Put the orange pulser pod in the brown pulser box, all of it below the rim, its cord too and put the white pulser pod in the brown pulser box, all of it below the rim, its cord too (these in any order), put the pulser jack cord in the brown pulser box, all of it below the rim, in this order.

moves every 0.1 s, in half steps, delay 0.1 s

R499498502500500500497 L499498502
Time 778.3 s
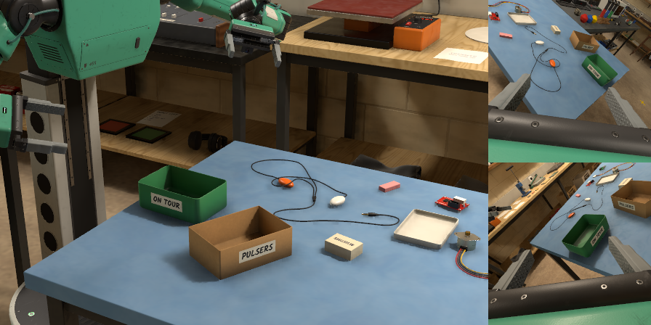C523 R414631613592526528520531407110e314661662 L508627723510532406405475481110e522637861

R514500505
R536502508496498502495
R565506511493496503500
R591512512491496503494
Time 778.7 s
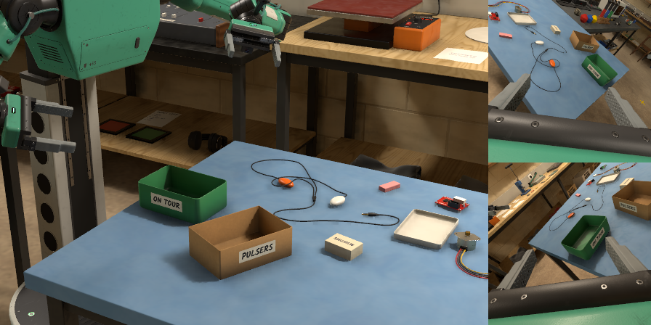C523 R422632614592528529521529407102e317660659 L508626723510532406405475481110e523637861

R608514516491496503500
R614514518491496503494
R618514518489494505500e583502457
R620514517489494505494e594504462
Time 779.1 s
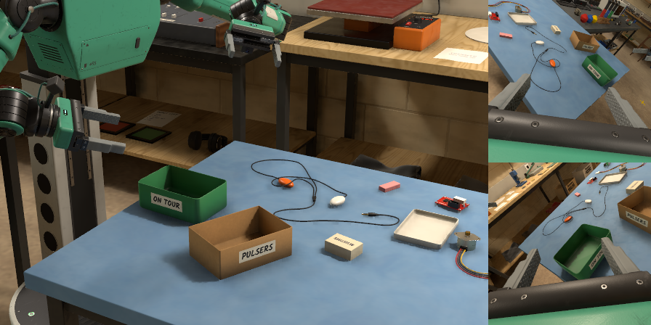C523 R447635617589533531525523406090e332660649 L508627723510532406405475481110e523637861

R620514517489496502500e596504469
R618514518489496502494e602502475
R617514517489494505500e607500479
R617514517489494505494
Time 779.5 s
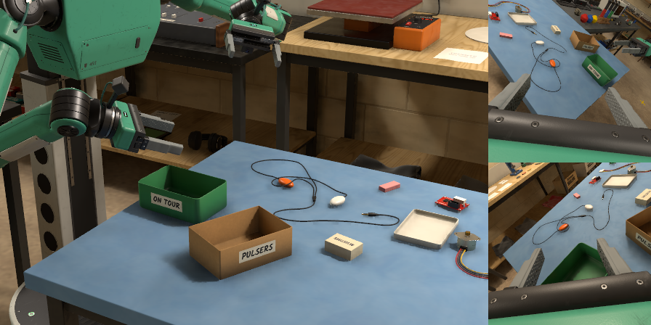C523 R474639620587538533528516406078e354660643 L509627723510532406405475481110e522637861

R620514517489494502500
R620514517489494502493
R617514517489494505500
R617514517489494505494
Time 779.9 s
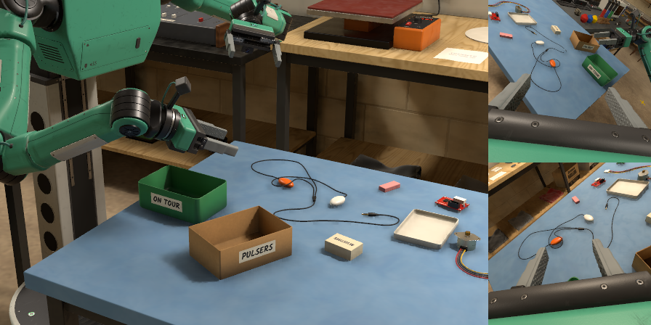C523 R501643623584543534533510406065e378657641 L509627723510532406405475481110e523637861

R617514517489494502500
R618514518489494502495
R617518517491494503500e615464523
R611524515491496503500e611462530
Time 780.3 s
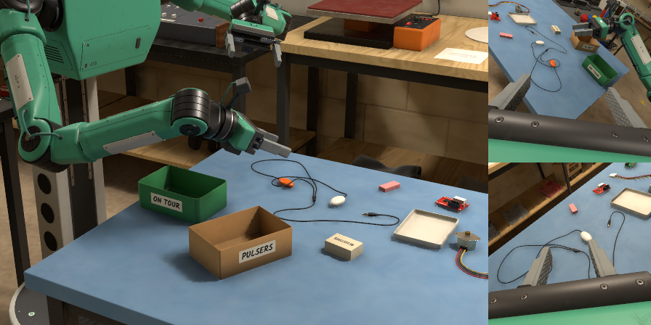C523 R527646627581547535538504408054e402650644 L509627723510532406405475481110e523637861

R592540515492498502500e591470533
R570558511494498501500
R553572507
R549574507
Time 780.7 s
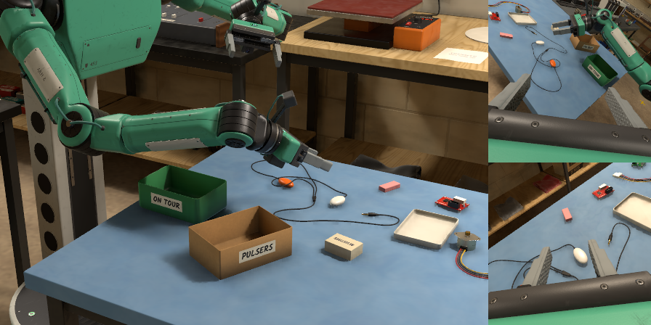C523 R545659629579550535540501408054e418644651 L509627723510532406405475481110e522637861

R540564506
R528546505497500501500
R514526505
R502510504
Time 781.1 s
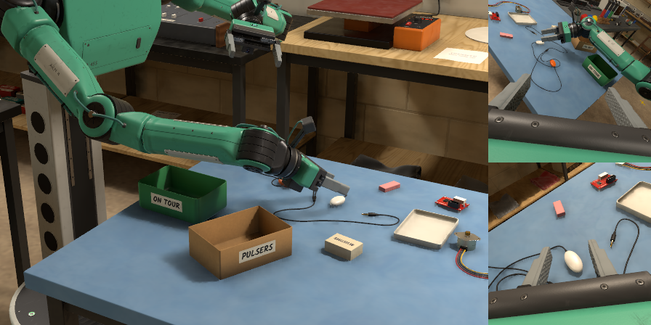C523 R552670630579550535541500409054e427641656 L509627723510532406405475481110e522637861

hold
R497498501
R497498501
hold
hold
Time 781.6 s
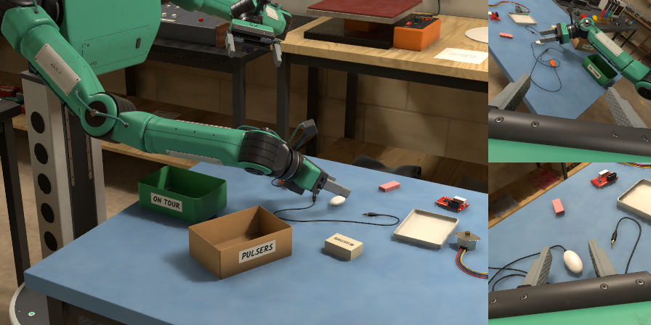C523 R552670630579550535540500408054e427641656 L509627723510532406405475481110e522637861

hold
R493494500
hold
hold
hold
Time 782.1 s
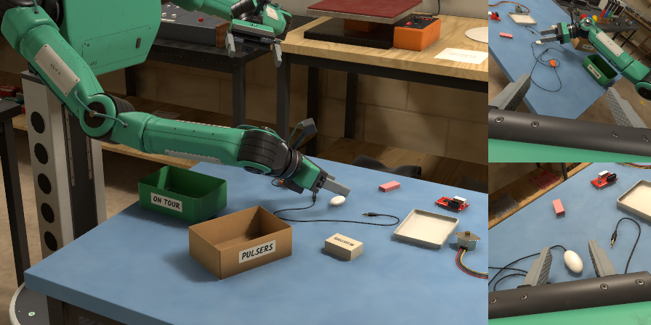C523 R552670630579550535540500408054e426641656 L509627723510532406405475481110e522637861

R497500501
R497504501503498499500
R497506501
R496506502501498498500
R496506502
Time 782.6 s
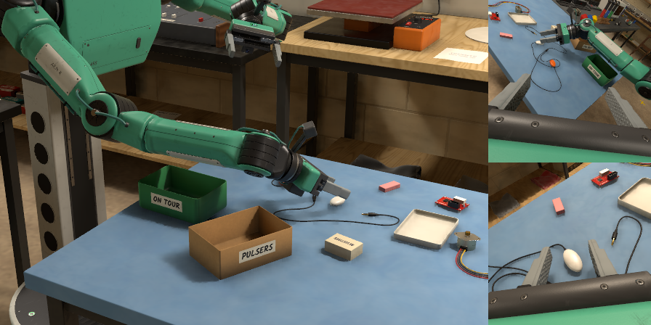C523 R552671630579550536541501409054e427641656 L509627723510532406405475481110e522637861

R497506501500496500500
R497506501
R496508502500498500500
R494508501
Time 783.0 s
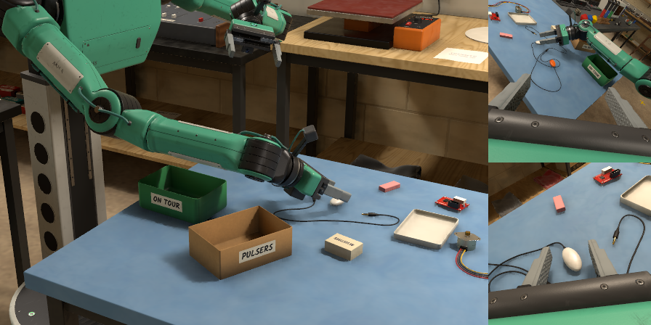C523 R552673630578550538543501410054e429639657 L509627723510532406405475481110e522637861

R496506499
R496508499
R496506502
R496506502
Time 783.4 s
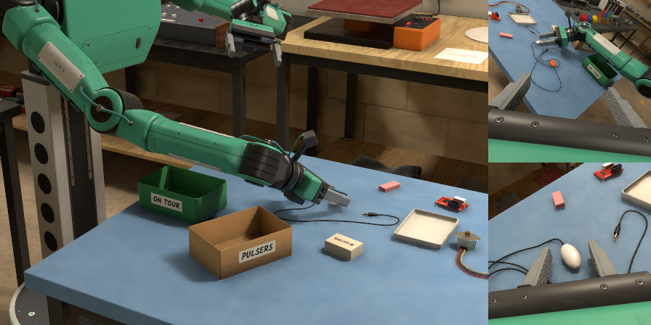C523 R552676630578550538544501410054e430638658 L509627723510532406405475481110e522637861

R496508502
R496508502
R494508501
R494496501
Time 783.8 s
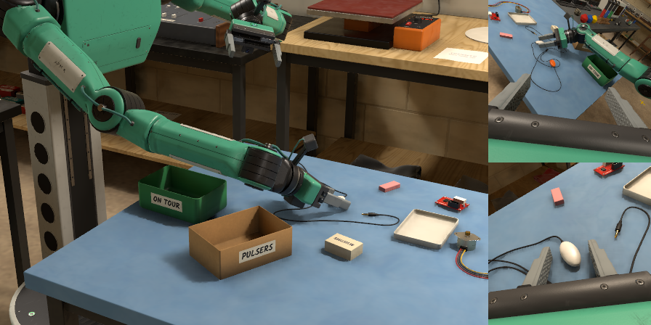C523 R552677630578549538544500410054e431638658 L509626723510532406405475481110e522637861

hold
hold
hold
hold
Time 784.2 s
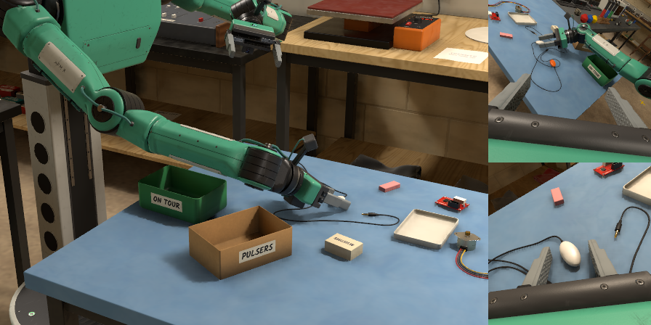C523 R552677630578550538544501410054e430638658 L509627723510532406405475481110e522637861

hold
hold
R497494501500498500492
hold
R496494502498500499492
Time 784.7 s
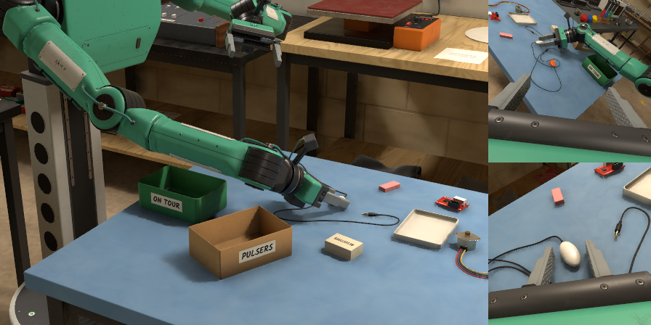C523 R553677630577550539545501410046e431637658 L509627723510532406405475481110e522637861

hold
R493498500500500500492
hold
R496496502500500500492
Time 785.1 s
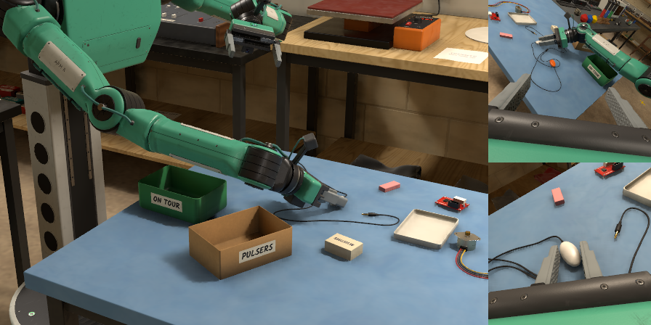C523 R552677630578550539544500410030e431638658 L509627723510532406405475481110e522637861

hold
R496496502500500500492
hold
R494496501501500498492
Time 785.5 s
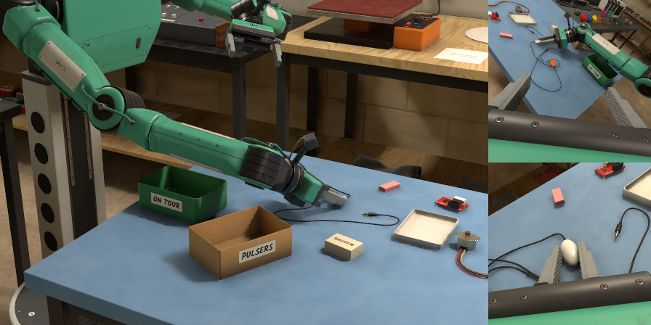C523 R552677630577550539544500410024e431638658 L509627723510532406405475481110e522637861

hold
hold
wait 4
R495496504
hold
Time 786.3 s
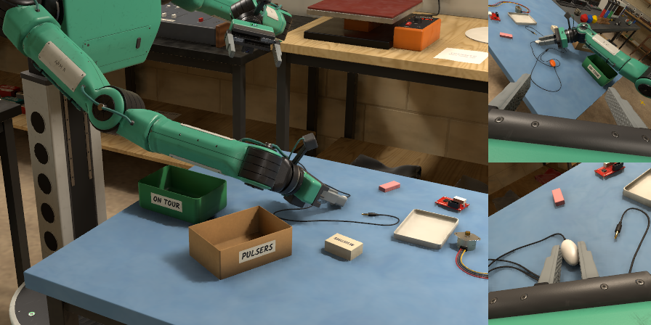C523 R552677630578549539544501410024e430638658 L509627723510532406405475481110e522637861

hold
hold
R492476494497502501500
R485450487
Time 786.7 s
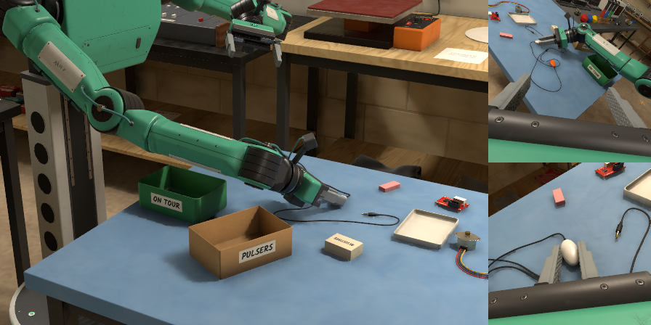C523 R552675630578550538544500410024e429639657 L509627723510532406405475481110e522637861

R475428480
R471410475
R470402472
R468402469500502500500
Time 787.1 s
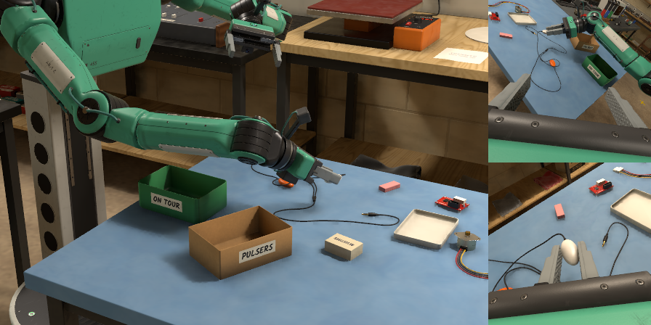C523 R547656624578550537543500410024e423637650 L509627723510532406405475481110e522637861

R456424455499516504500
R440448439497534508500e441514462
R429474427498546511500e429524466
R424490419498552513500e429518469
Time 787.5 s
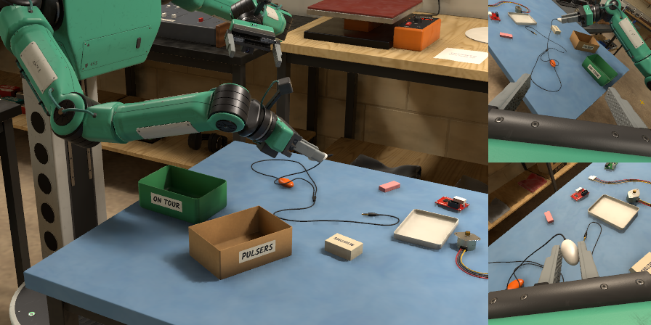C523 R535644611581556518522500402024e409639641 L509627723510532406405475481110e522637861

R424500416497554515500
R423502418499556516500
R423498418501558516500
R422498415504558515500
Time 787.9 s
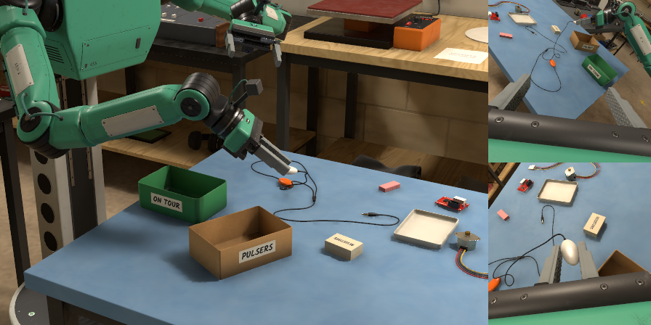C523 R518645593575565484479500402024e395640635 L509627723510532406405475481110e522637861

R421500417504558515500e482490488
R421498417506556516500e491488492
R423502421507554515500
R430510428508550513500
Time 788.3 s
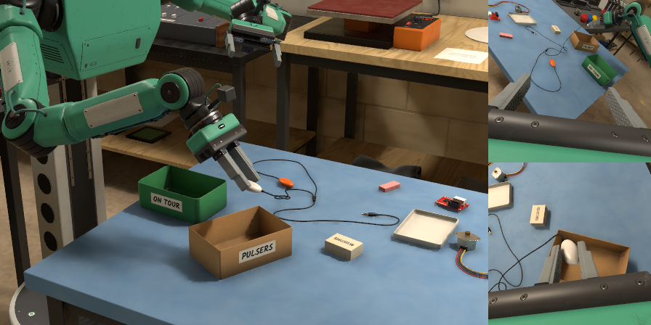C523 R501645574554574459440500420024e391637632 L509627723510532406405475481110e523637861

R451532452511536512500
R474552475513520513500
R490564490511508512500
R496566499510502510500
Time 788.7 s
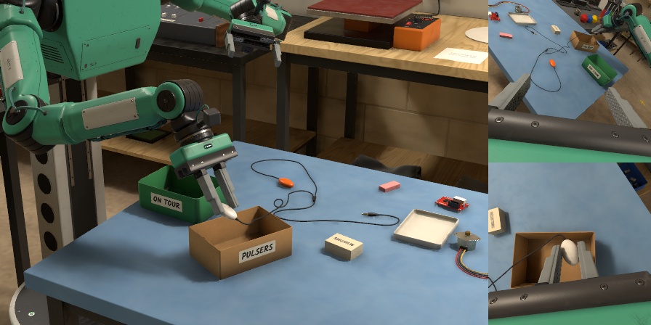C523 R494656566539582458427500432024e393636632 L509627723510532406405475481110e523637861

R496566502510500510500
R498564503510500510500
R501554503509500508500
R499542502505500506500
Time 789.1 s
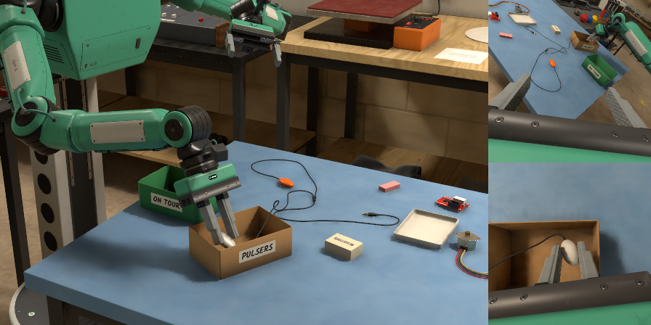C523 R494670566533587464427500432024e397637634 L509627723510532406405475481110e523637861

R496520502
R496504502502500501500
hold
hold
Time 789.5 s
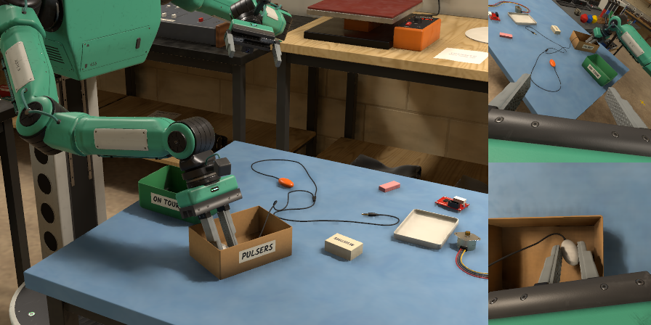C523 R494673567531589466427500432024e398637635 L509627723510532406405475481110e523637861

hold
hold
R500498500
hold
hold
R499498502
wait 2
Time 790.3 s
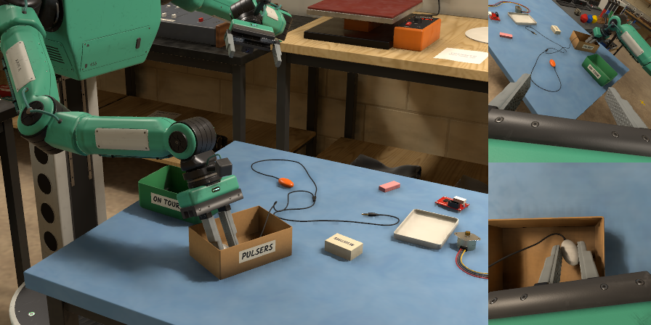C523 R495674566531588466427500432024e399637635 L509627723510532406405475481110e523637861

R497498501498500499516
R497494501
R497474501
R499448502
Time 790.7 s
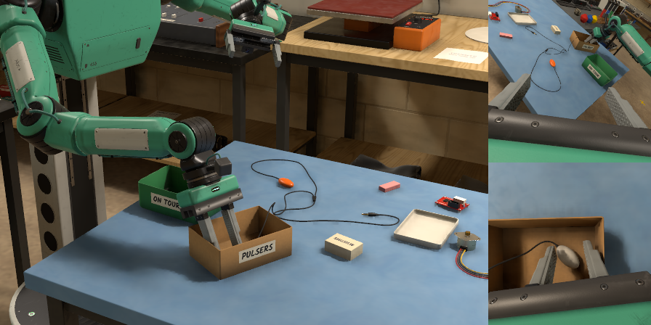C523 R495671566532588465427499432040e398636635 L509627723510532406405475481110e523637861

R499422502501498498500e512474493
R502406508
R512414535495498497500
R522436566490496493503
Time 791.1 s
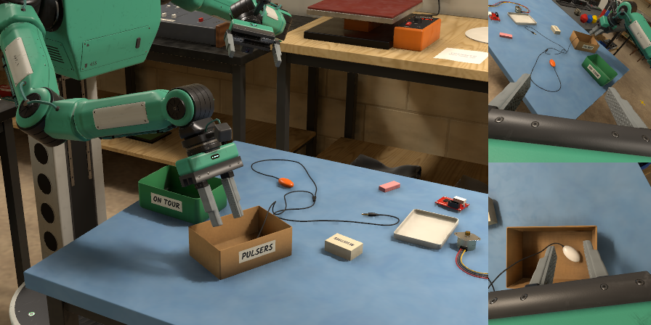C523 R496653570534587464428500431040e399632633 L509627723510532406405475481110e522637861

R532466592488494489500
R539486609487492487500
R540496615486490485500e496550524
R540498615487492484503
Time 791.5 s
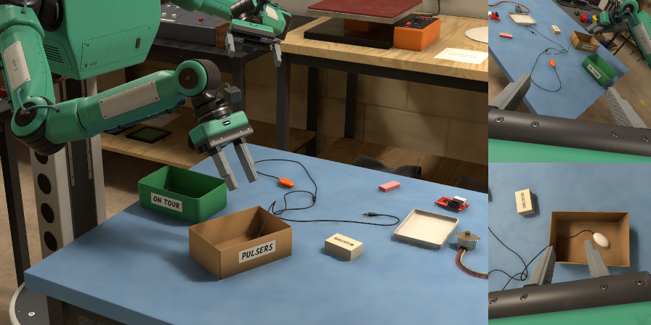C523 R504648592544579458432499427043e396640636 L509627723510532406405475481110e522637861

R540498615487492484500e504532519
R540496615486492485500e503514509
R539496616487490484500e508506506
R540496615489490485504e513502506
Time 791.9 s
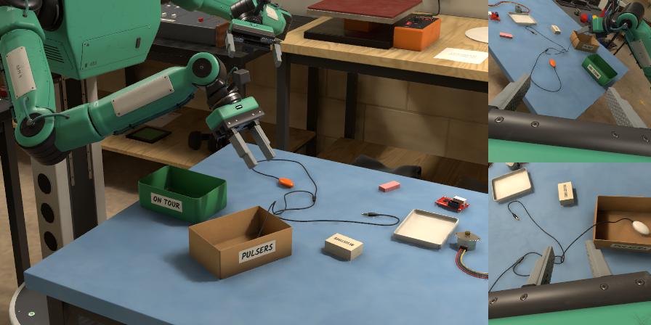C523 R513648618556568453436499423046e396645638 L509627723510532406405475481110e522637861

R537504608489492485500e520502509
R534514603490494486500e522500510
R528538587494494491500e519488501
R522558564496496495500e514460483
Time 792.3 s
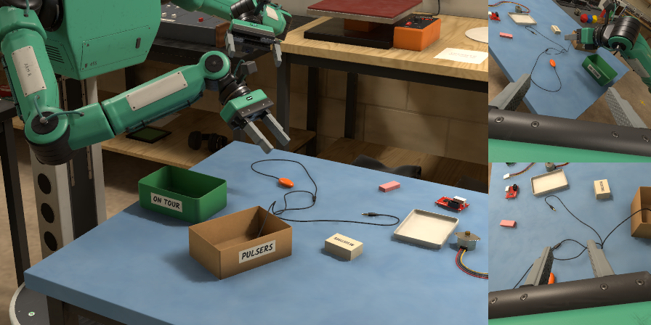C523 R521652641565559451440500420050e400644640 L509627723510532406405475481110e522637861

R515572549498498496500e520438475
R512570542e529430479
R509556533e532440488
R506536523500500500500e527460496
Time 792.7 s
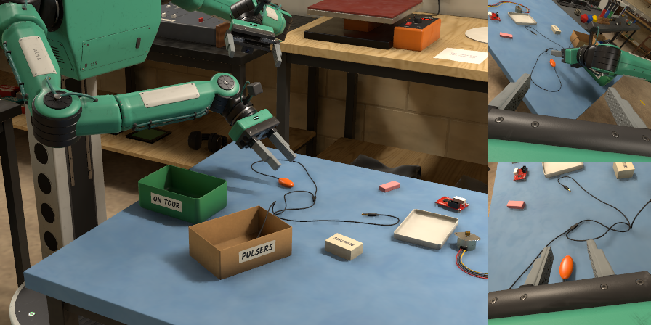C523 R525667651566557451441500419050e406631635 L509627723510532406405475481110e522637861

R499518512e514482500
R496504502e504494501
Re500498500
hold
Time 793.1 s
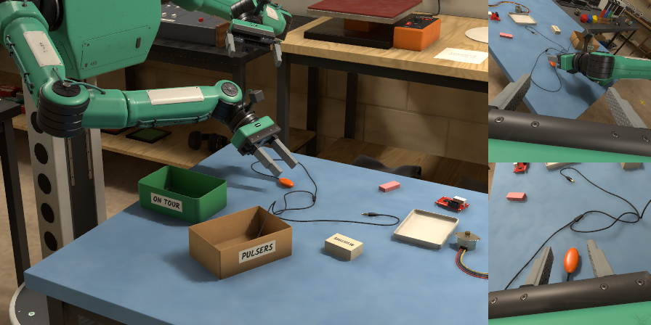C523 R525670653566557451441500419050e407628635 L509627723510532406405475481110e522637861

R497500501
R499514502e507492500
R501528503e513482499
R501528503e514480500
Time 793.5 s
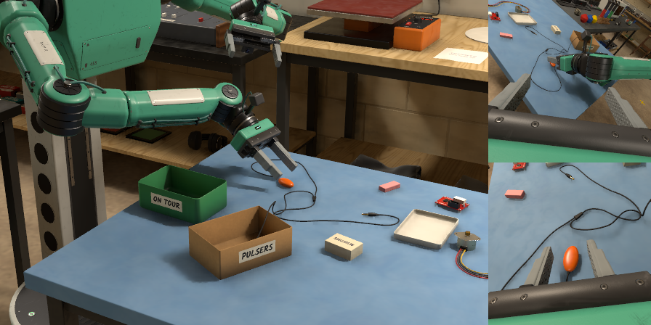C523 R526673653566557451441500419050e409626635 L509627723510532406405475481110e522637861

R498522503501500498500e512484501
R497510501e507490500
hold
hold
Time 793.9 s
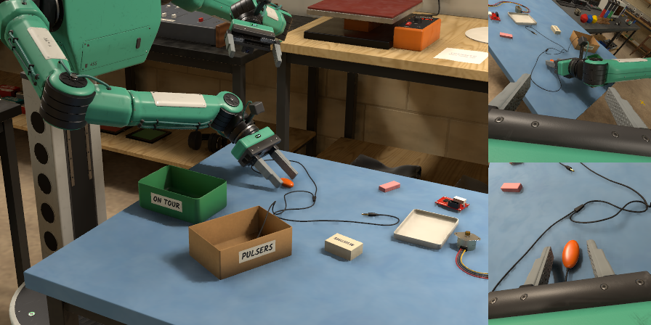C523 R526677653566557452441500419050e410624635 L509627723510532406405475481110e523637861

R497498501500500500492
hold
R497498501500500500492
hold
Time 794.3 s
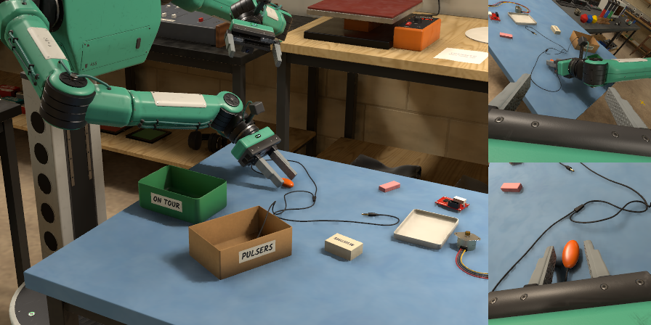C523 R526677653566557452441500419034e410624635 L509627723510532406405475481110e523637861

R498498499500500500492
hold
R497498501500500500492
hold
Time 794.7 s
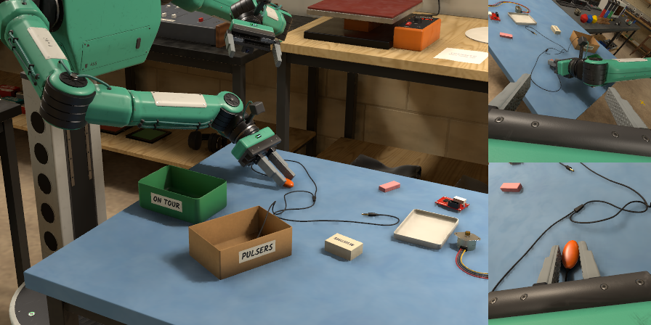C523 R526677653566557452441500419025e410624635 L509627723510532406405475481110e523637861

hold
hold
R496474492500498500492
R494446481
R490422472
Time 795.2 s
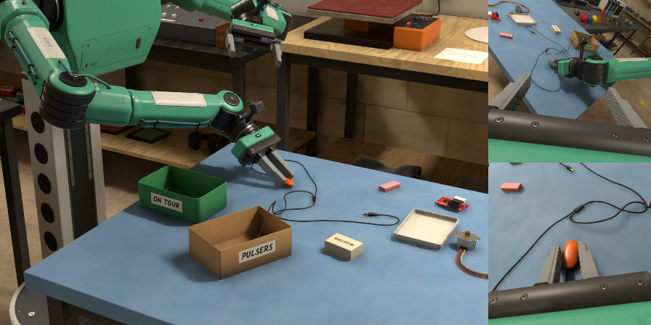C523 R525673652566557452442500419024e409621633 L509627723510532406405475481110e523637861

R487406467e481446478
R487396462e481436478
R486400454502502501500e478440480
R480428430505504503500
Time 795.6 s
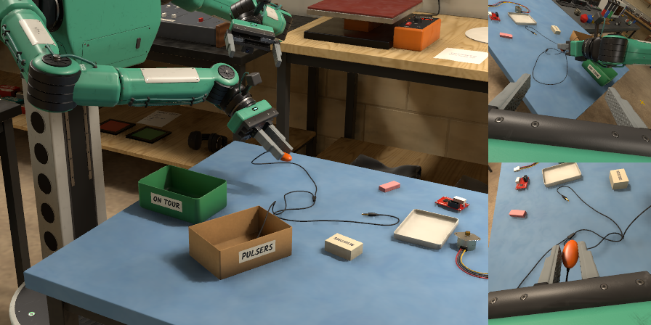C523 R523653644566557452442500419024e403608628 L509627723510532406405475481110e523637861

R472458406505506506500
R468482391506508509500
R467492385508510510500e467484487
R466498387509510508500e469480489
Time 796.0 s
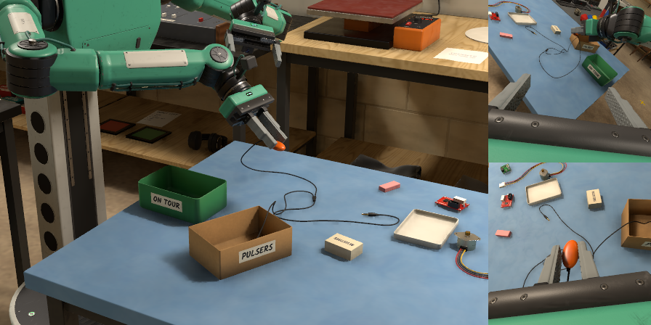C523 R518645623560563451437500422024e394603624 L509627723510532406405475481110e522637861

R466498390509510508500
R466498387508510510500
R466498387508510510500
R467500393509510508500
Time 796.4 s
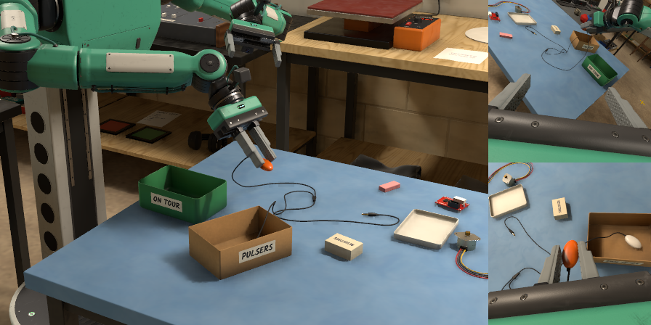C523 R511645597551571452432500427024e389600622 L509627723510532406405475481110e523637861

R470506399509508508500
R477526424510506510500
R486548457510504510500
R494562481509502511500
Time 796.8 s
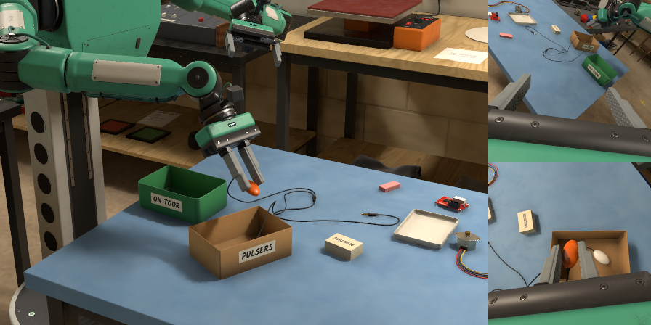C523 R506649577543578455428501431024e391602623 L508627723510532406405475481110e523637861

R496568495509502511500
R498570503512500511500e536524515
R496568502510500510500e536522515
R496558502509500508500
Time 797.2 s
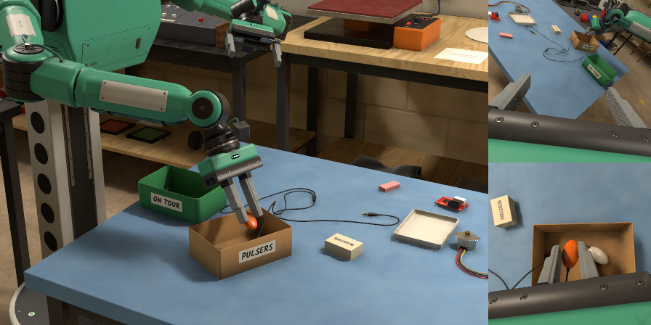C523 R506665576536585462427500431024e398607626 L509627723510532406405475481110e522637861

R498544503507500507500
R499522502
hold
R496498502
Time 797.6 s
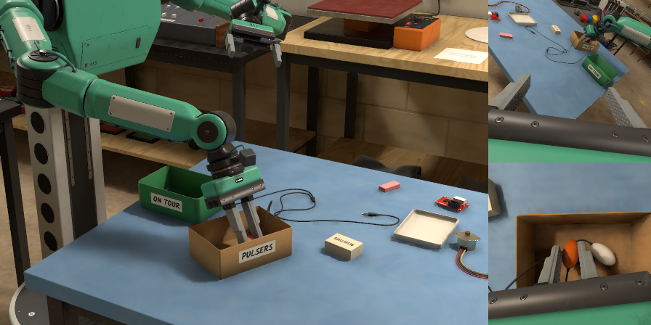C523 R506674576532588466427500431024e401610627 L509627723510532406405475481110e522637861

hold
hold
hold
hold
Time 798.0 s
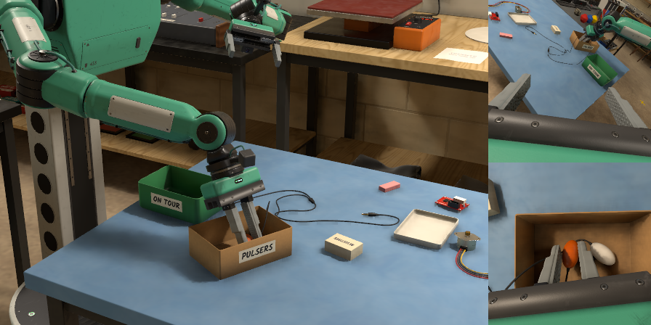C523 R505674576533588465427500431024e401610627 L509627723510532406405475481110e522637861

hold
R499496502502500501516
R499494502
R497472501
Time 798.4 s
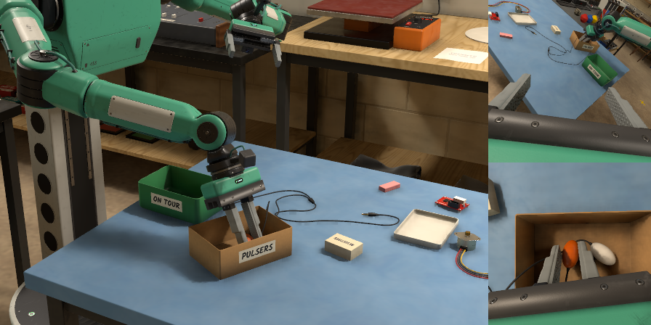C523 R506673576532588466427500431040e401610627 L509627723510532406405475481110e522637861

R497446501
R499418502
R502404508500502500497
R517414536501506498500
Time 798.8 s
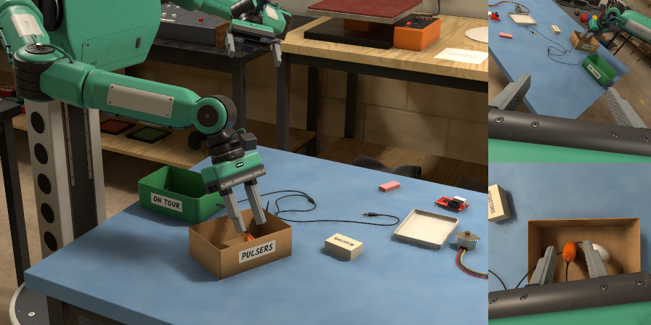C523 R506660576532588466427500432040e400602626 L509627723510532406405475481110e522637861

R537440566499510497496
R553466592498514499500
R560486604497516501497
R560494607497516501500
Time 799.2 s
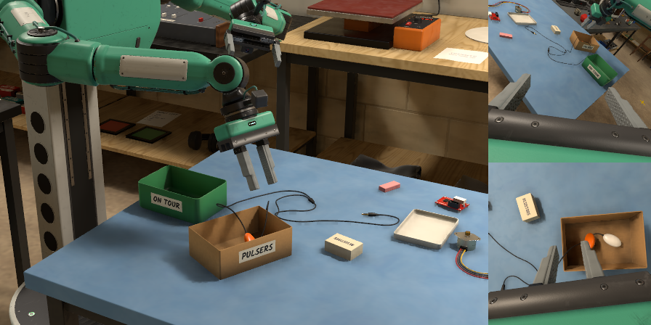C523 R515649592530588463422501438030e407598629 L509627723510532406405475481110e522637861

R561496610498514499497
R557504604498514499500
R550518593498512499500
R541546574498508499500
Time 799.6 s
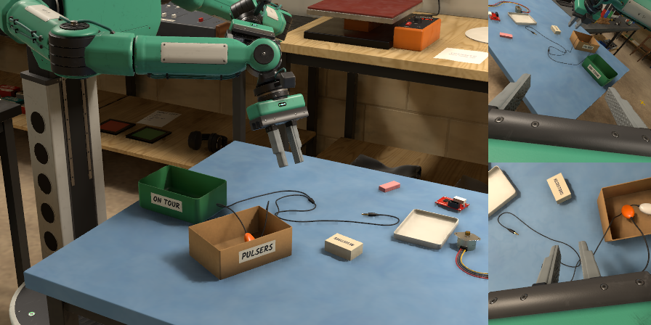C523 R528650615526587458415500447027e422598638 L509627723510532406405475481110e522637861

R529570556
R523578545500502500500
R521576541
R515560535
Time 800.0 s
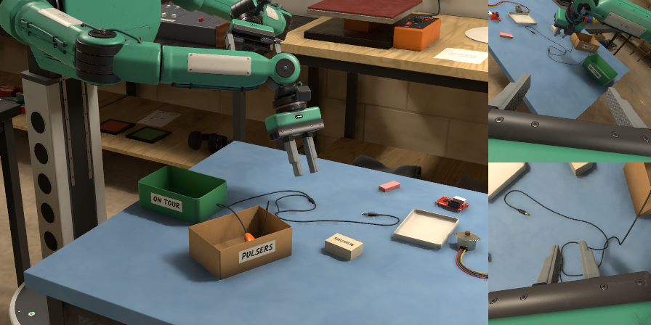C523 R535665628524587457413500450027e430607645 L509627723510532406405475481110e522637861

R509540523
R504520512499500497500
hold
hold
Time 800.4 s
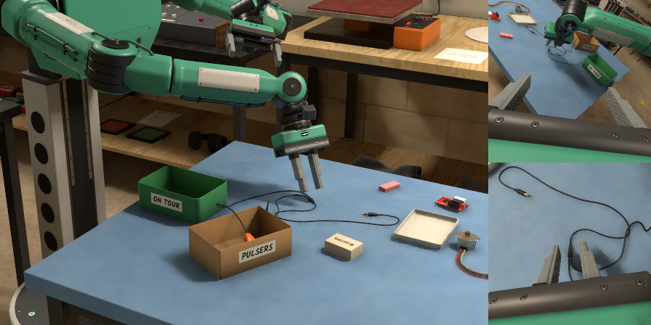C523 R538673632525587457413500450027e432610647 L509627723510532406405475481110e522637861

hold
R497508501500504500500
R497518501500508500500
R498520503
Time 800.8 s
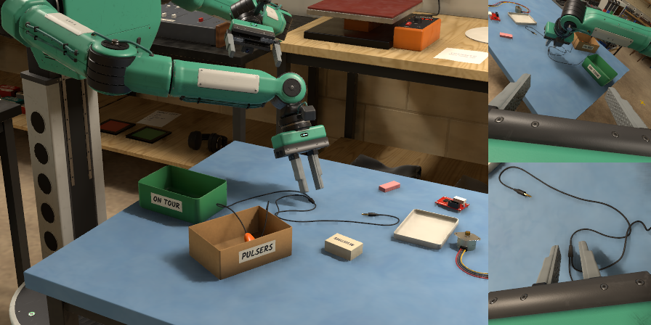C523 R538675632524587456412500452027e433611648 L509627723510532406405475481110e522637861

R497516501
hold
R496500499500500500500
R497496501500500500473
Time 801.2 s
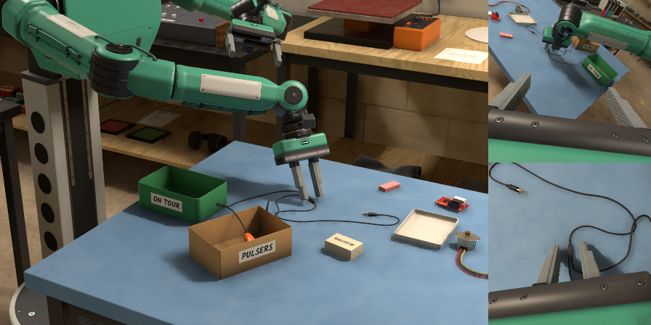C523 R538678632523587456412500453027e433612649 L509627723510532406405475481110e522637861

hold
R497498501
hold
hold
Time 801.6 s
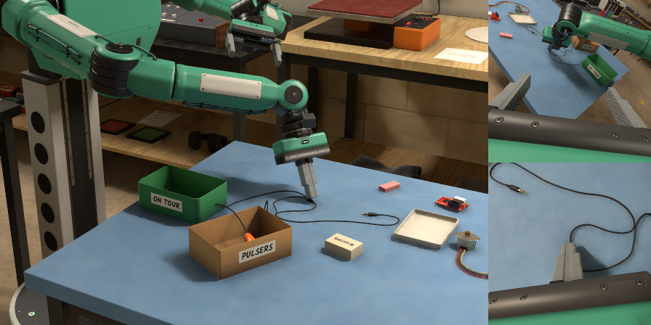C523 R538678632523587456412500453000e433612649 L509627723510532406405475481110e522637861

hold
R497494501500500500528
R496492499
R493492495
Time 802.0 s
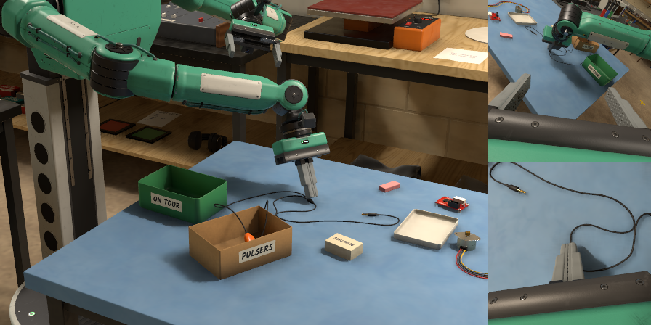C523 R538677632523587456412500453021e433612649 L509627723510532406405475481110e522637861

R491496492
R493498493
hold
hold
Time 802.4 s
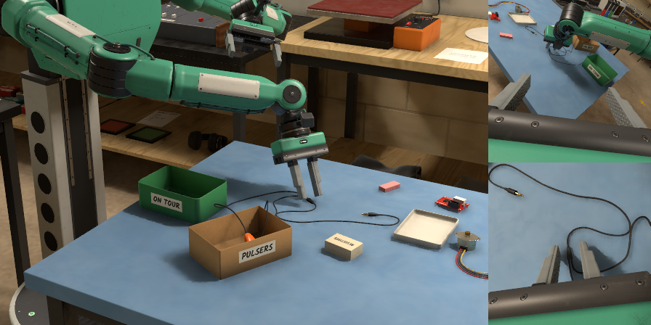C523 R537677631523587456412500453028e432612648 L509627723510532406405475481110e522637861

hold
R498500503
R499504504497502501500
R499506504
R498506503500500500500
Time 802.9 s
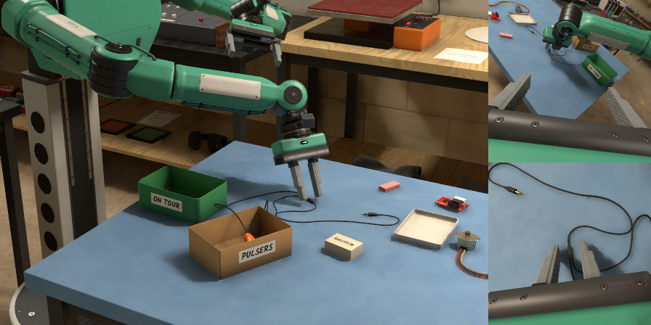C523 R538678632523586455411499454028e433612649 L509627723510532406405475481110e522637861

R497506501
R496506499
R497508501
R497498501
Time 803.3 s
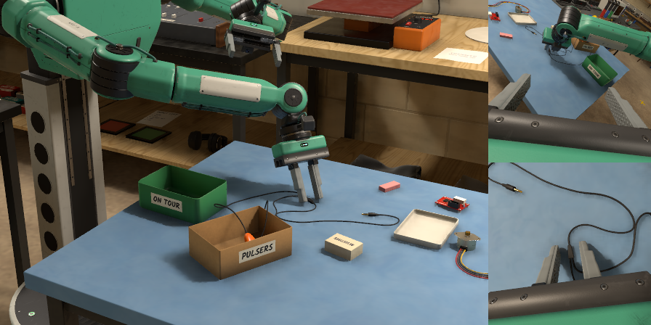C523 R538679632523586455411500454028e433613649 L509626723510532406405475481110e522637861

hold
hold
hold
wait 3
R497496501500500500472
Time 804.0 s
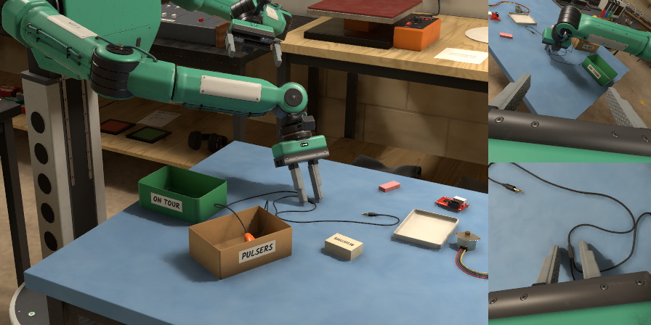C523 R538679632523586455411499454028e433613649 L509627723510532406405475481110e522637861

hold
hold
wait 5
R496498499
hold
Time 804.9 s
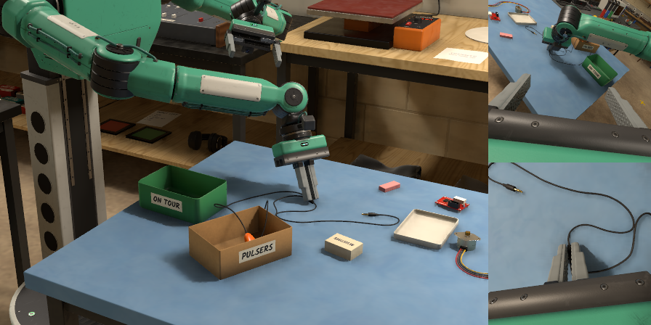C523 R538679632523586455411499454007e433613649 L509627723510532406405475481110e522637861

hold
hold
R492474494502502497500
R486446488502506494500
R481416482501508491500
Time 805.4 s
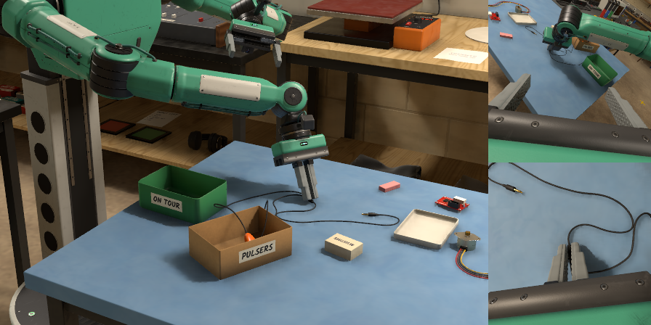C523 R537675631524586455411501455007e431610646 L509627723510532406405475481110e522637861

R478398480502510489500
R475386476502512489500
R472384474502516489500
R463384462505526482500
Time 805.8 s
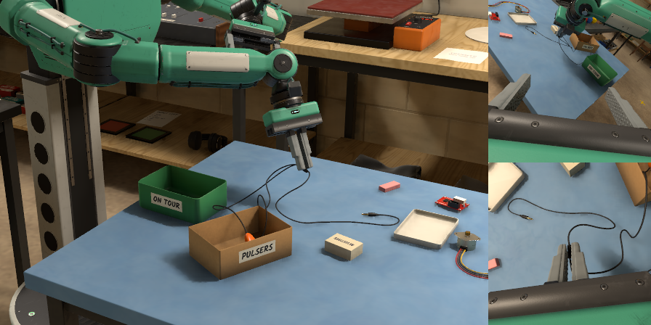C523 R532652626527585454408509463007e424599639 L509627723510532406405475481110e522637861

R451388452509538472500
R440398442513546463500
R435398436514552459500
R435402436517552458500
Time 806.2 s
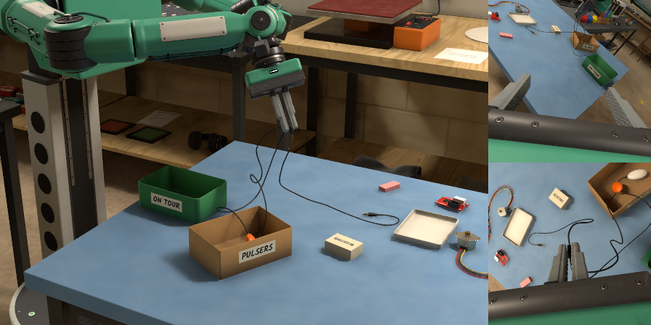C523 R521628615532582452406533493007e409592630 L509627723510532406405475481110e522637861

R435400436518552456500
R435404439519550458500e437480476
R437402440521550456500
R440406442522548457500
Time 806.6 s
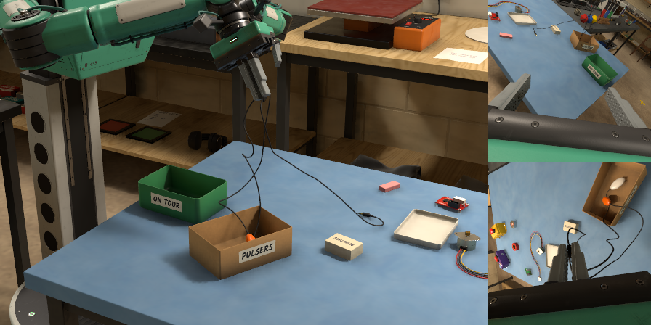C523 R507606600539577450428560535007e393588624 L509627723510532406405475481110e522637861

R446418448523546460500
R452420453523546460500
R453424456524544461500
R443442456523536467500
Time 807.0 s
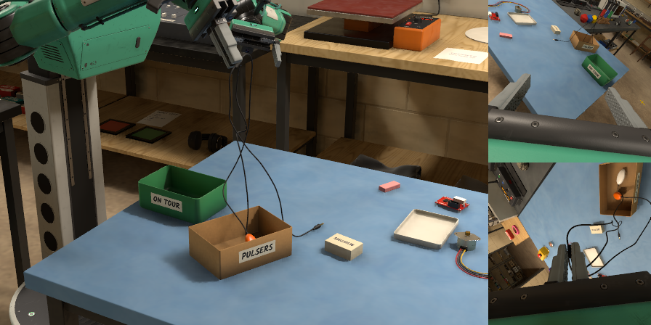C523 R496587589545573449467567567007e385586622 L509627723510532406405475481110e522637861

R431464455520526478500
R422498458515512493500
R420528465509498508500
R419540466507494515500
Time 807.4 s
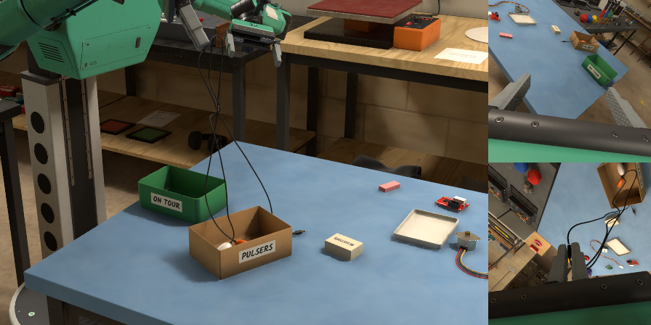C523 R480583579546574452486560579007e373588620 L508627723510532406405475481110e522637861

R426542466506492516500
R463546455502486518500e488506499
R504548442501480520500e533494501
R537548438501478520500
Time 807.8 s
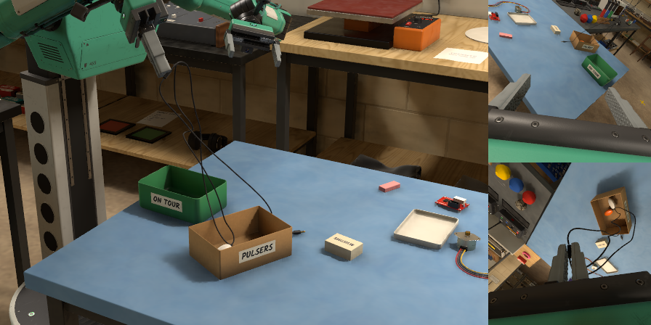C523 R469594569540582458471555579007e370589619 L508626723510532406405475481110e522637861

R555546441499478519500
R562546448496476519500
R566542460495476518500
R572540494493476514500
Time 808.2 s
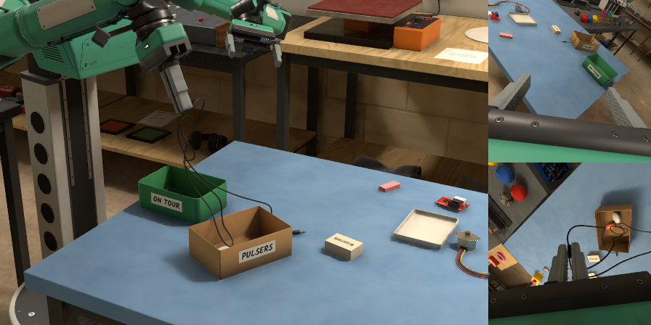C523 R481605556534587465449548571007e391587623 L509627723510532406405475481110e522637861

R577538526489476509500
R578538539488478507500
R577538543490478508500
R578536546490476508500
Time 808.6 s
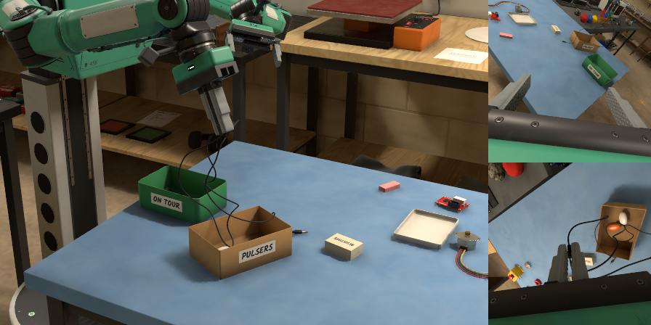C523 R499614560533588465434548558007e405589628 L508627723510532406405475481110e522637862

R576536548490476508500
R568540554492476509500
R560544561492474512500
R554544566492474512500
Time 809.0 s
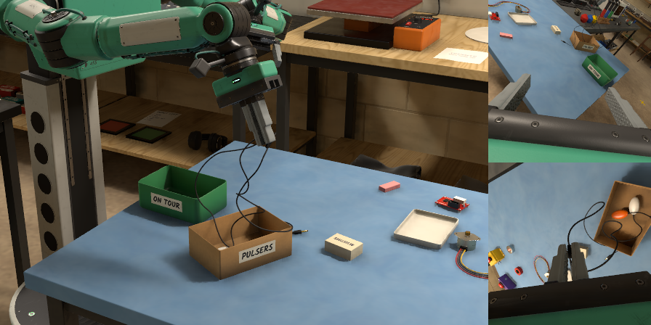C523 R515624572533588465421546540007e416592634 L509627723510532406405475481110e522637861

R550544566494472513500
R536552561495464518500
R515556552496456524500
R475556529500446532500
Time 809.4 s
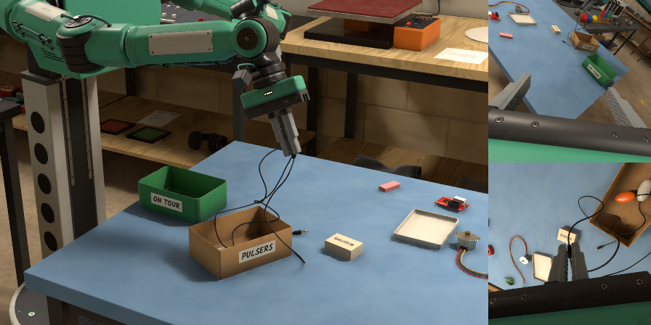C523 R525635585530590469408536516007e423597638 L509627723510532406405475481110e522637861

R436554505504438537500
R420552489505430535500
R420552482505424532500
R428554475501418527500
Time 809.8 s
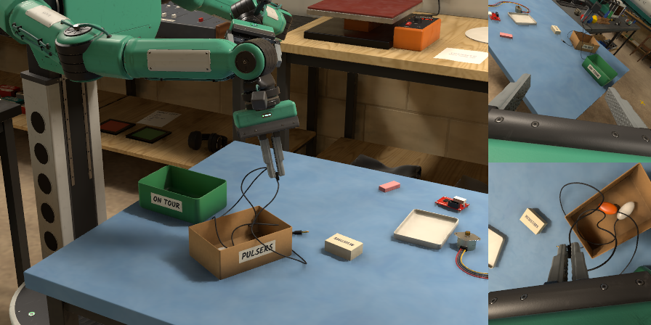C523 R513648586518597482406511468007e418601635 L509627723510532406405475481110e522637862

R434554469498414521500
R442550472496420517500
R450544478497426515500
R455540481498430513500
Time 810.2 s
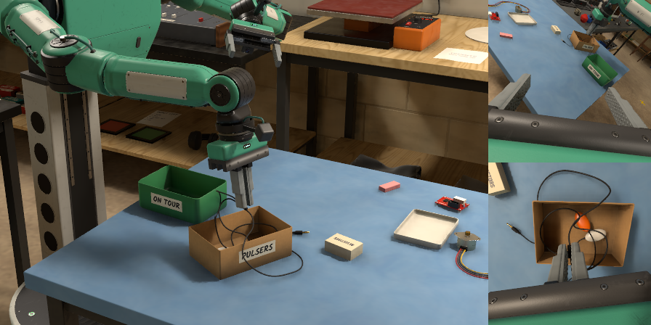C523 R500660579511599488442497419007e412605632 L509627723510532406405475481110e522637862

R460540484498430511500
R462540484496420509500
R469534481494412508500
R478528483490406508500
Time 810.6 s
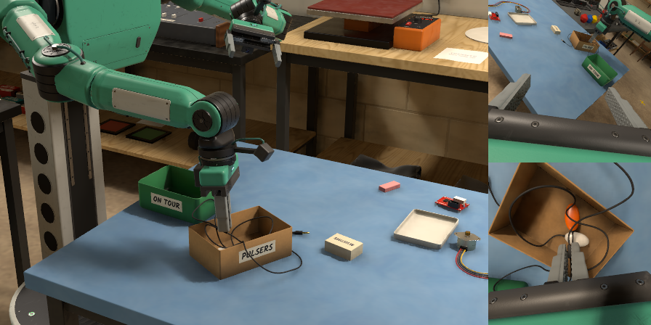C523 R492669575508599491498492400007e408609630 L509627723510532406405475481110e522637861

R488520482487404505500
R496512481482404505500
R502508482481406504500
R506508485481416504500
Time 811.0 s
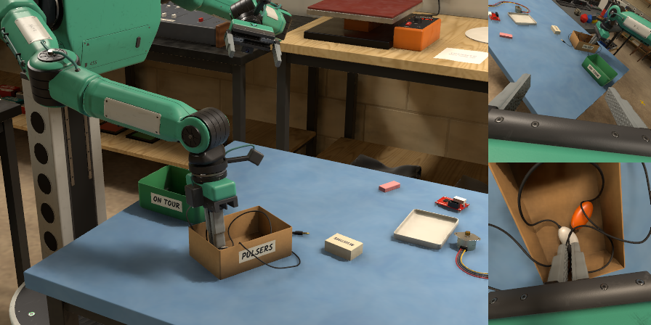C523 R490673571512598487565482426007e406610629 L509627723510532406405475481110e522637861

R506508487482430505500
R503508492491460503500
R499504497497486501500
hold
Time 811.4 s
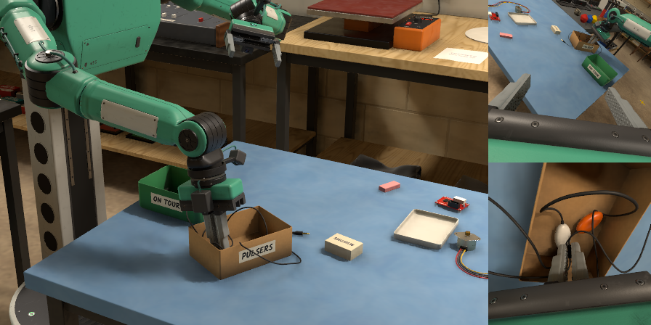C523 R492674568516597483590478462007e405611629 L509627723510532406405475481110e522637861

hold
R495502504
hold
hold
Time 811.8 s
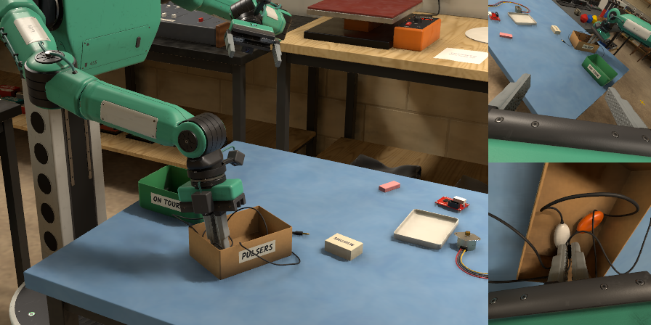C523 R492674568517597482590478462007e405611629 L509627723510532406405475481110e522637861

R496502502500502500511
hold
R498496503
R498476503
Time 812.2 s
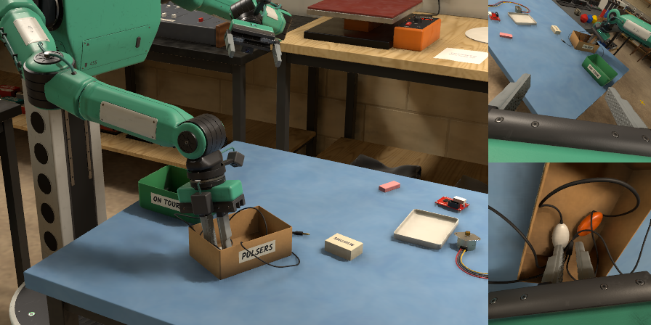C523 R491675568517597482590478462018e404611629 L509627723510532406405475481110e522637861

R499454502
R499434502
R498422503500502500503
R496422509501512496500
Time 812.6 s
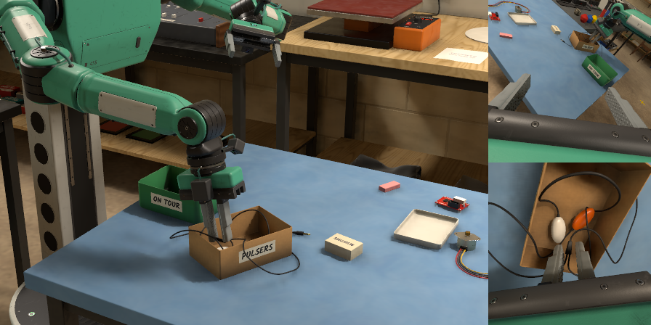C523 R492664568516597482590478461018e403605627 L509627723510532406405475481110e522637862

R494430515501528488504
R492454526499550477500
R491476535500570468506
R488488538502576462500
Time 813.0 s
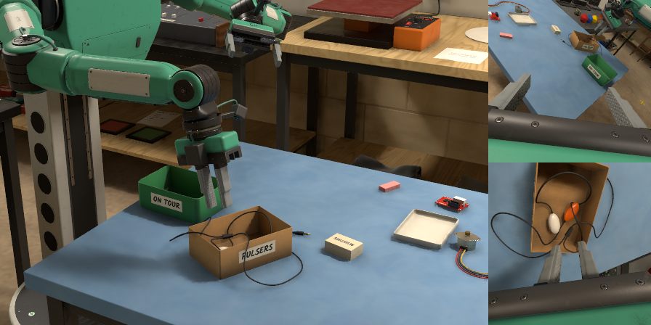C523 R491651572523594476571467438031e390602623 L509627723510532406405475481110e522637862

R488490538505578457505
R487490537509576455500
R486490539510574454505e447532495
R484490538512572450500e451534498
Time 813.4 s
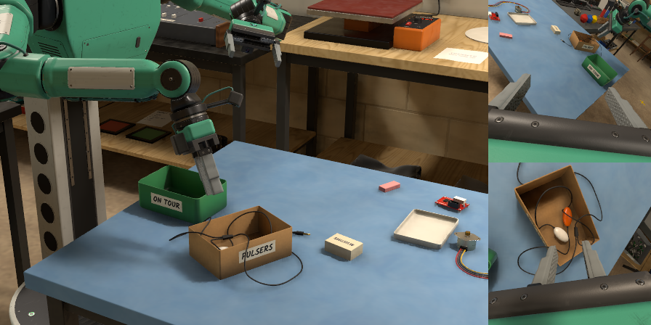C523 R488649581535586463512457410041e376607620 L509627723510532406405475481110e522637861

R482492536515568447505
R482490536517566444500
R482490536518564445504
R482492534518556449500
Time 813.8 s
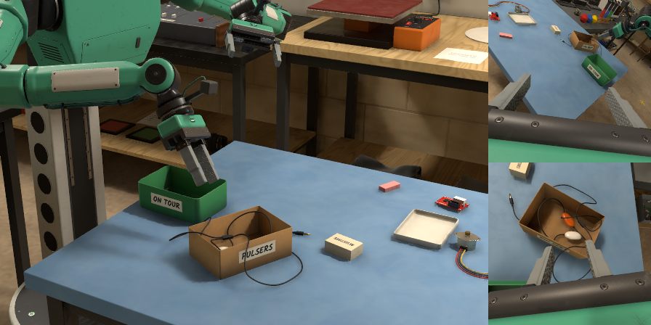C523 R484647589546575452451476416050e365614621 L508626723510532406405475481110e522637861

R485494529516544455500
R491496516511524474500
R497498505503508492500
R499498502
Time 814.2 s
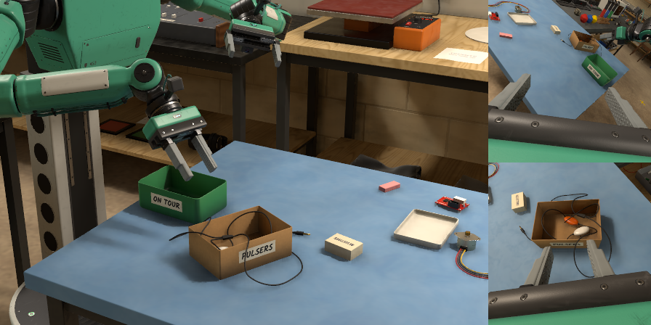C523 R482646593551567446427501432050e361618622 L508627723510532406405475481110e522637861

hold
hold
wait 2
R501498503
hold
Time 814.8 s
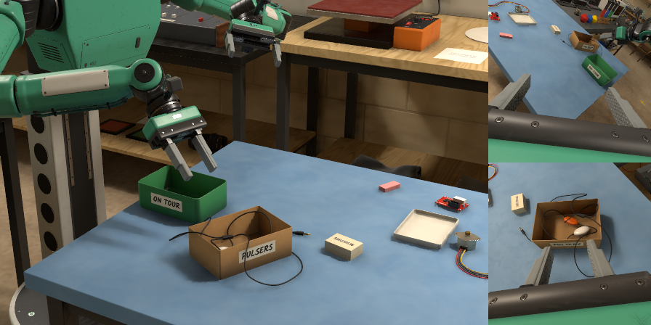C523 R482646593551567446427500432050e361618622 L509627723510532406405475481110e522637861

hold
hold
R493510503504476505496
R485524504509454508491
R479528505508444510500
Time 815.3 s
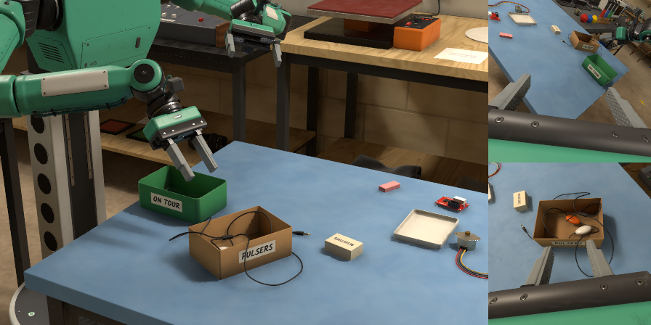C523 R481648594555570454436500423041e356617622 L509627723510532406405475481110e522637861

R479530505508440513495
R481532506507436515500
R480534508507434515495
R479536510503432517500
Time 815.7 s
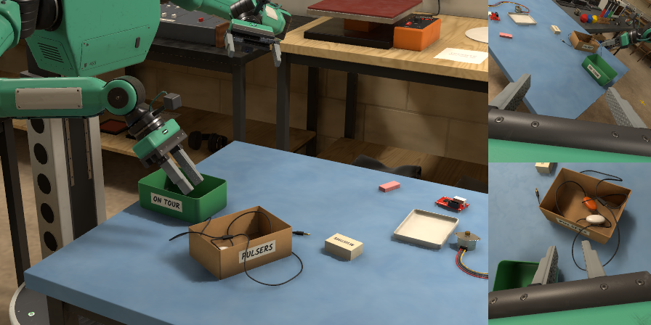C523 R477655595562577485477500403031e352615622 L508627723510532406405475481110e522637861

R479538510500432517497
R482546509501444513500
R487552508499462509500
R491554506498480506500
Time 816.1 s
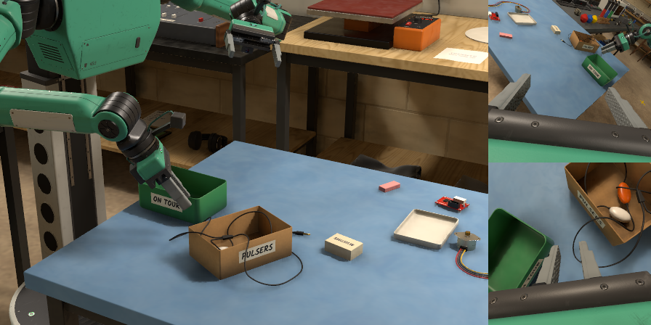C523 R473665596553584512522501402028e357618622 L509627723510532406405475481110e522637861

R496552502
R499544502
R499536502
R497518501e504502501
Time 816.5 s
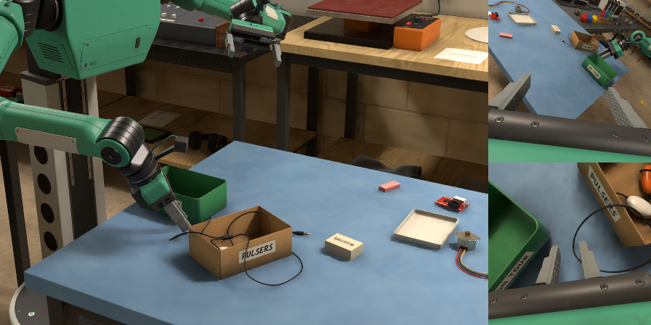C523 R473676597551585515527500404028e358622623 L508627723510532406405475481110e522637861

R497504501500500500472
R499496502
hold
hold
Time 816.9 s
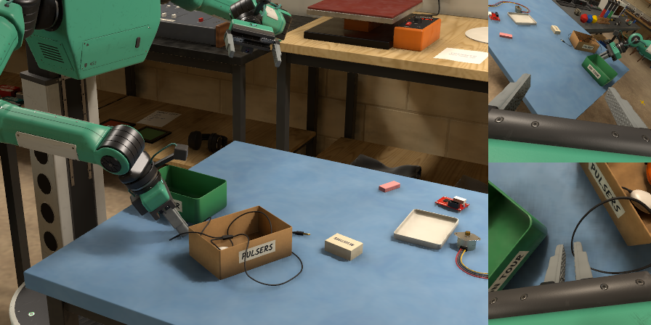C523 R473678597551585515527501404000e358622623 L508627723510532406405475481110e522637861

hold
hold
R500496500498500499528
hold
R501494498
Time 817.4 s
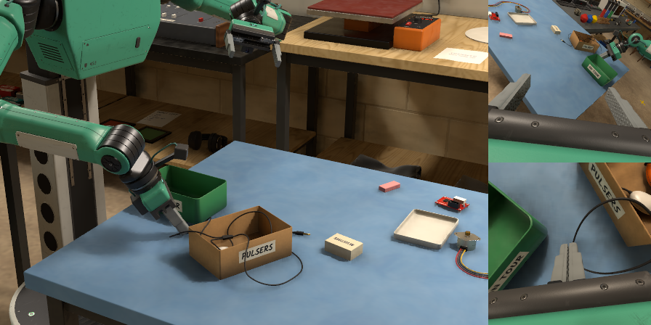C523 R473678596551585514527500404022e358622623 L509627723510532406405475481110e522637861

R503496495
R508498496
R509498501
R508500503
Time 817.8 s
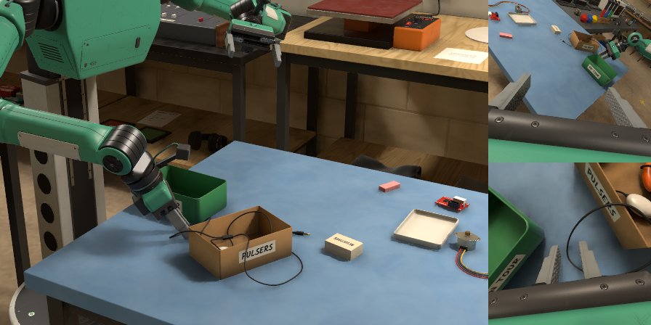C523 R475678595551585514527500404028e360622623 L509627723510532406405475481110e522637861

R503504502
R501508503
R498508503
R499498502
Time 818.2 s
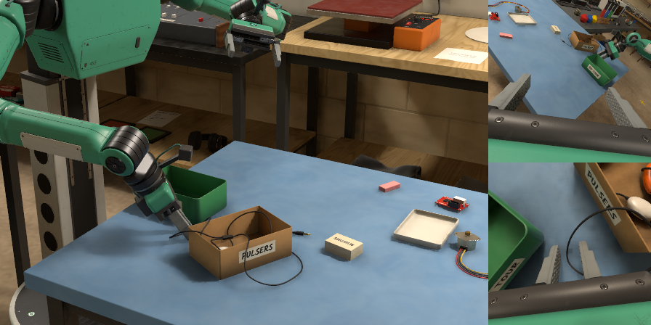C523 R475678595552584514527499404028e361622623 L508626723510532406405475481110e522637861

hold
R499498502
hold
hold
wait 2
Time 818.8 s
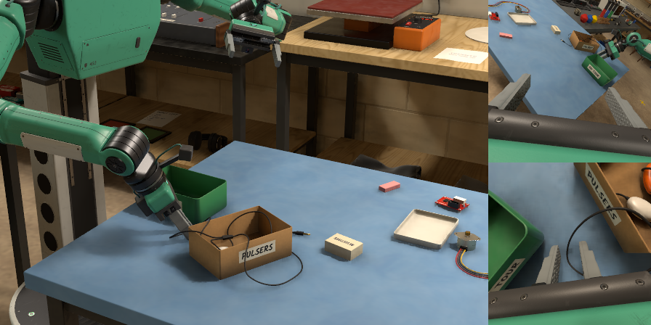C523 R475678595551585514527500404028e361622623 L509627723510532406405475481110e522637861

R499498502500502500472
hold
hold
hold
hold
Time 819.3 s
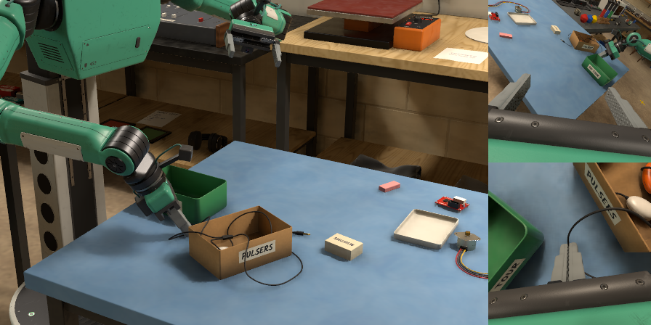C523 R475678595551585514526500404001e361622623 L508627723510532406405475481110e522637861

hold
R499474502500504500500
R498452499502508501500
R499438497502510501500
R502436497502516501500
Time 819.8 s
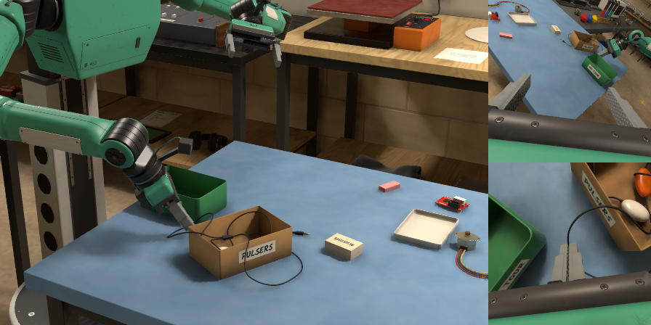C523 R475672595551585513523501403001e360619622 L509627723510532406405475481110e522637861

R508436491508530503500
R514440490515546503500
R523450487522566503500
R529460483529582503500
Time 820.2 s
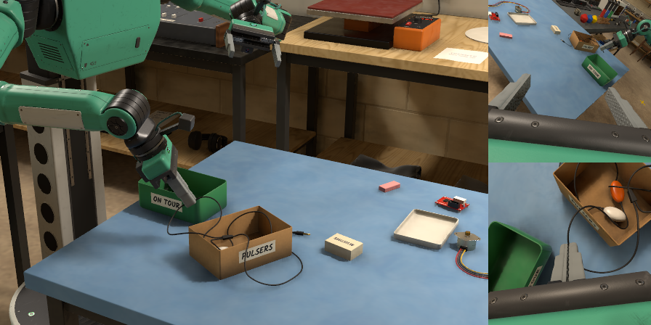C523 R478659593552585505494509401001e361614621 L509627723510532406405475481110e522637861

R531464483532588503500
R530468484532588500500
R529472486530588499500
R530478484530588499500
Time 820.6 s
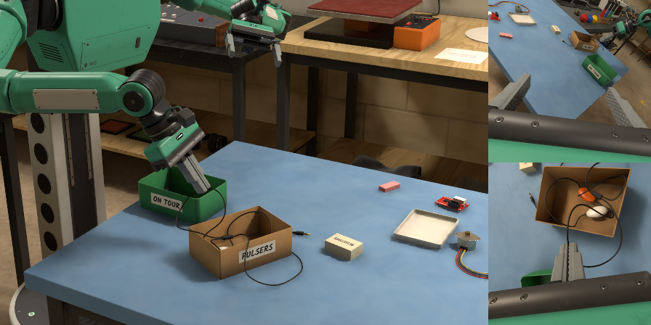C523 R485652589550586492435531431001e369611620 L509627723510532406405475481110e522637861

R537488482529588500500
R540502481529588503500
R544508482529588503500e589488515
R544512482528590502500
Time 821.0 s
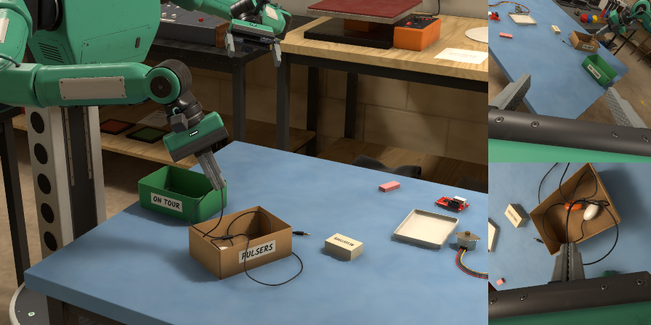C523 R493651584540590482408539495001e385609622 L509627723510532406405475481110e522637861

R544510482525590503500
R545512484523590501500
R546518490522586500500
R541530497520576499500
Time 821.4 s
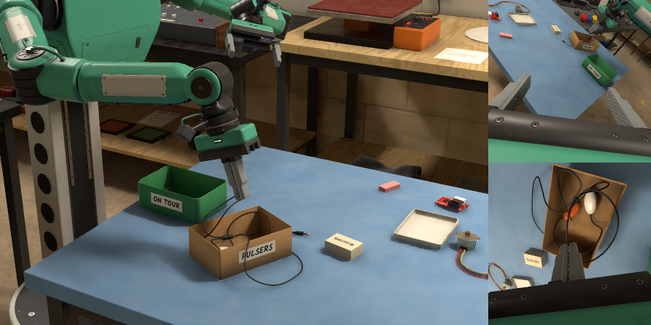C523 R504654580524595479428532562000e408607630 L509627723510532406405475481110e522637861

R527544506514554500500
R513554513507530500500
R505560511504518498500
R501560506501514496500
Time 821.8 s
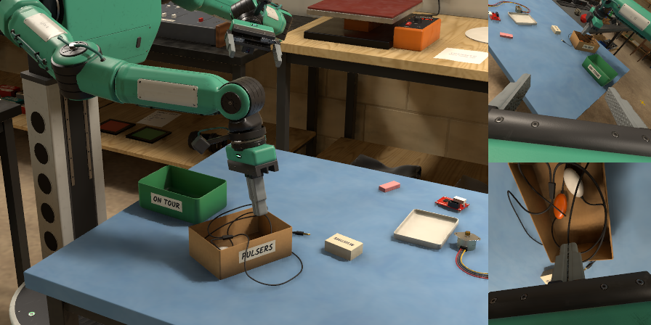C523 R510665582517597482455524586000e419610637 L509627723510532406405475481110e522637862

R499552504499510494500
R499542504498506496500
R499520502499504497500
R498506503
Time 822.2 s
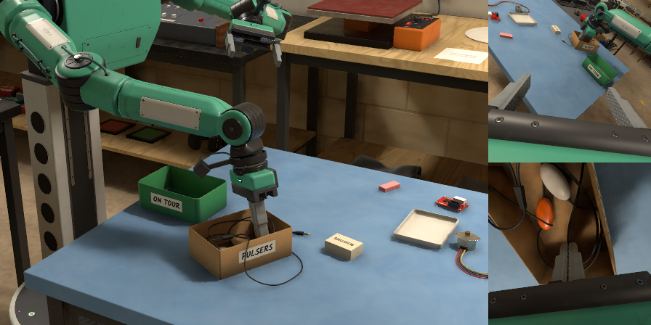C523 R511676582519596480462526589000e419615638 L509627723510532406405475481110e522637862

hold
hold
hold
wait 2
R494496501
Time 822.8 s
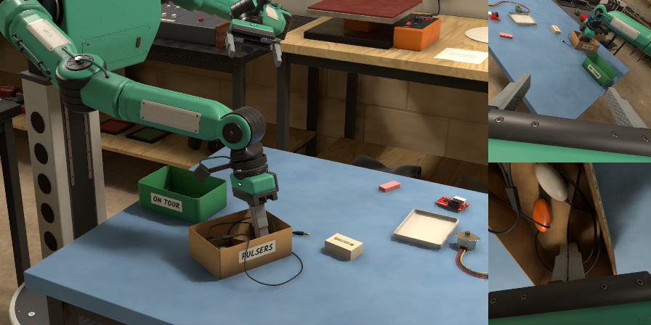C523 R511676582519596480462526589000e419615638 L509627723510532406405475481110e522637861

hold
hold
hold
R496498502498500499514
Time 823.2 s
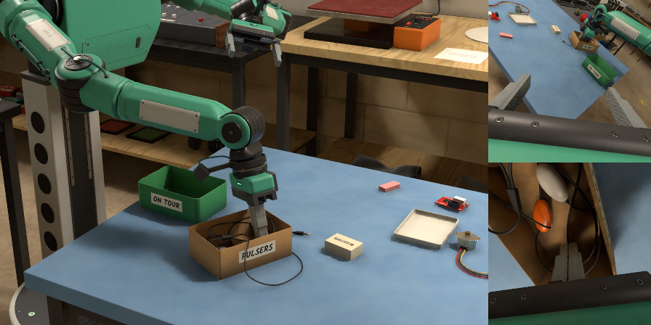C523 R511676582519596480462526589000e418615638 L509627723510532406405475481110e522637861

R498494503
R496476502
R497454501
R497436501
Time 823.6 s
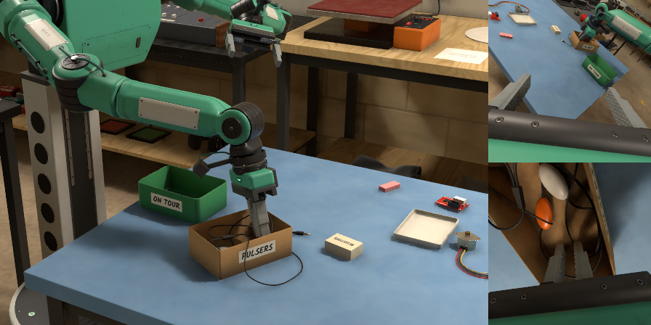C523 R511671582519596480463526589014e417613636 L509627723510532406405475481110e522637861

R498424503
R493418503497494501500
R488424504494484501507
R472446505482458502500
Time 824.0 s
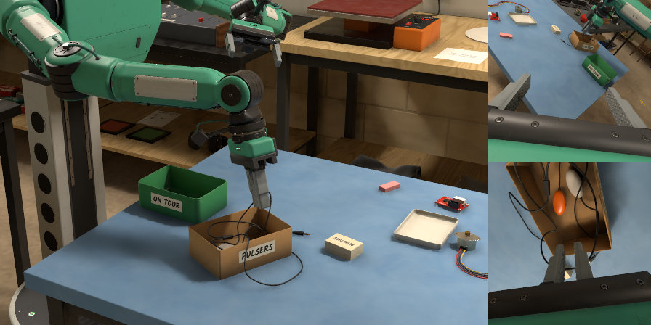C523 R510654583520596478457528586015e413606633 L509627723510532406405475481110e522637862

R459468511469434503512
R450486512464424507500
R452488513460422509506
R454490514458424512500
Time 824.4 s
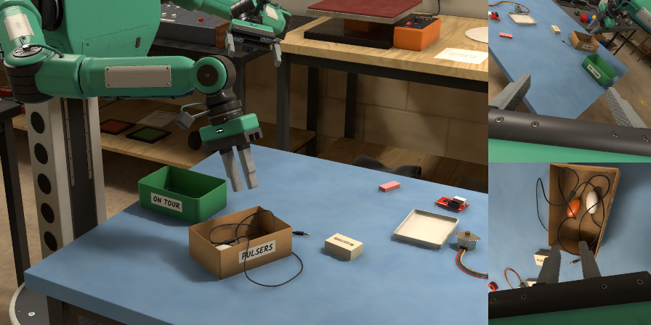C523 R500649585531589466420544540033e392607624 L508627723510532406405475481110e522637862

R455490516455428516506
R456492518452428518500
R458490519450432519506
R456490521449434521500
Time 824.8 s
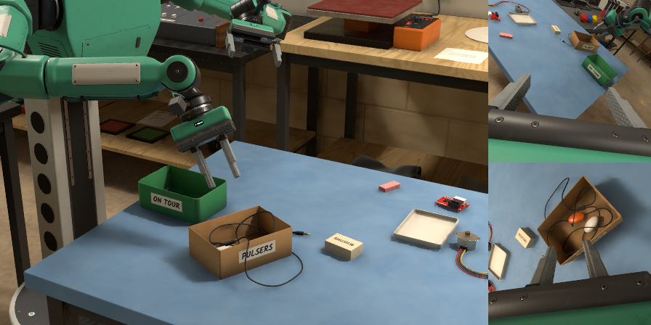C523 R491647589542578455409535476045e374605620 L509627723510532406405475481110e522637861

R456490521450438524505e438484494
R460492519453446523500e449482497
R470492516460458519500
R483496510478478511500
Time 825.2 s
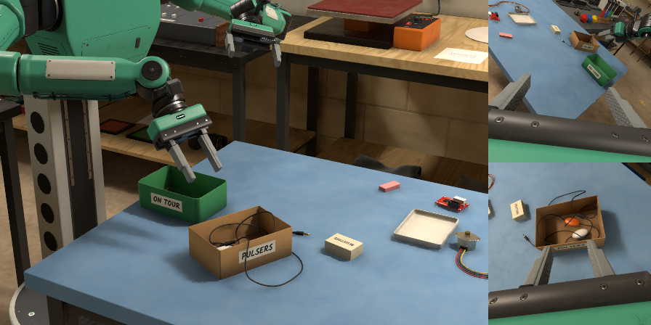C523 R482646593551568447426503433050e361602619 L508627723510532406405475481110e522637861

R494496505493494503500
hold
R499498502500500500500
hold
R503498499499498504494
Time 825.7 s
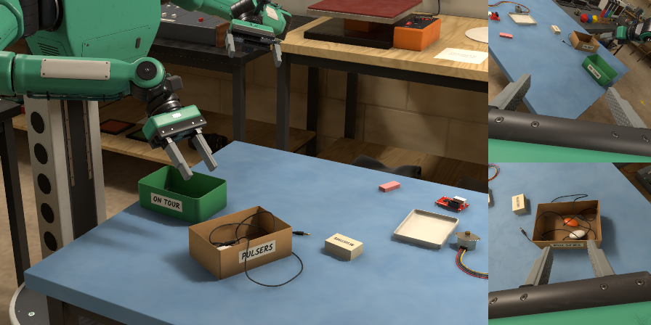C523 R482646593551567446428500431050e360602619 L509627723510532406405475481110e523637861

R523504494496480524500
R546508490493458546492
R560510487491444559500
R562512487493434563493
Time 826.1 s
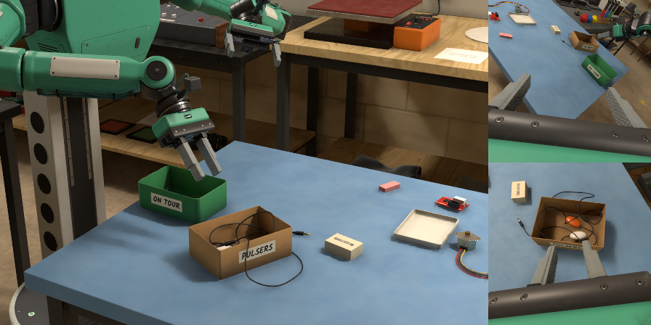C523 R489647591544577453447481418037e374597620 L508627723510532406405475481110e523637861

R562512487497426561500
R560514487500424556496
R554526488503424548500
R548536487503430541500
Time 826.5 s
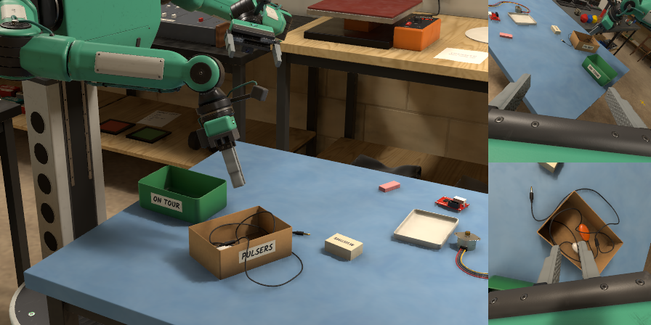C523 R503651588527592472510469406026e401595626 L509627723510532406405475481110e523637861

R537536489505442532500
R526528494507456522500
R512514496502474511500
R500504500498492503497
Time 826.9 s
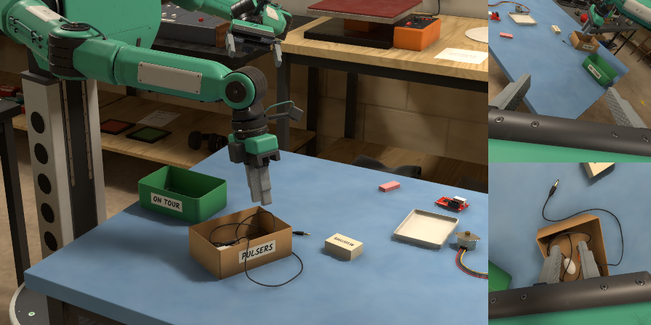C523 R512659586515598485552480417026e420599637 L509627723510532406405475481110e522637861

R493498500500500500497
hold
hold
hold
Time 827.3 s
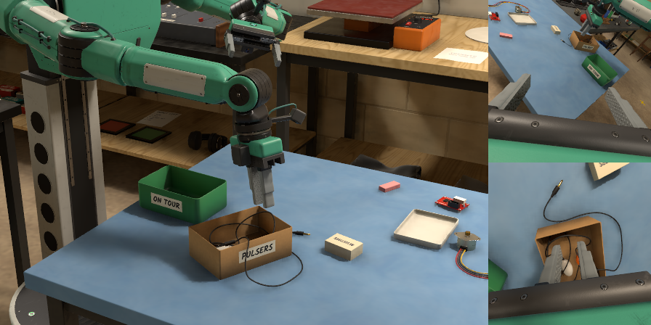C523 R511659586514598485553480418023e420599637 L509627723510532406405475481110e522637861

R497498501
hold
hold
R500504507500498500500
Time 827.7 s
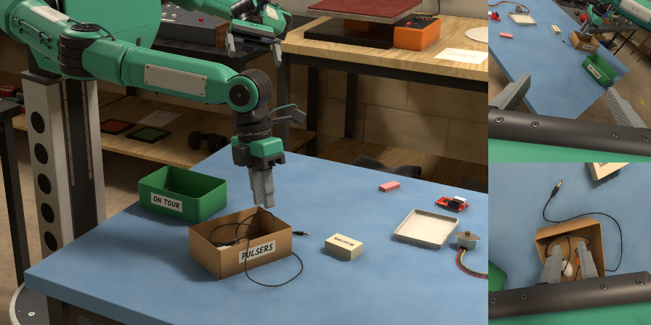C523 R512659586514598485553480418023e421599637 L509627723510532406405475481110e522637861

R503510509501498503500
R503516507
R499518504498500499500
R496524502
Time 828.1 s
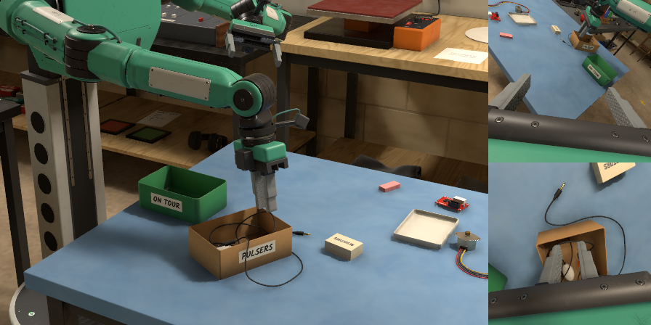C523 R513663587513598485554480418023e422601638 L509627723510532406405475481110e523637861

R494528501497500498500
R499532502
R502532501499500497500
R501530503499500497500
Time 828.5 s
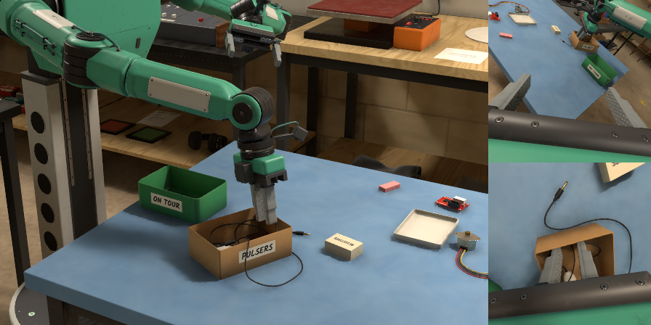C523 R513670587515598484554479419023e423605639 L509627723510532406405475481110e522637861

R496528502498500499500
R496518502497500498500
R496508502
hold
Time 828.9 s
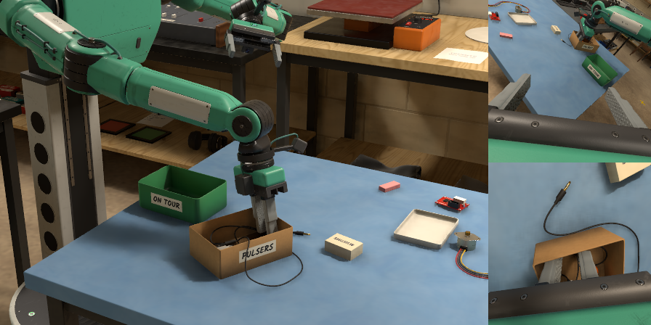C523 R513675587516597483554477419023e422607638 L509627723510532406405475481110e522637861

hold
hold
R492482497503502499500
R486462493504504501500
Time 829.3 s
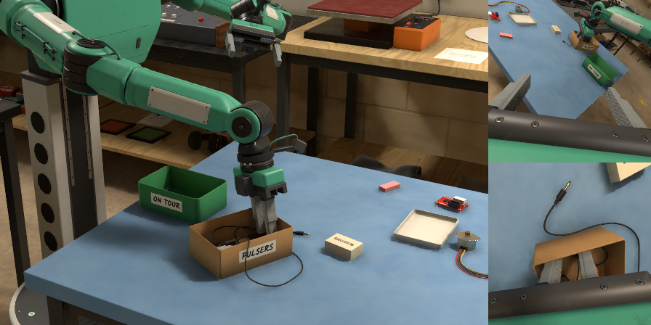C523 R513674587516597483553477418023e422606638 L509627723510532406405475481110e522637861

R486444495503508499500
R493434500501516496500
R505434506500532490500
R519442511500548483500
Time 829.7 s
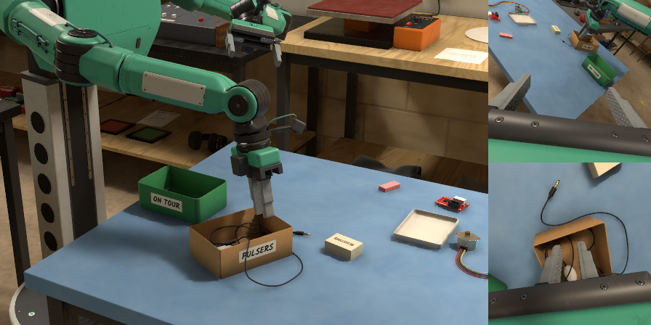C523 R512661586517597482540477411023e418600635 L509627723510532406405475481110e522637861

R536464518500564476500
R549484521500576471500
R553492525502578470500
R550496522503576468500
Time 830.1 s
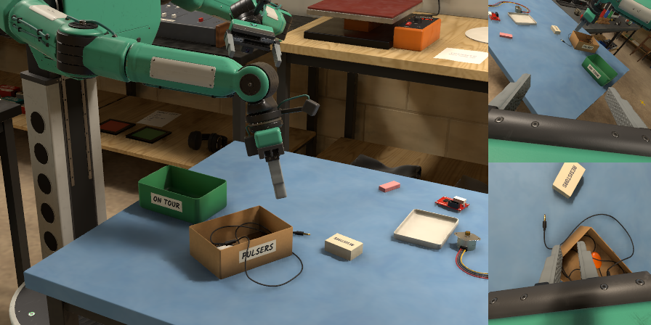C523 R523656590524593472483475405023e421597637 L509627723510532406405475481110e522637861

R538518519503564471500
R525542513505546479500
R515558510505532486500
R507564507504522491500
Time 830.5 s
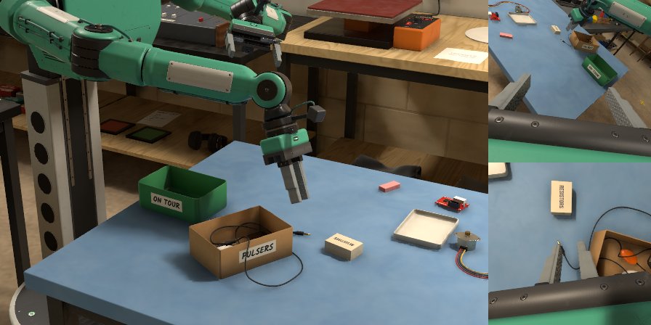C523 R530664593527590465445485418023e427602642 L509627723510532406405475481110e523637861

R502554504505514493500
R502536504503508495500
R498516503501504498500
hold
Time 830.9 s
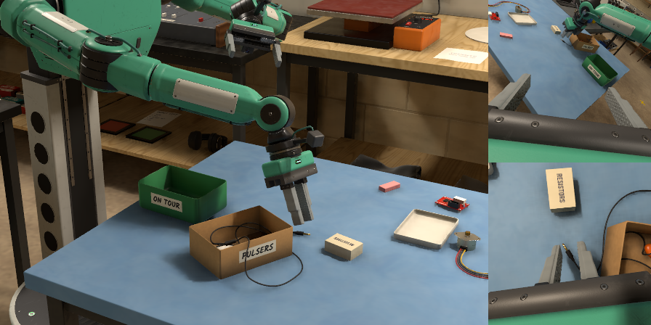C523 R531673594527590465438488422023e429608645 L509627723510532406405475481110e522637861

R496498502
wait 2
R494502501502498494500
R492504502505496489500
R487506501507496490500
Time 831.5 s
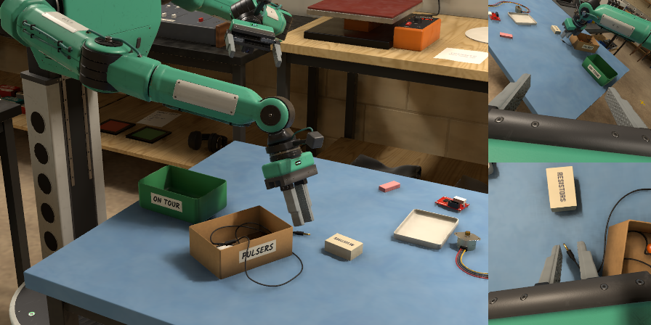C523 R531674594529589466438491422023e426608642 L509627723510532406405475481110e522637861

R492506502506496492500
R496508502505496493500
R496508502506496495500
R494508501505498496500
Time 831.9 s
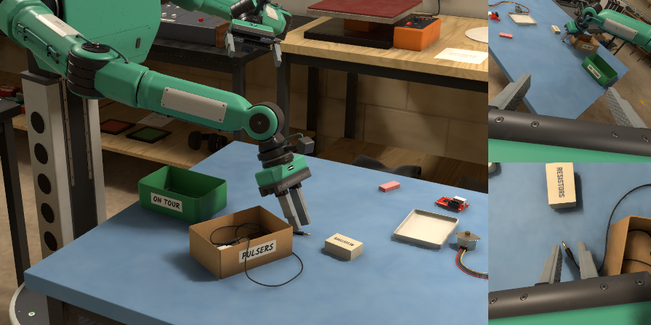C523 R530676594536589471440498420023e423610640 L509627723510532406405475481110e522637861

R494508501
R496508502
R498508503
R499508502
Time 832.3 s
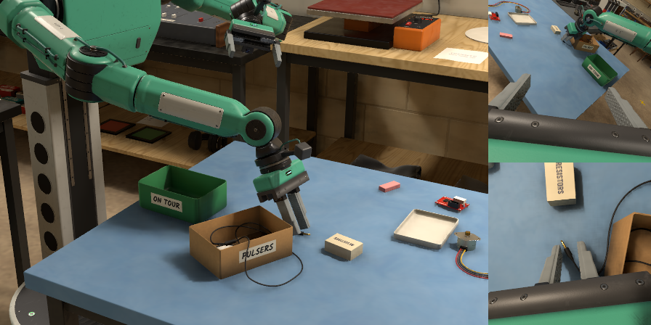C523 R530678594537589473441500419023e422612640 L509627723510532406405475481110e522637861

R497508501
R494506501
R497498501
hold
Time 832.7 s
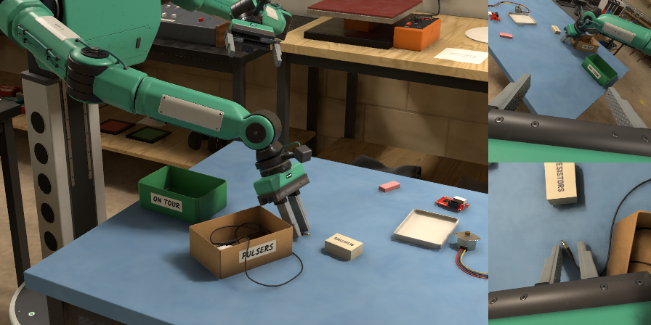C523 R530679595537589473441500419023e423612640 L509627723510532406405475481110e522637861

hold
R494498501
hold
hold
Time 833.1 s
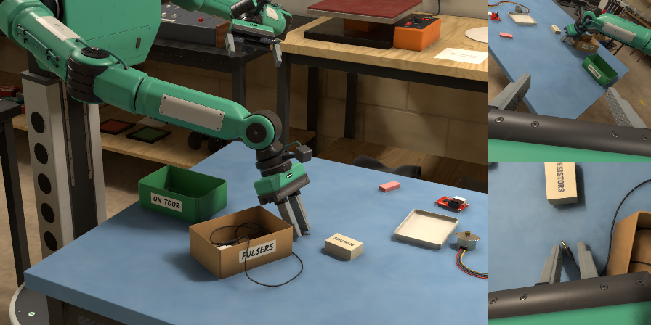C523 R530679595537589473441500419023e423612640 L509627723510532406405475481110e522637861

hold
R496496499500500500477
hold
hold
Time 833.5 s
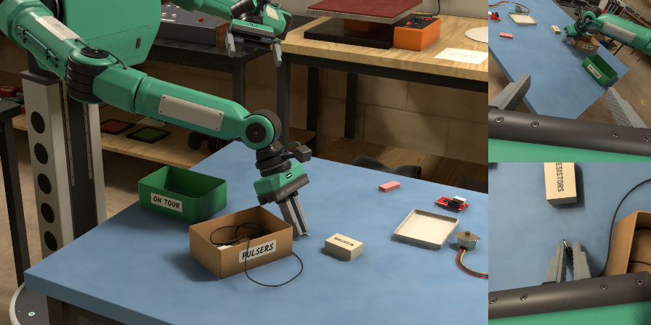C523 R530679594537589473441500419007e422612640 L509627723510532406405475481110e522637861

hold
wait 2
R495474504497496505500
R493446507493490510500
R490420508493484514500
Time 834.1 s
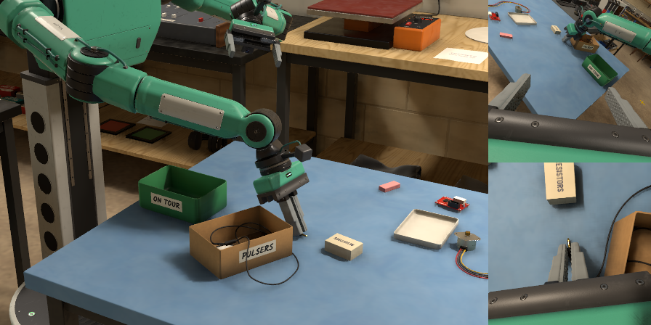C523 R530675595535589472443497418006e422608639 L509627723510532406405475481110e522637861

R488408511489474519500
R483408518483450525500
R479416524477428530500
R475428526477416530500
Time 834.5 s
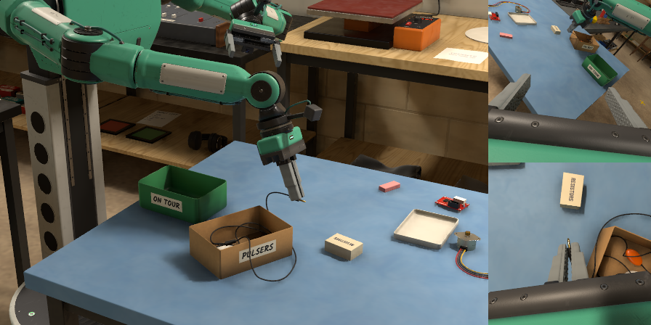C523 R527656598529591471472479406006e419597636 L509627723510532406405475481110e522637861

R472434527477412530500
R470438526477412530500
R464444521480416530500
R442462506486434524500
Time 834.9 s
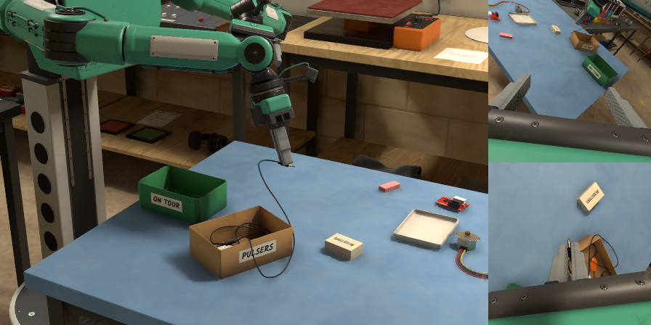C523 R521642604527592472541463417006e412588632 L509627723510532406405475481110e522637861

R419482488491452516500
R404504473498472511500
R400514465500484507500
R401518464501490506500
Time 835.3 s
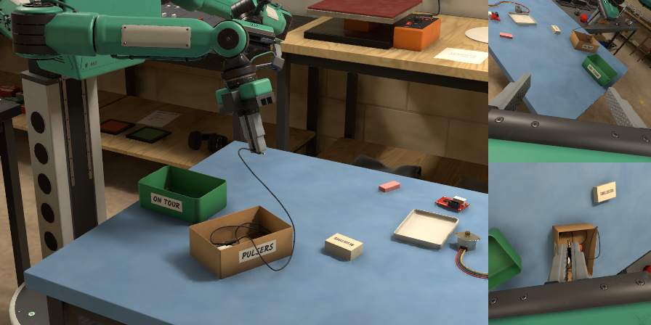C523 R503639600525593474569464437006e394587624 L509627723510532406405475481110e522637861

R403516465503492507500
R404516466503490507500
R403516468501490506500e421504487
R402516467501490506500e424502491
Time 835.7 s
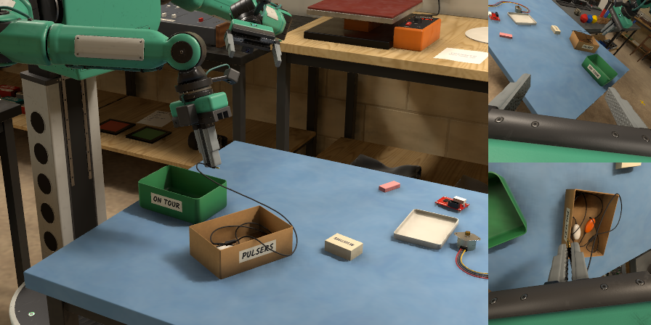C523 R482643592523595477575468443006e374588620 L509627723510532406405475481110e522637861

R403516465501490506500
R404516466501490506500
R404516466501490506500
R404516466501490506500
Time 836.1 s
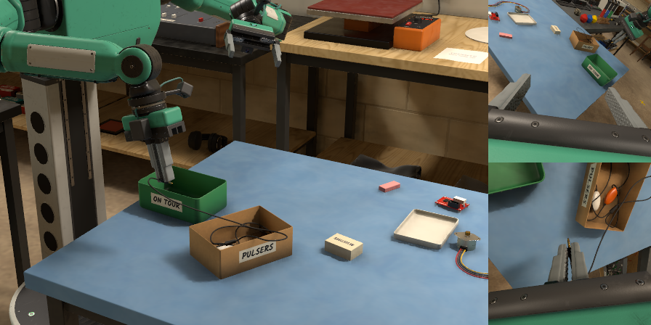C523 R461647584521595479581471449006e356590619 L508627723510532406405475481110e523637861

R417514465499486504500
R474510463497468508500
R539508461495452511500
R581504463493446510500
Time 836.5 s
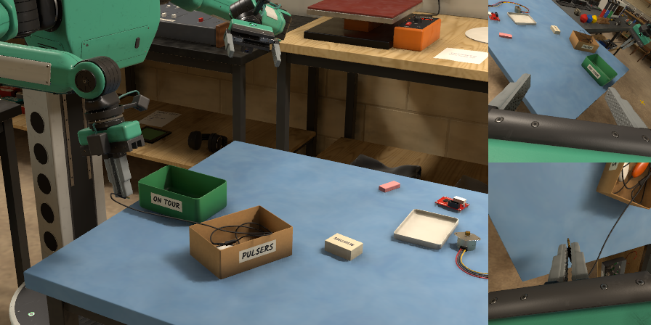C523 R450650575520596482591475466006e355592619 L508626723510532406405475481110e522637861

R592500468491448506500e603500498
R591500473491448506500e608498506
R587500475491448506500
R577512490494452505500
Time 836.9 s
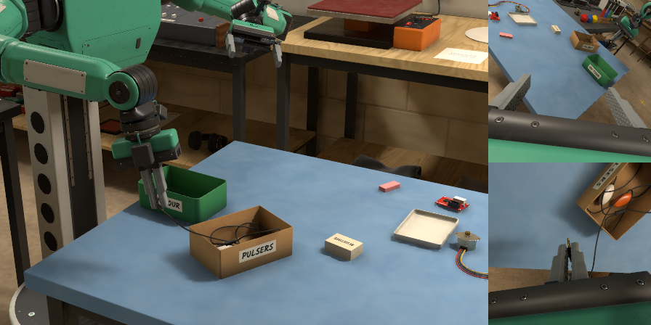C523 R470652568521597485598480507006e378592620 L509627723510532406405475481110e523637861

R562524509497460505500
R549534521499466504500
R540538530499470504500
R539540532499478504500
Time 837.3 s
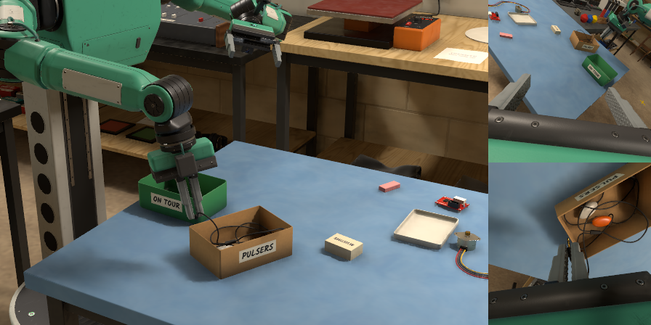C523 R483658570521597490592484536006e392597623 L509627723510532406405475481110e522637861

R542538531501486503500
R545536531500492500500
R545534531498496499500
R546534529498496499500
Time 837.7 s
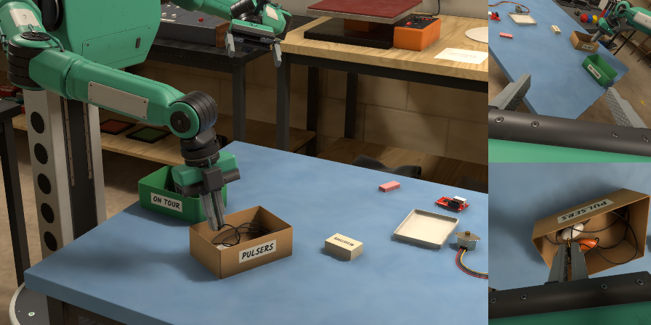C523 R493667576520598492588485545006e402602627 L509627723510532406405475481110e522637861

R542534527
R537528523499498502500
R530522520
R515512513498498499500
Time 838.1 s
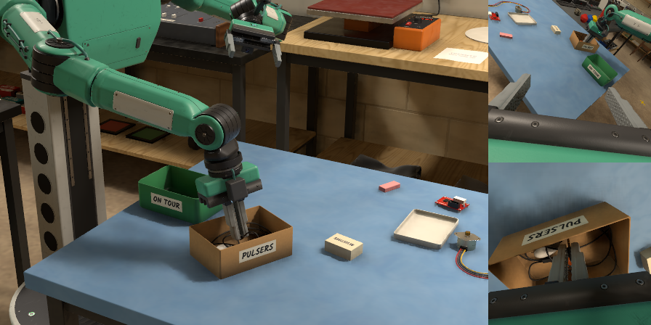C523 R502675582520598492587486547006e412606632 L509627723510532406405475481110e522637861

hold
hold
hold
hold
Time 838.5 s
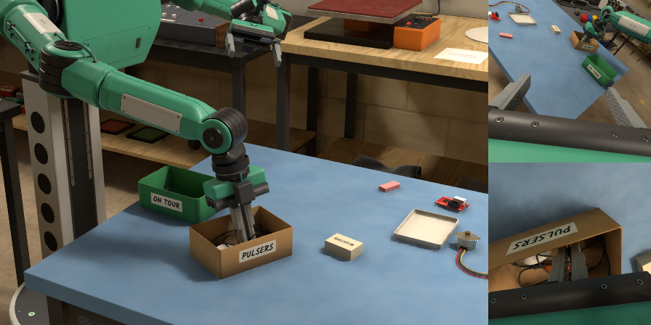C523 R503676582520598492587486548006e411606632 L508627723510532406405475481110e522637861

hold
R498498503500502500512
R496494502
R497474501
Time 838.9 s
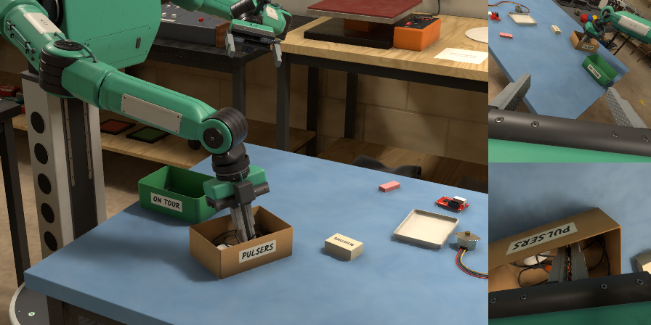C523 R504676583520598492587486547018e411606632 L509627723510532406405475481110e522637861

R497452501
R498432503
R496420502501502498500
R495416504502512497500
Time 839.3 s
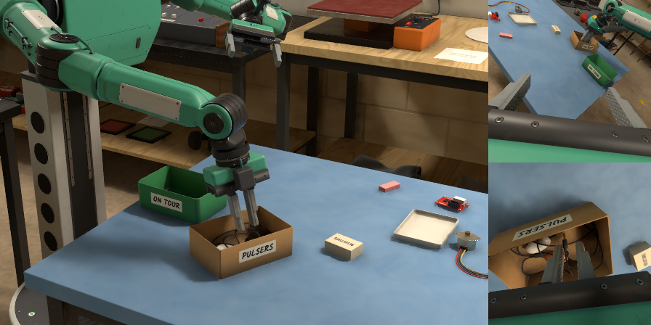C523 R504664582520598492587486547018e409599630 L509627723510532406405475481110e522637861

R493426507503526492505
R488452511506552485500
R481478516511576476504
R479490517514586473500
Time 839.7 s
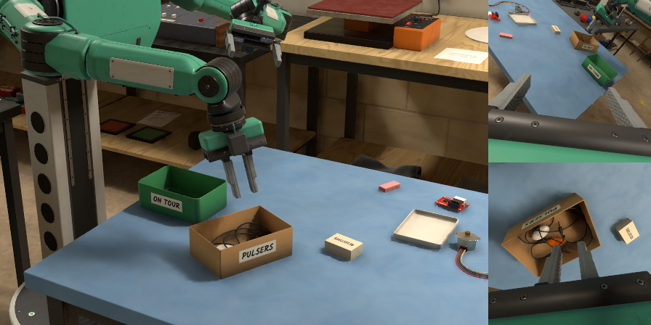C523 R502651584526596488596476518027e398593625 L509627723510532406405475481110e522637861

R480492515515586471504
R483492515517586468500e447494485
R481492514518584466504e450496488
R479492512519582465500e454498490
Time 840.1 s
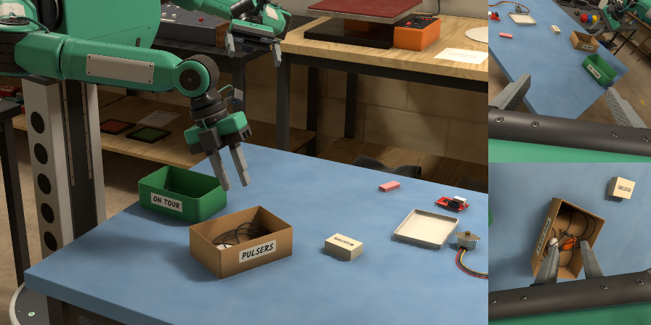C523 R498650587537590479578457454035e385592621 L509627723510532406405475481110e522637861

R479492512522582461504
R479490510523582460500
R476492510523580460504
R476490510522578457500
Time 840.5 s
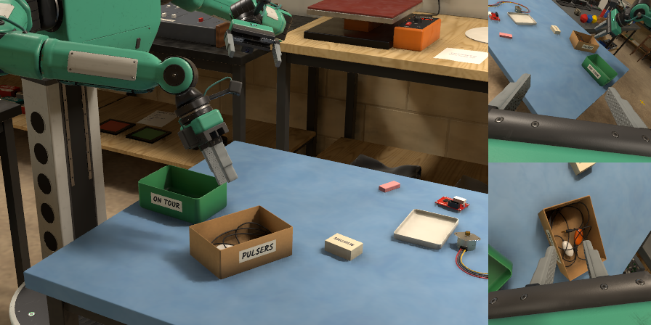C523 R493648590545583467520454413043e375593620 L509627723510532406405475481110e523637861

R474490509524576454504
R472492510527574450500
R472492510525572449503
R474494509522564454500
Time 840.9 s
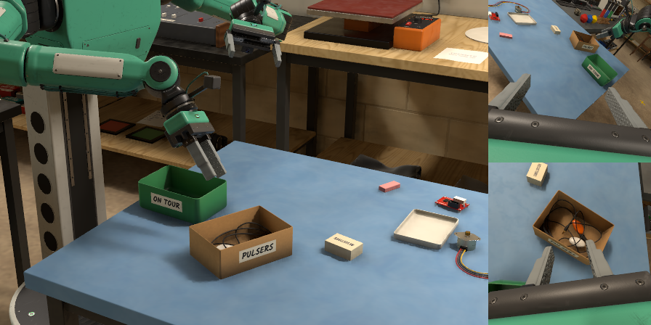C523 R488646592551573454455477414050e366599619 L509627723510532406405475481110e523637861

R477496509518554459500
R487496505511530476500
hold
hold
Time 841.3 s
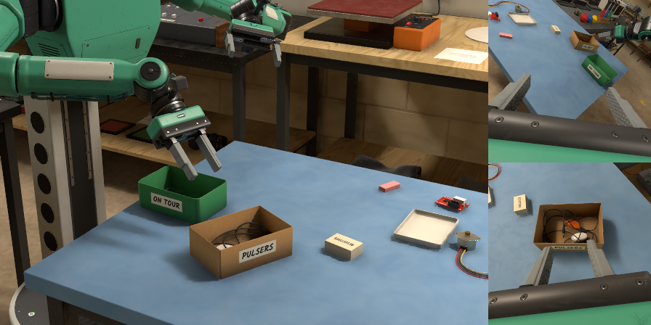C523 R484645593552567446427500431050e362603619 L508627723510532406405475481110e523637861

R499498502500500500500
hold
hold
hold
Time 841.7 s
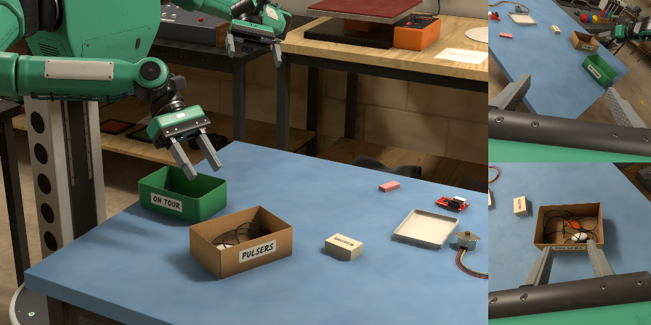C523 R484645593551567446427501431050e362603619 L509627723510532406405475481110e523637861

hold
hold
hold
hold
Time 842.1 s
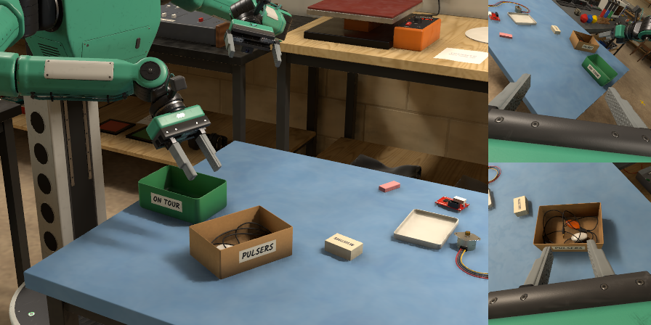C523 R484645593551567446427500431050e362603619 L509627723510532406405475481110e523637861

hold
hold
hold
hold
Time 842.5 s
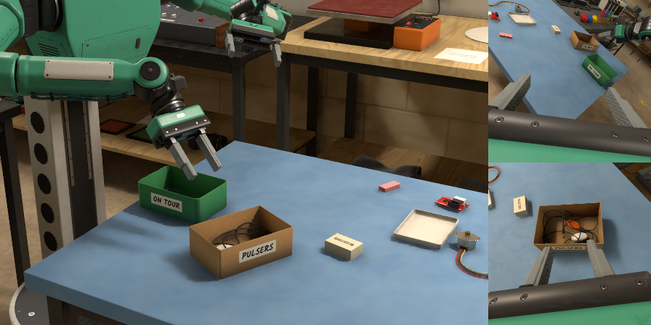C523 R484645593551567446427500431050e362603619 L509627723510532406405475481110e523637861

hold
hold
hold
hold
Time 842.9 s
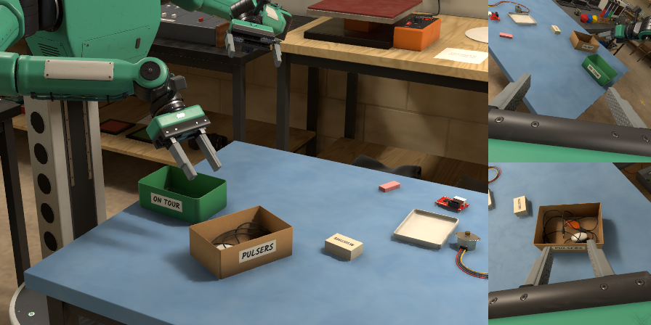C523 R484645593551567446427500431050e362603619 L509627723510532406405475481110e523637861

hold
hold
hold
hold
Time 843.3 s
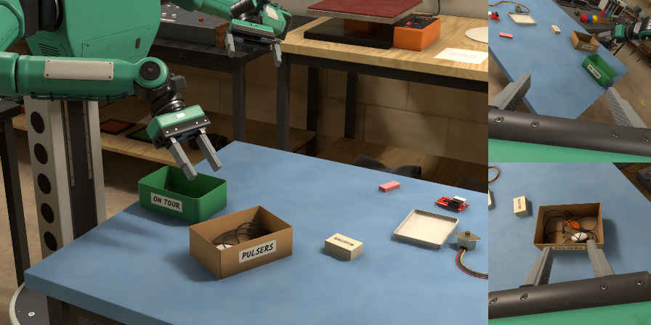C523 R484645593551567446427500431050e362603619 L509627723510532406405475481110e523637861

hold
hold
hold
hold
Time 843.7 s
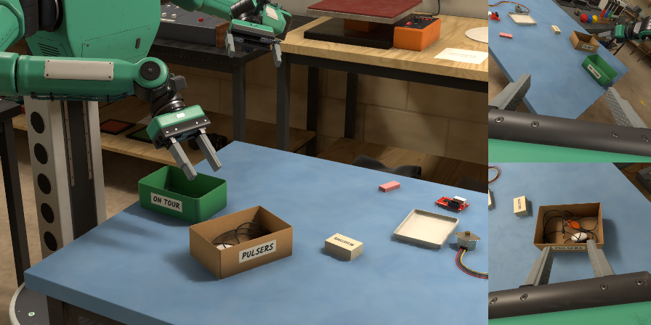C523 R484645593551567446427500431050e362603619 L509627723510532406405475481110e523637861

hold
hold
hold
hold
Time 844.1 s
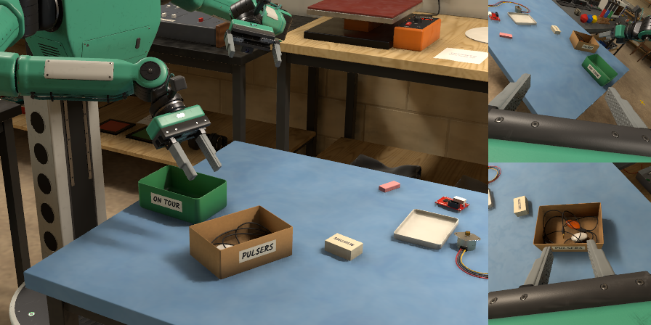C523 R484645593551567446427500431050e362603619 L509627723510532406405475481110e523637861

hold
hold
hold
hold
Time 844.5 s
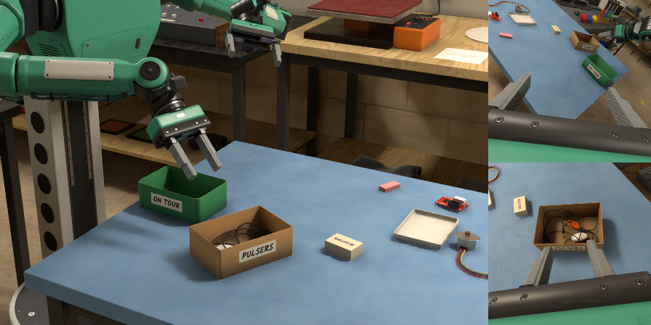C523 R484645593551567446427500431050e362603619 L509627723510532406405475481110e523637861

done
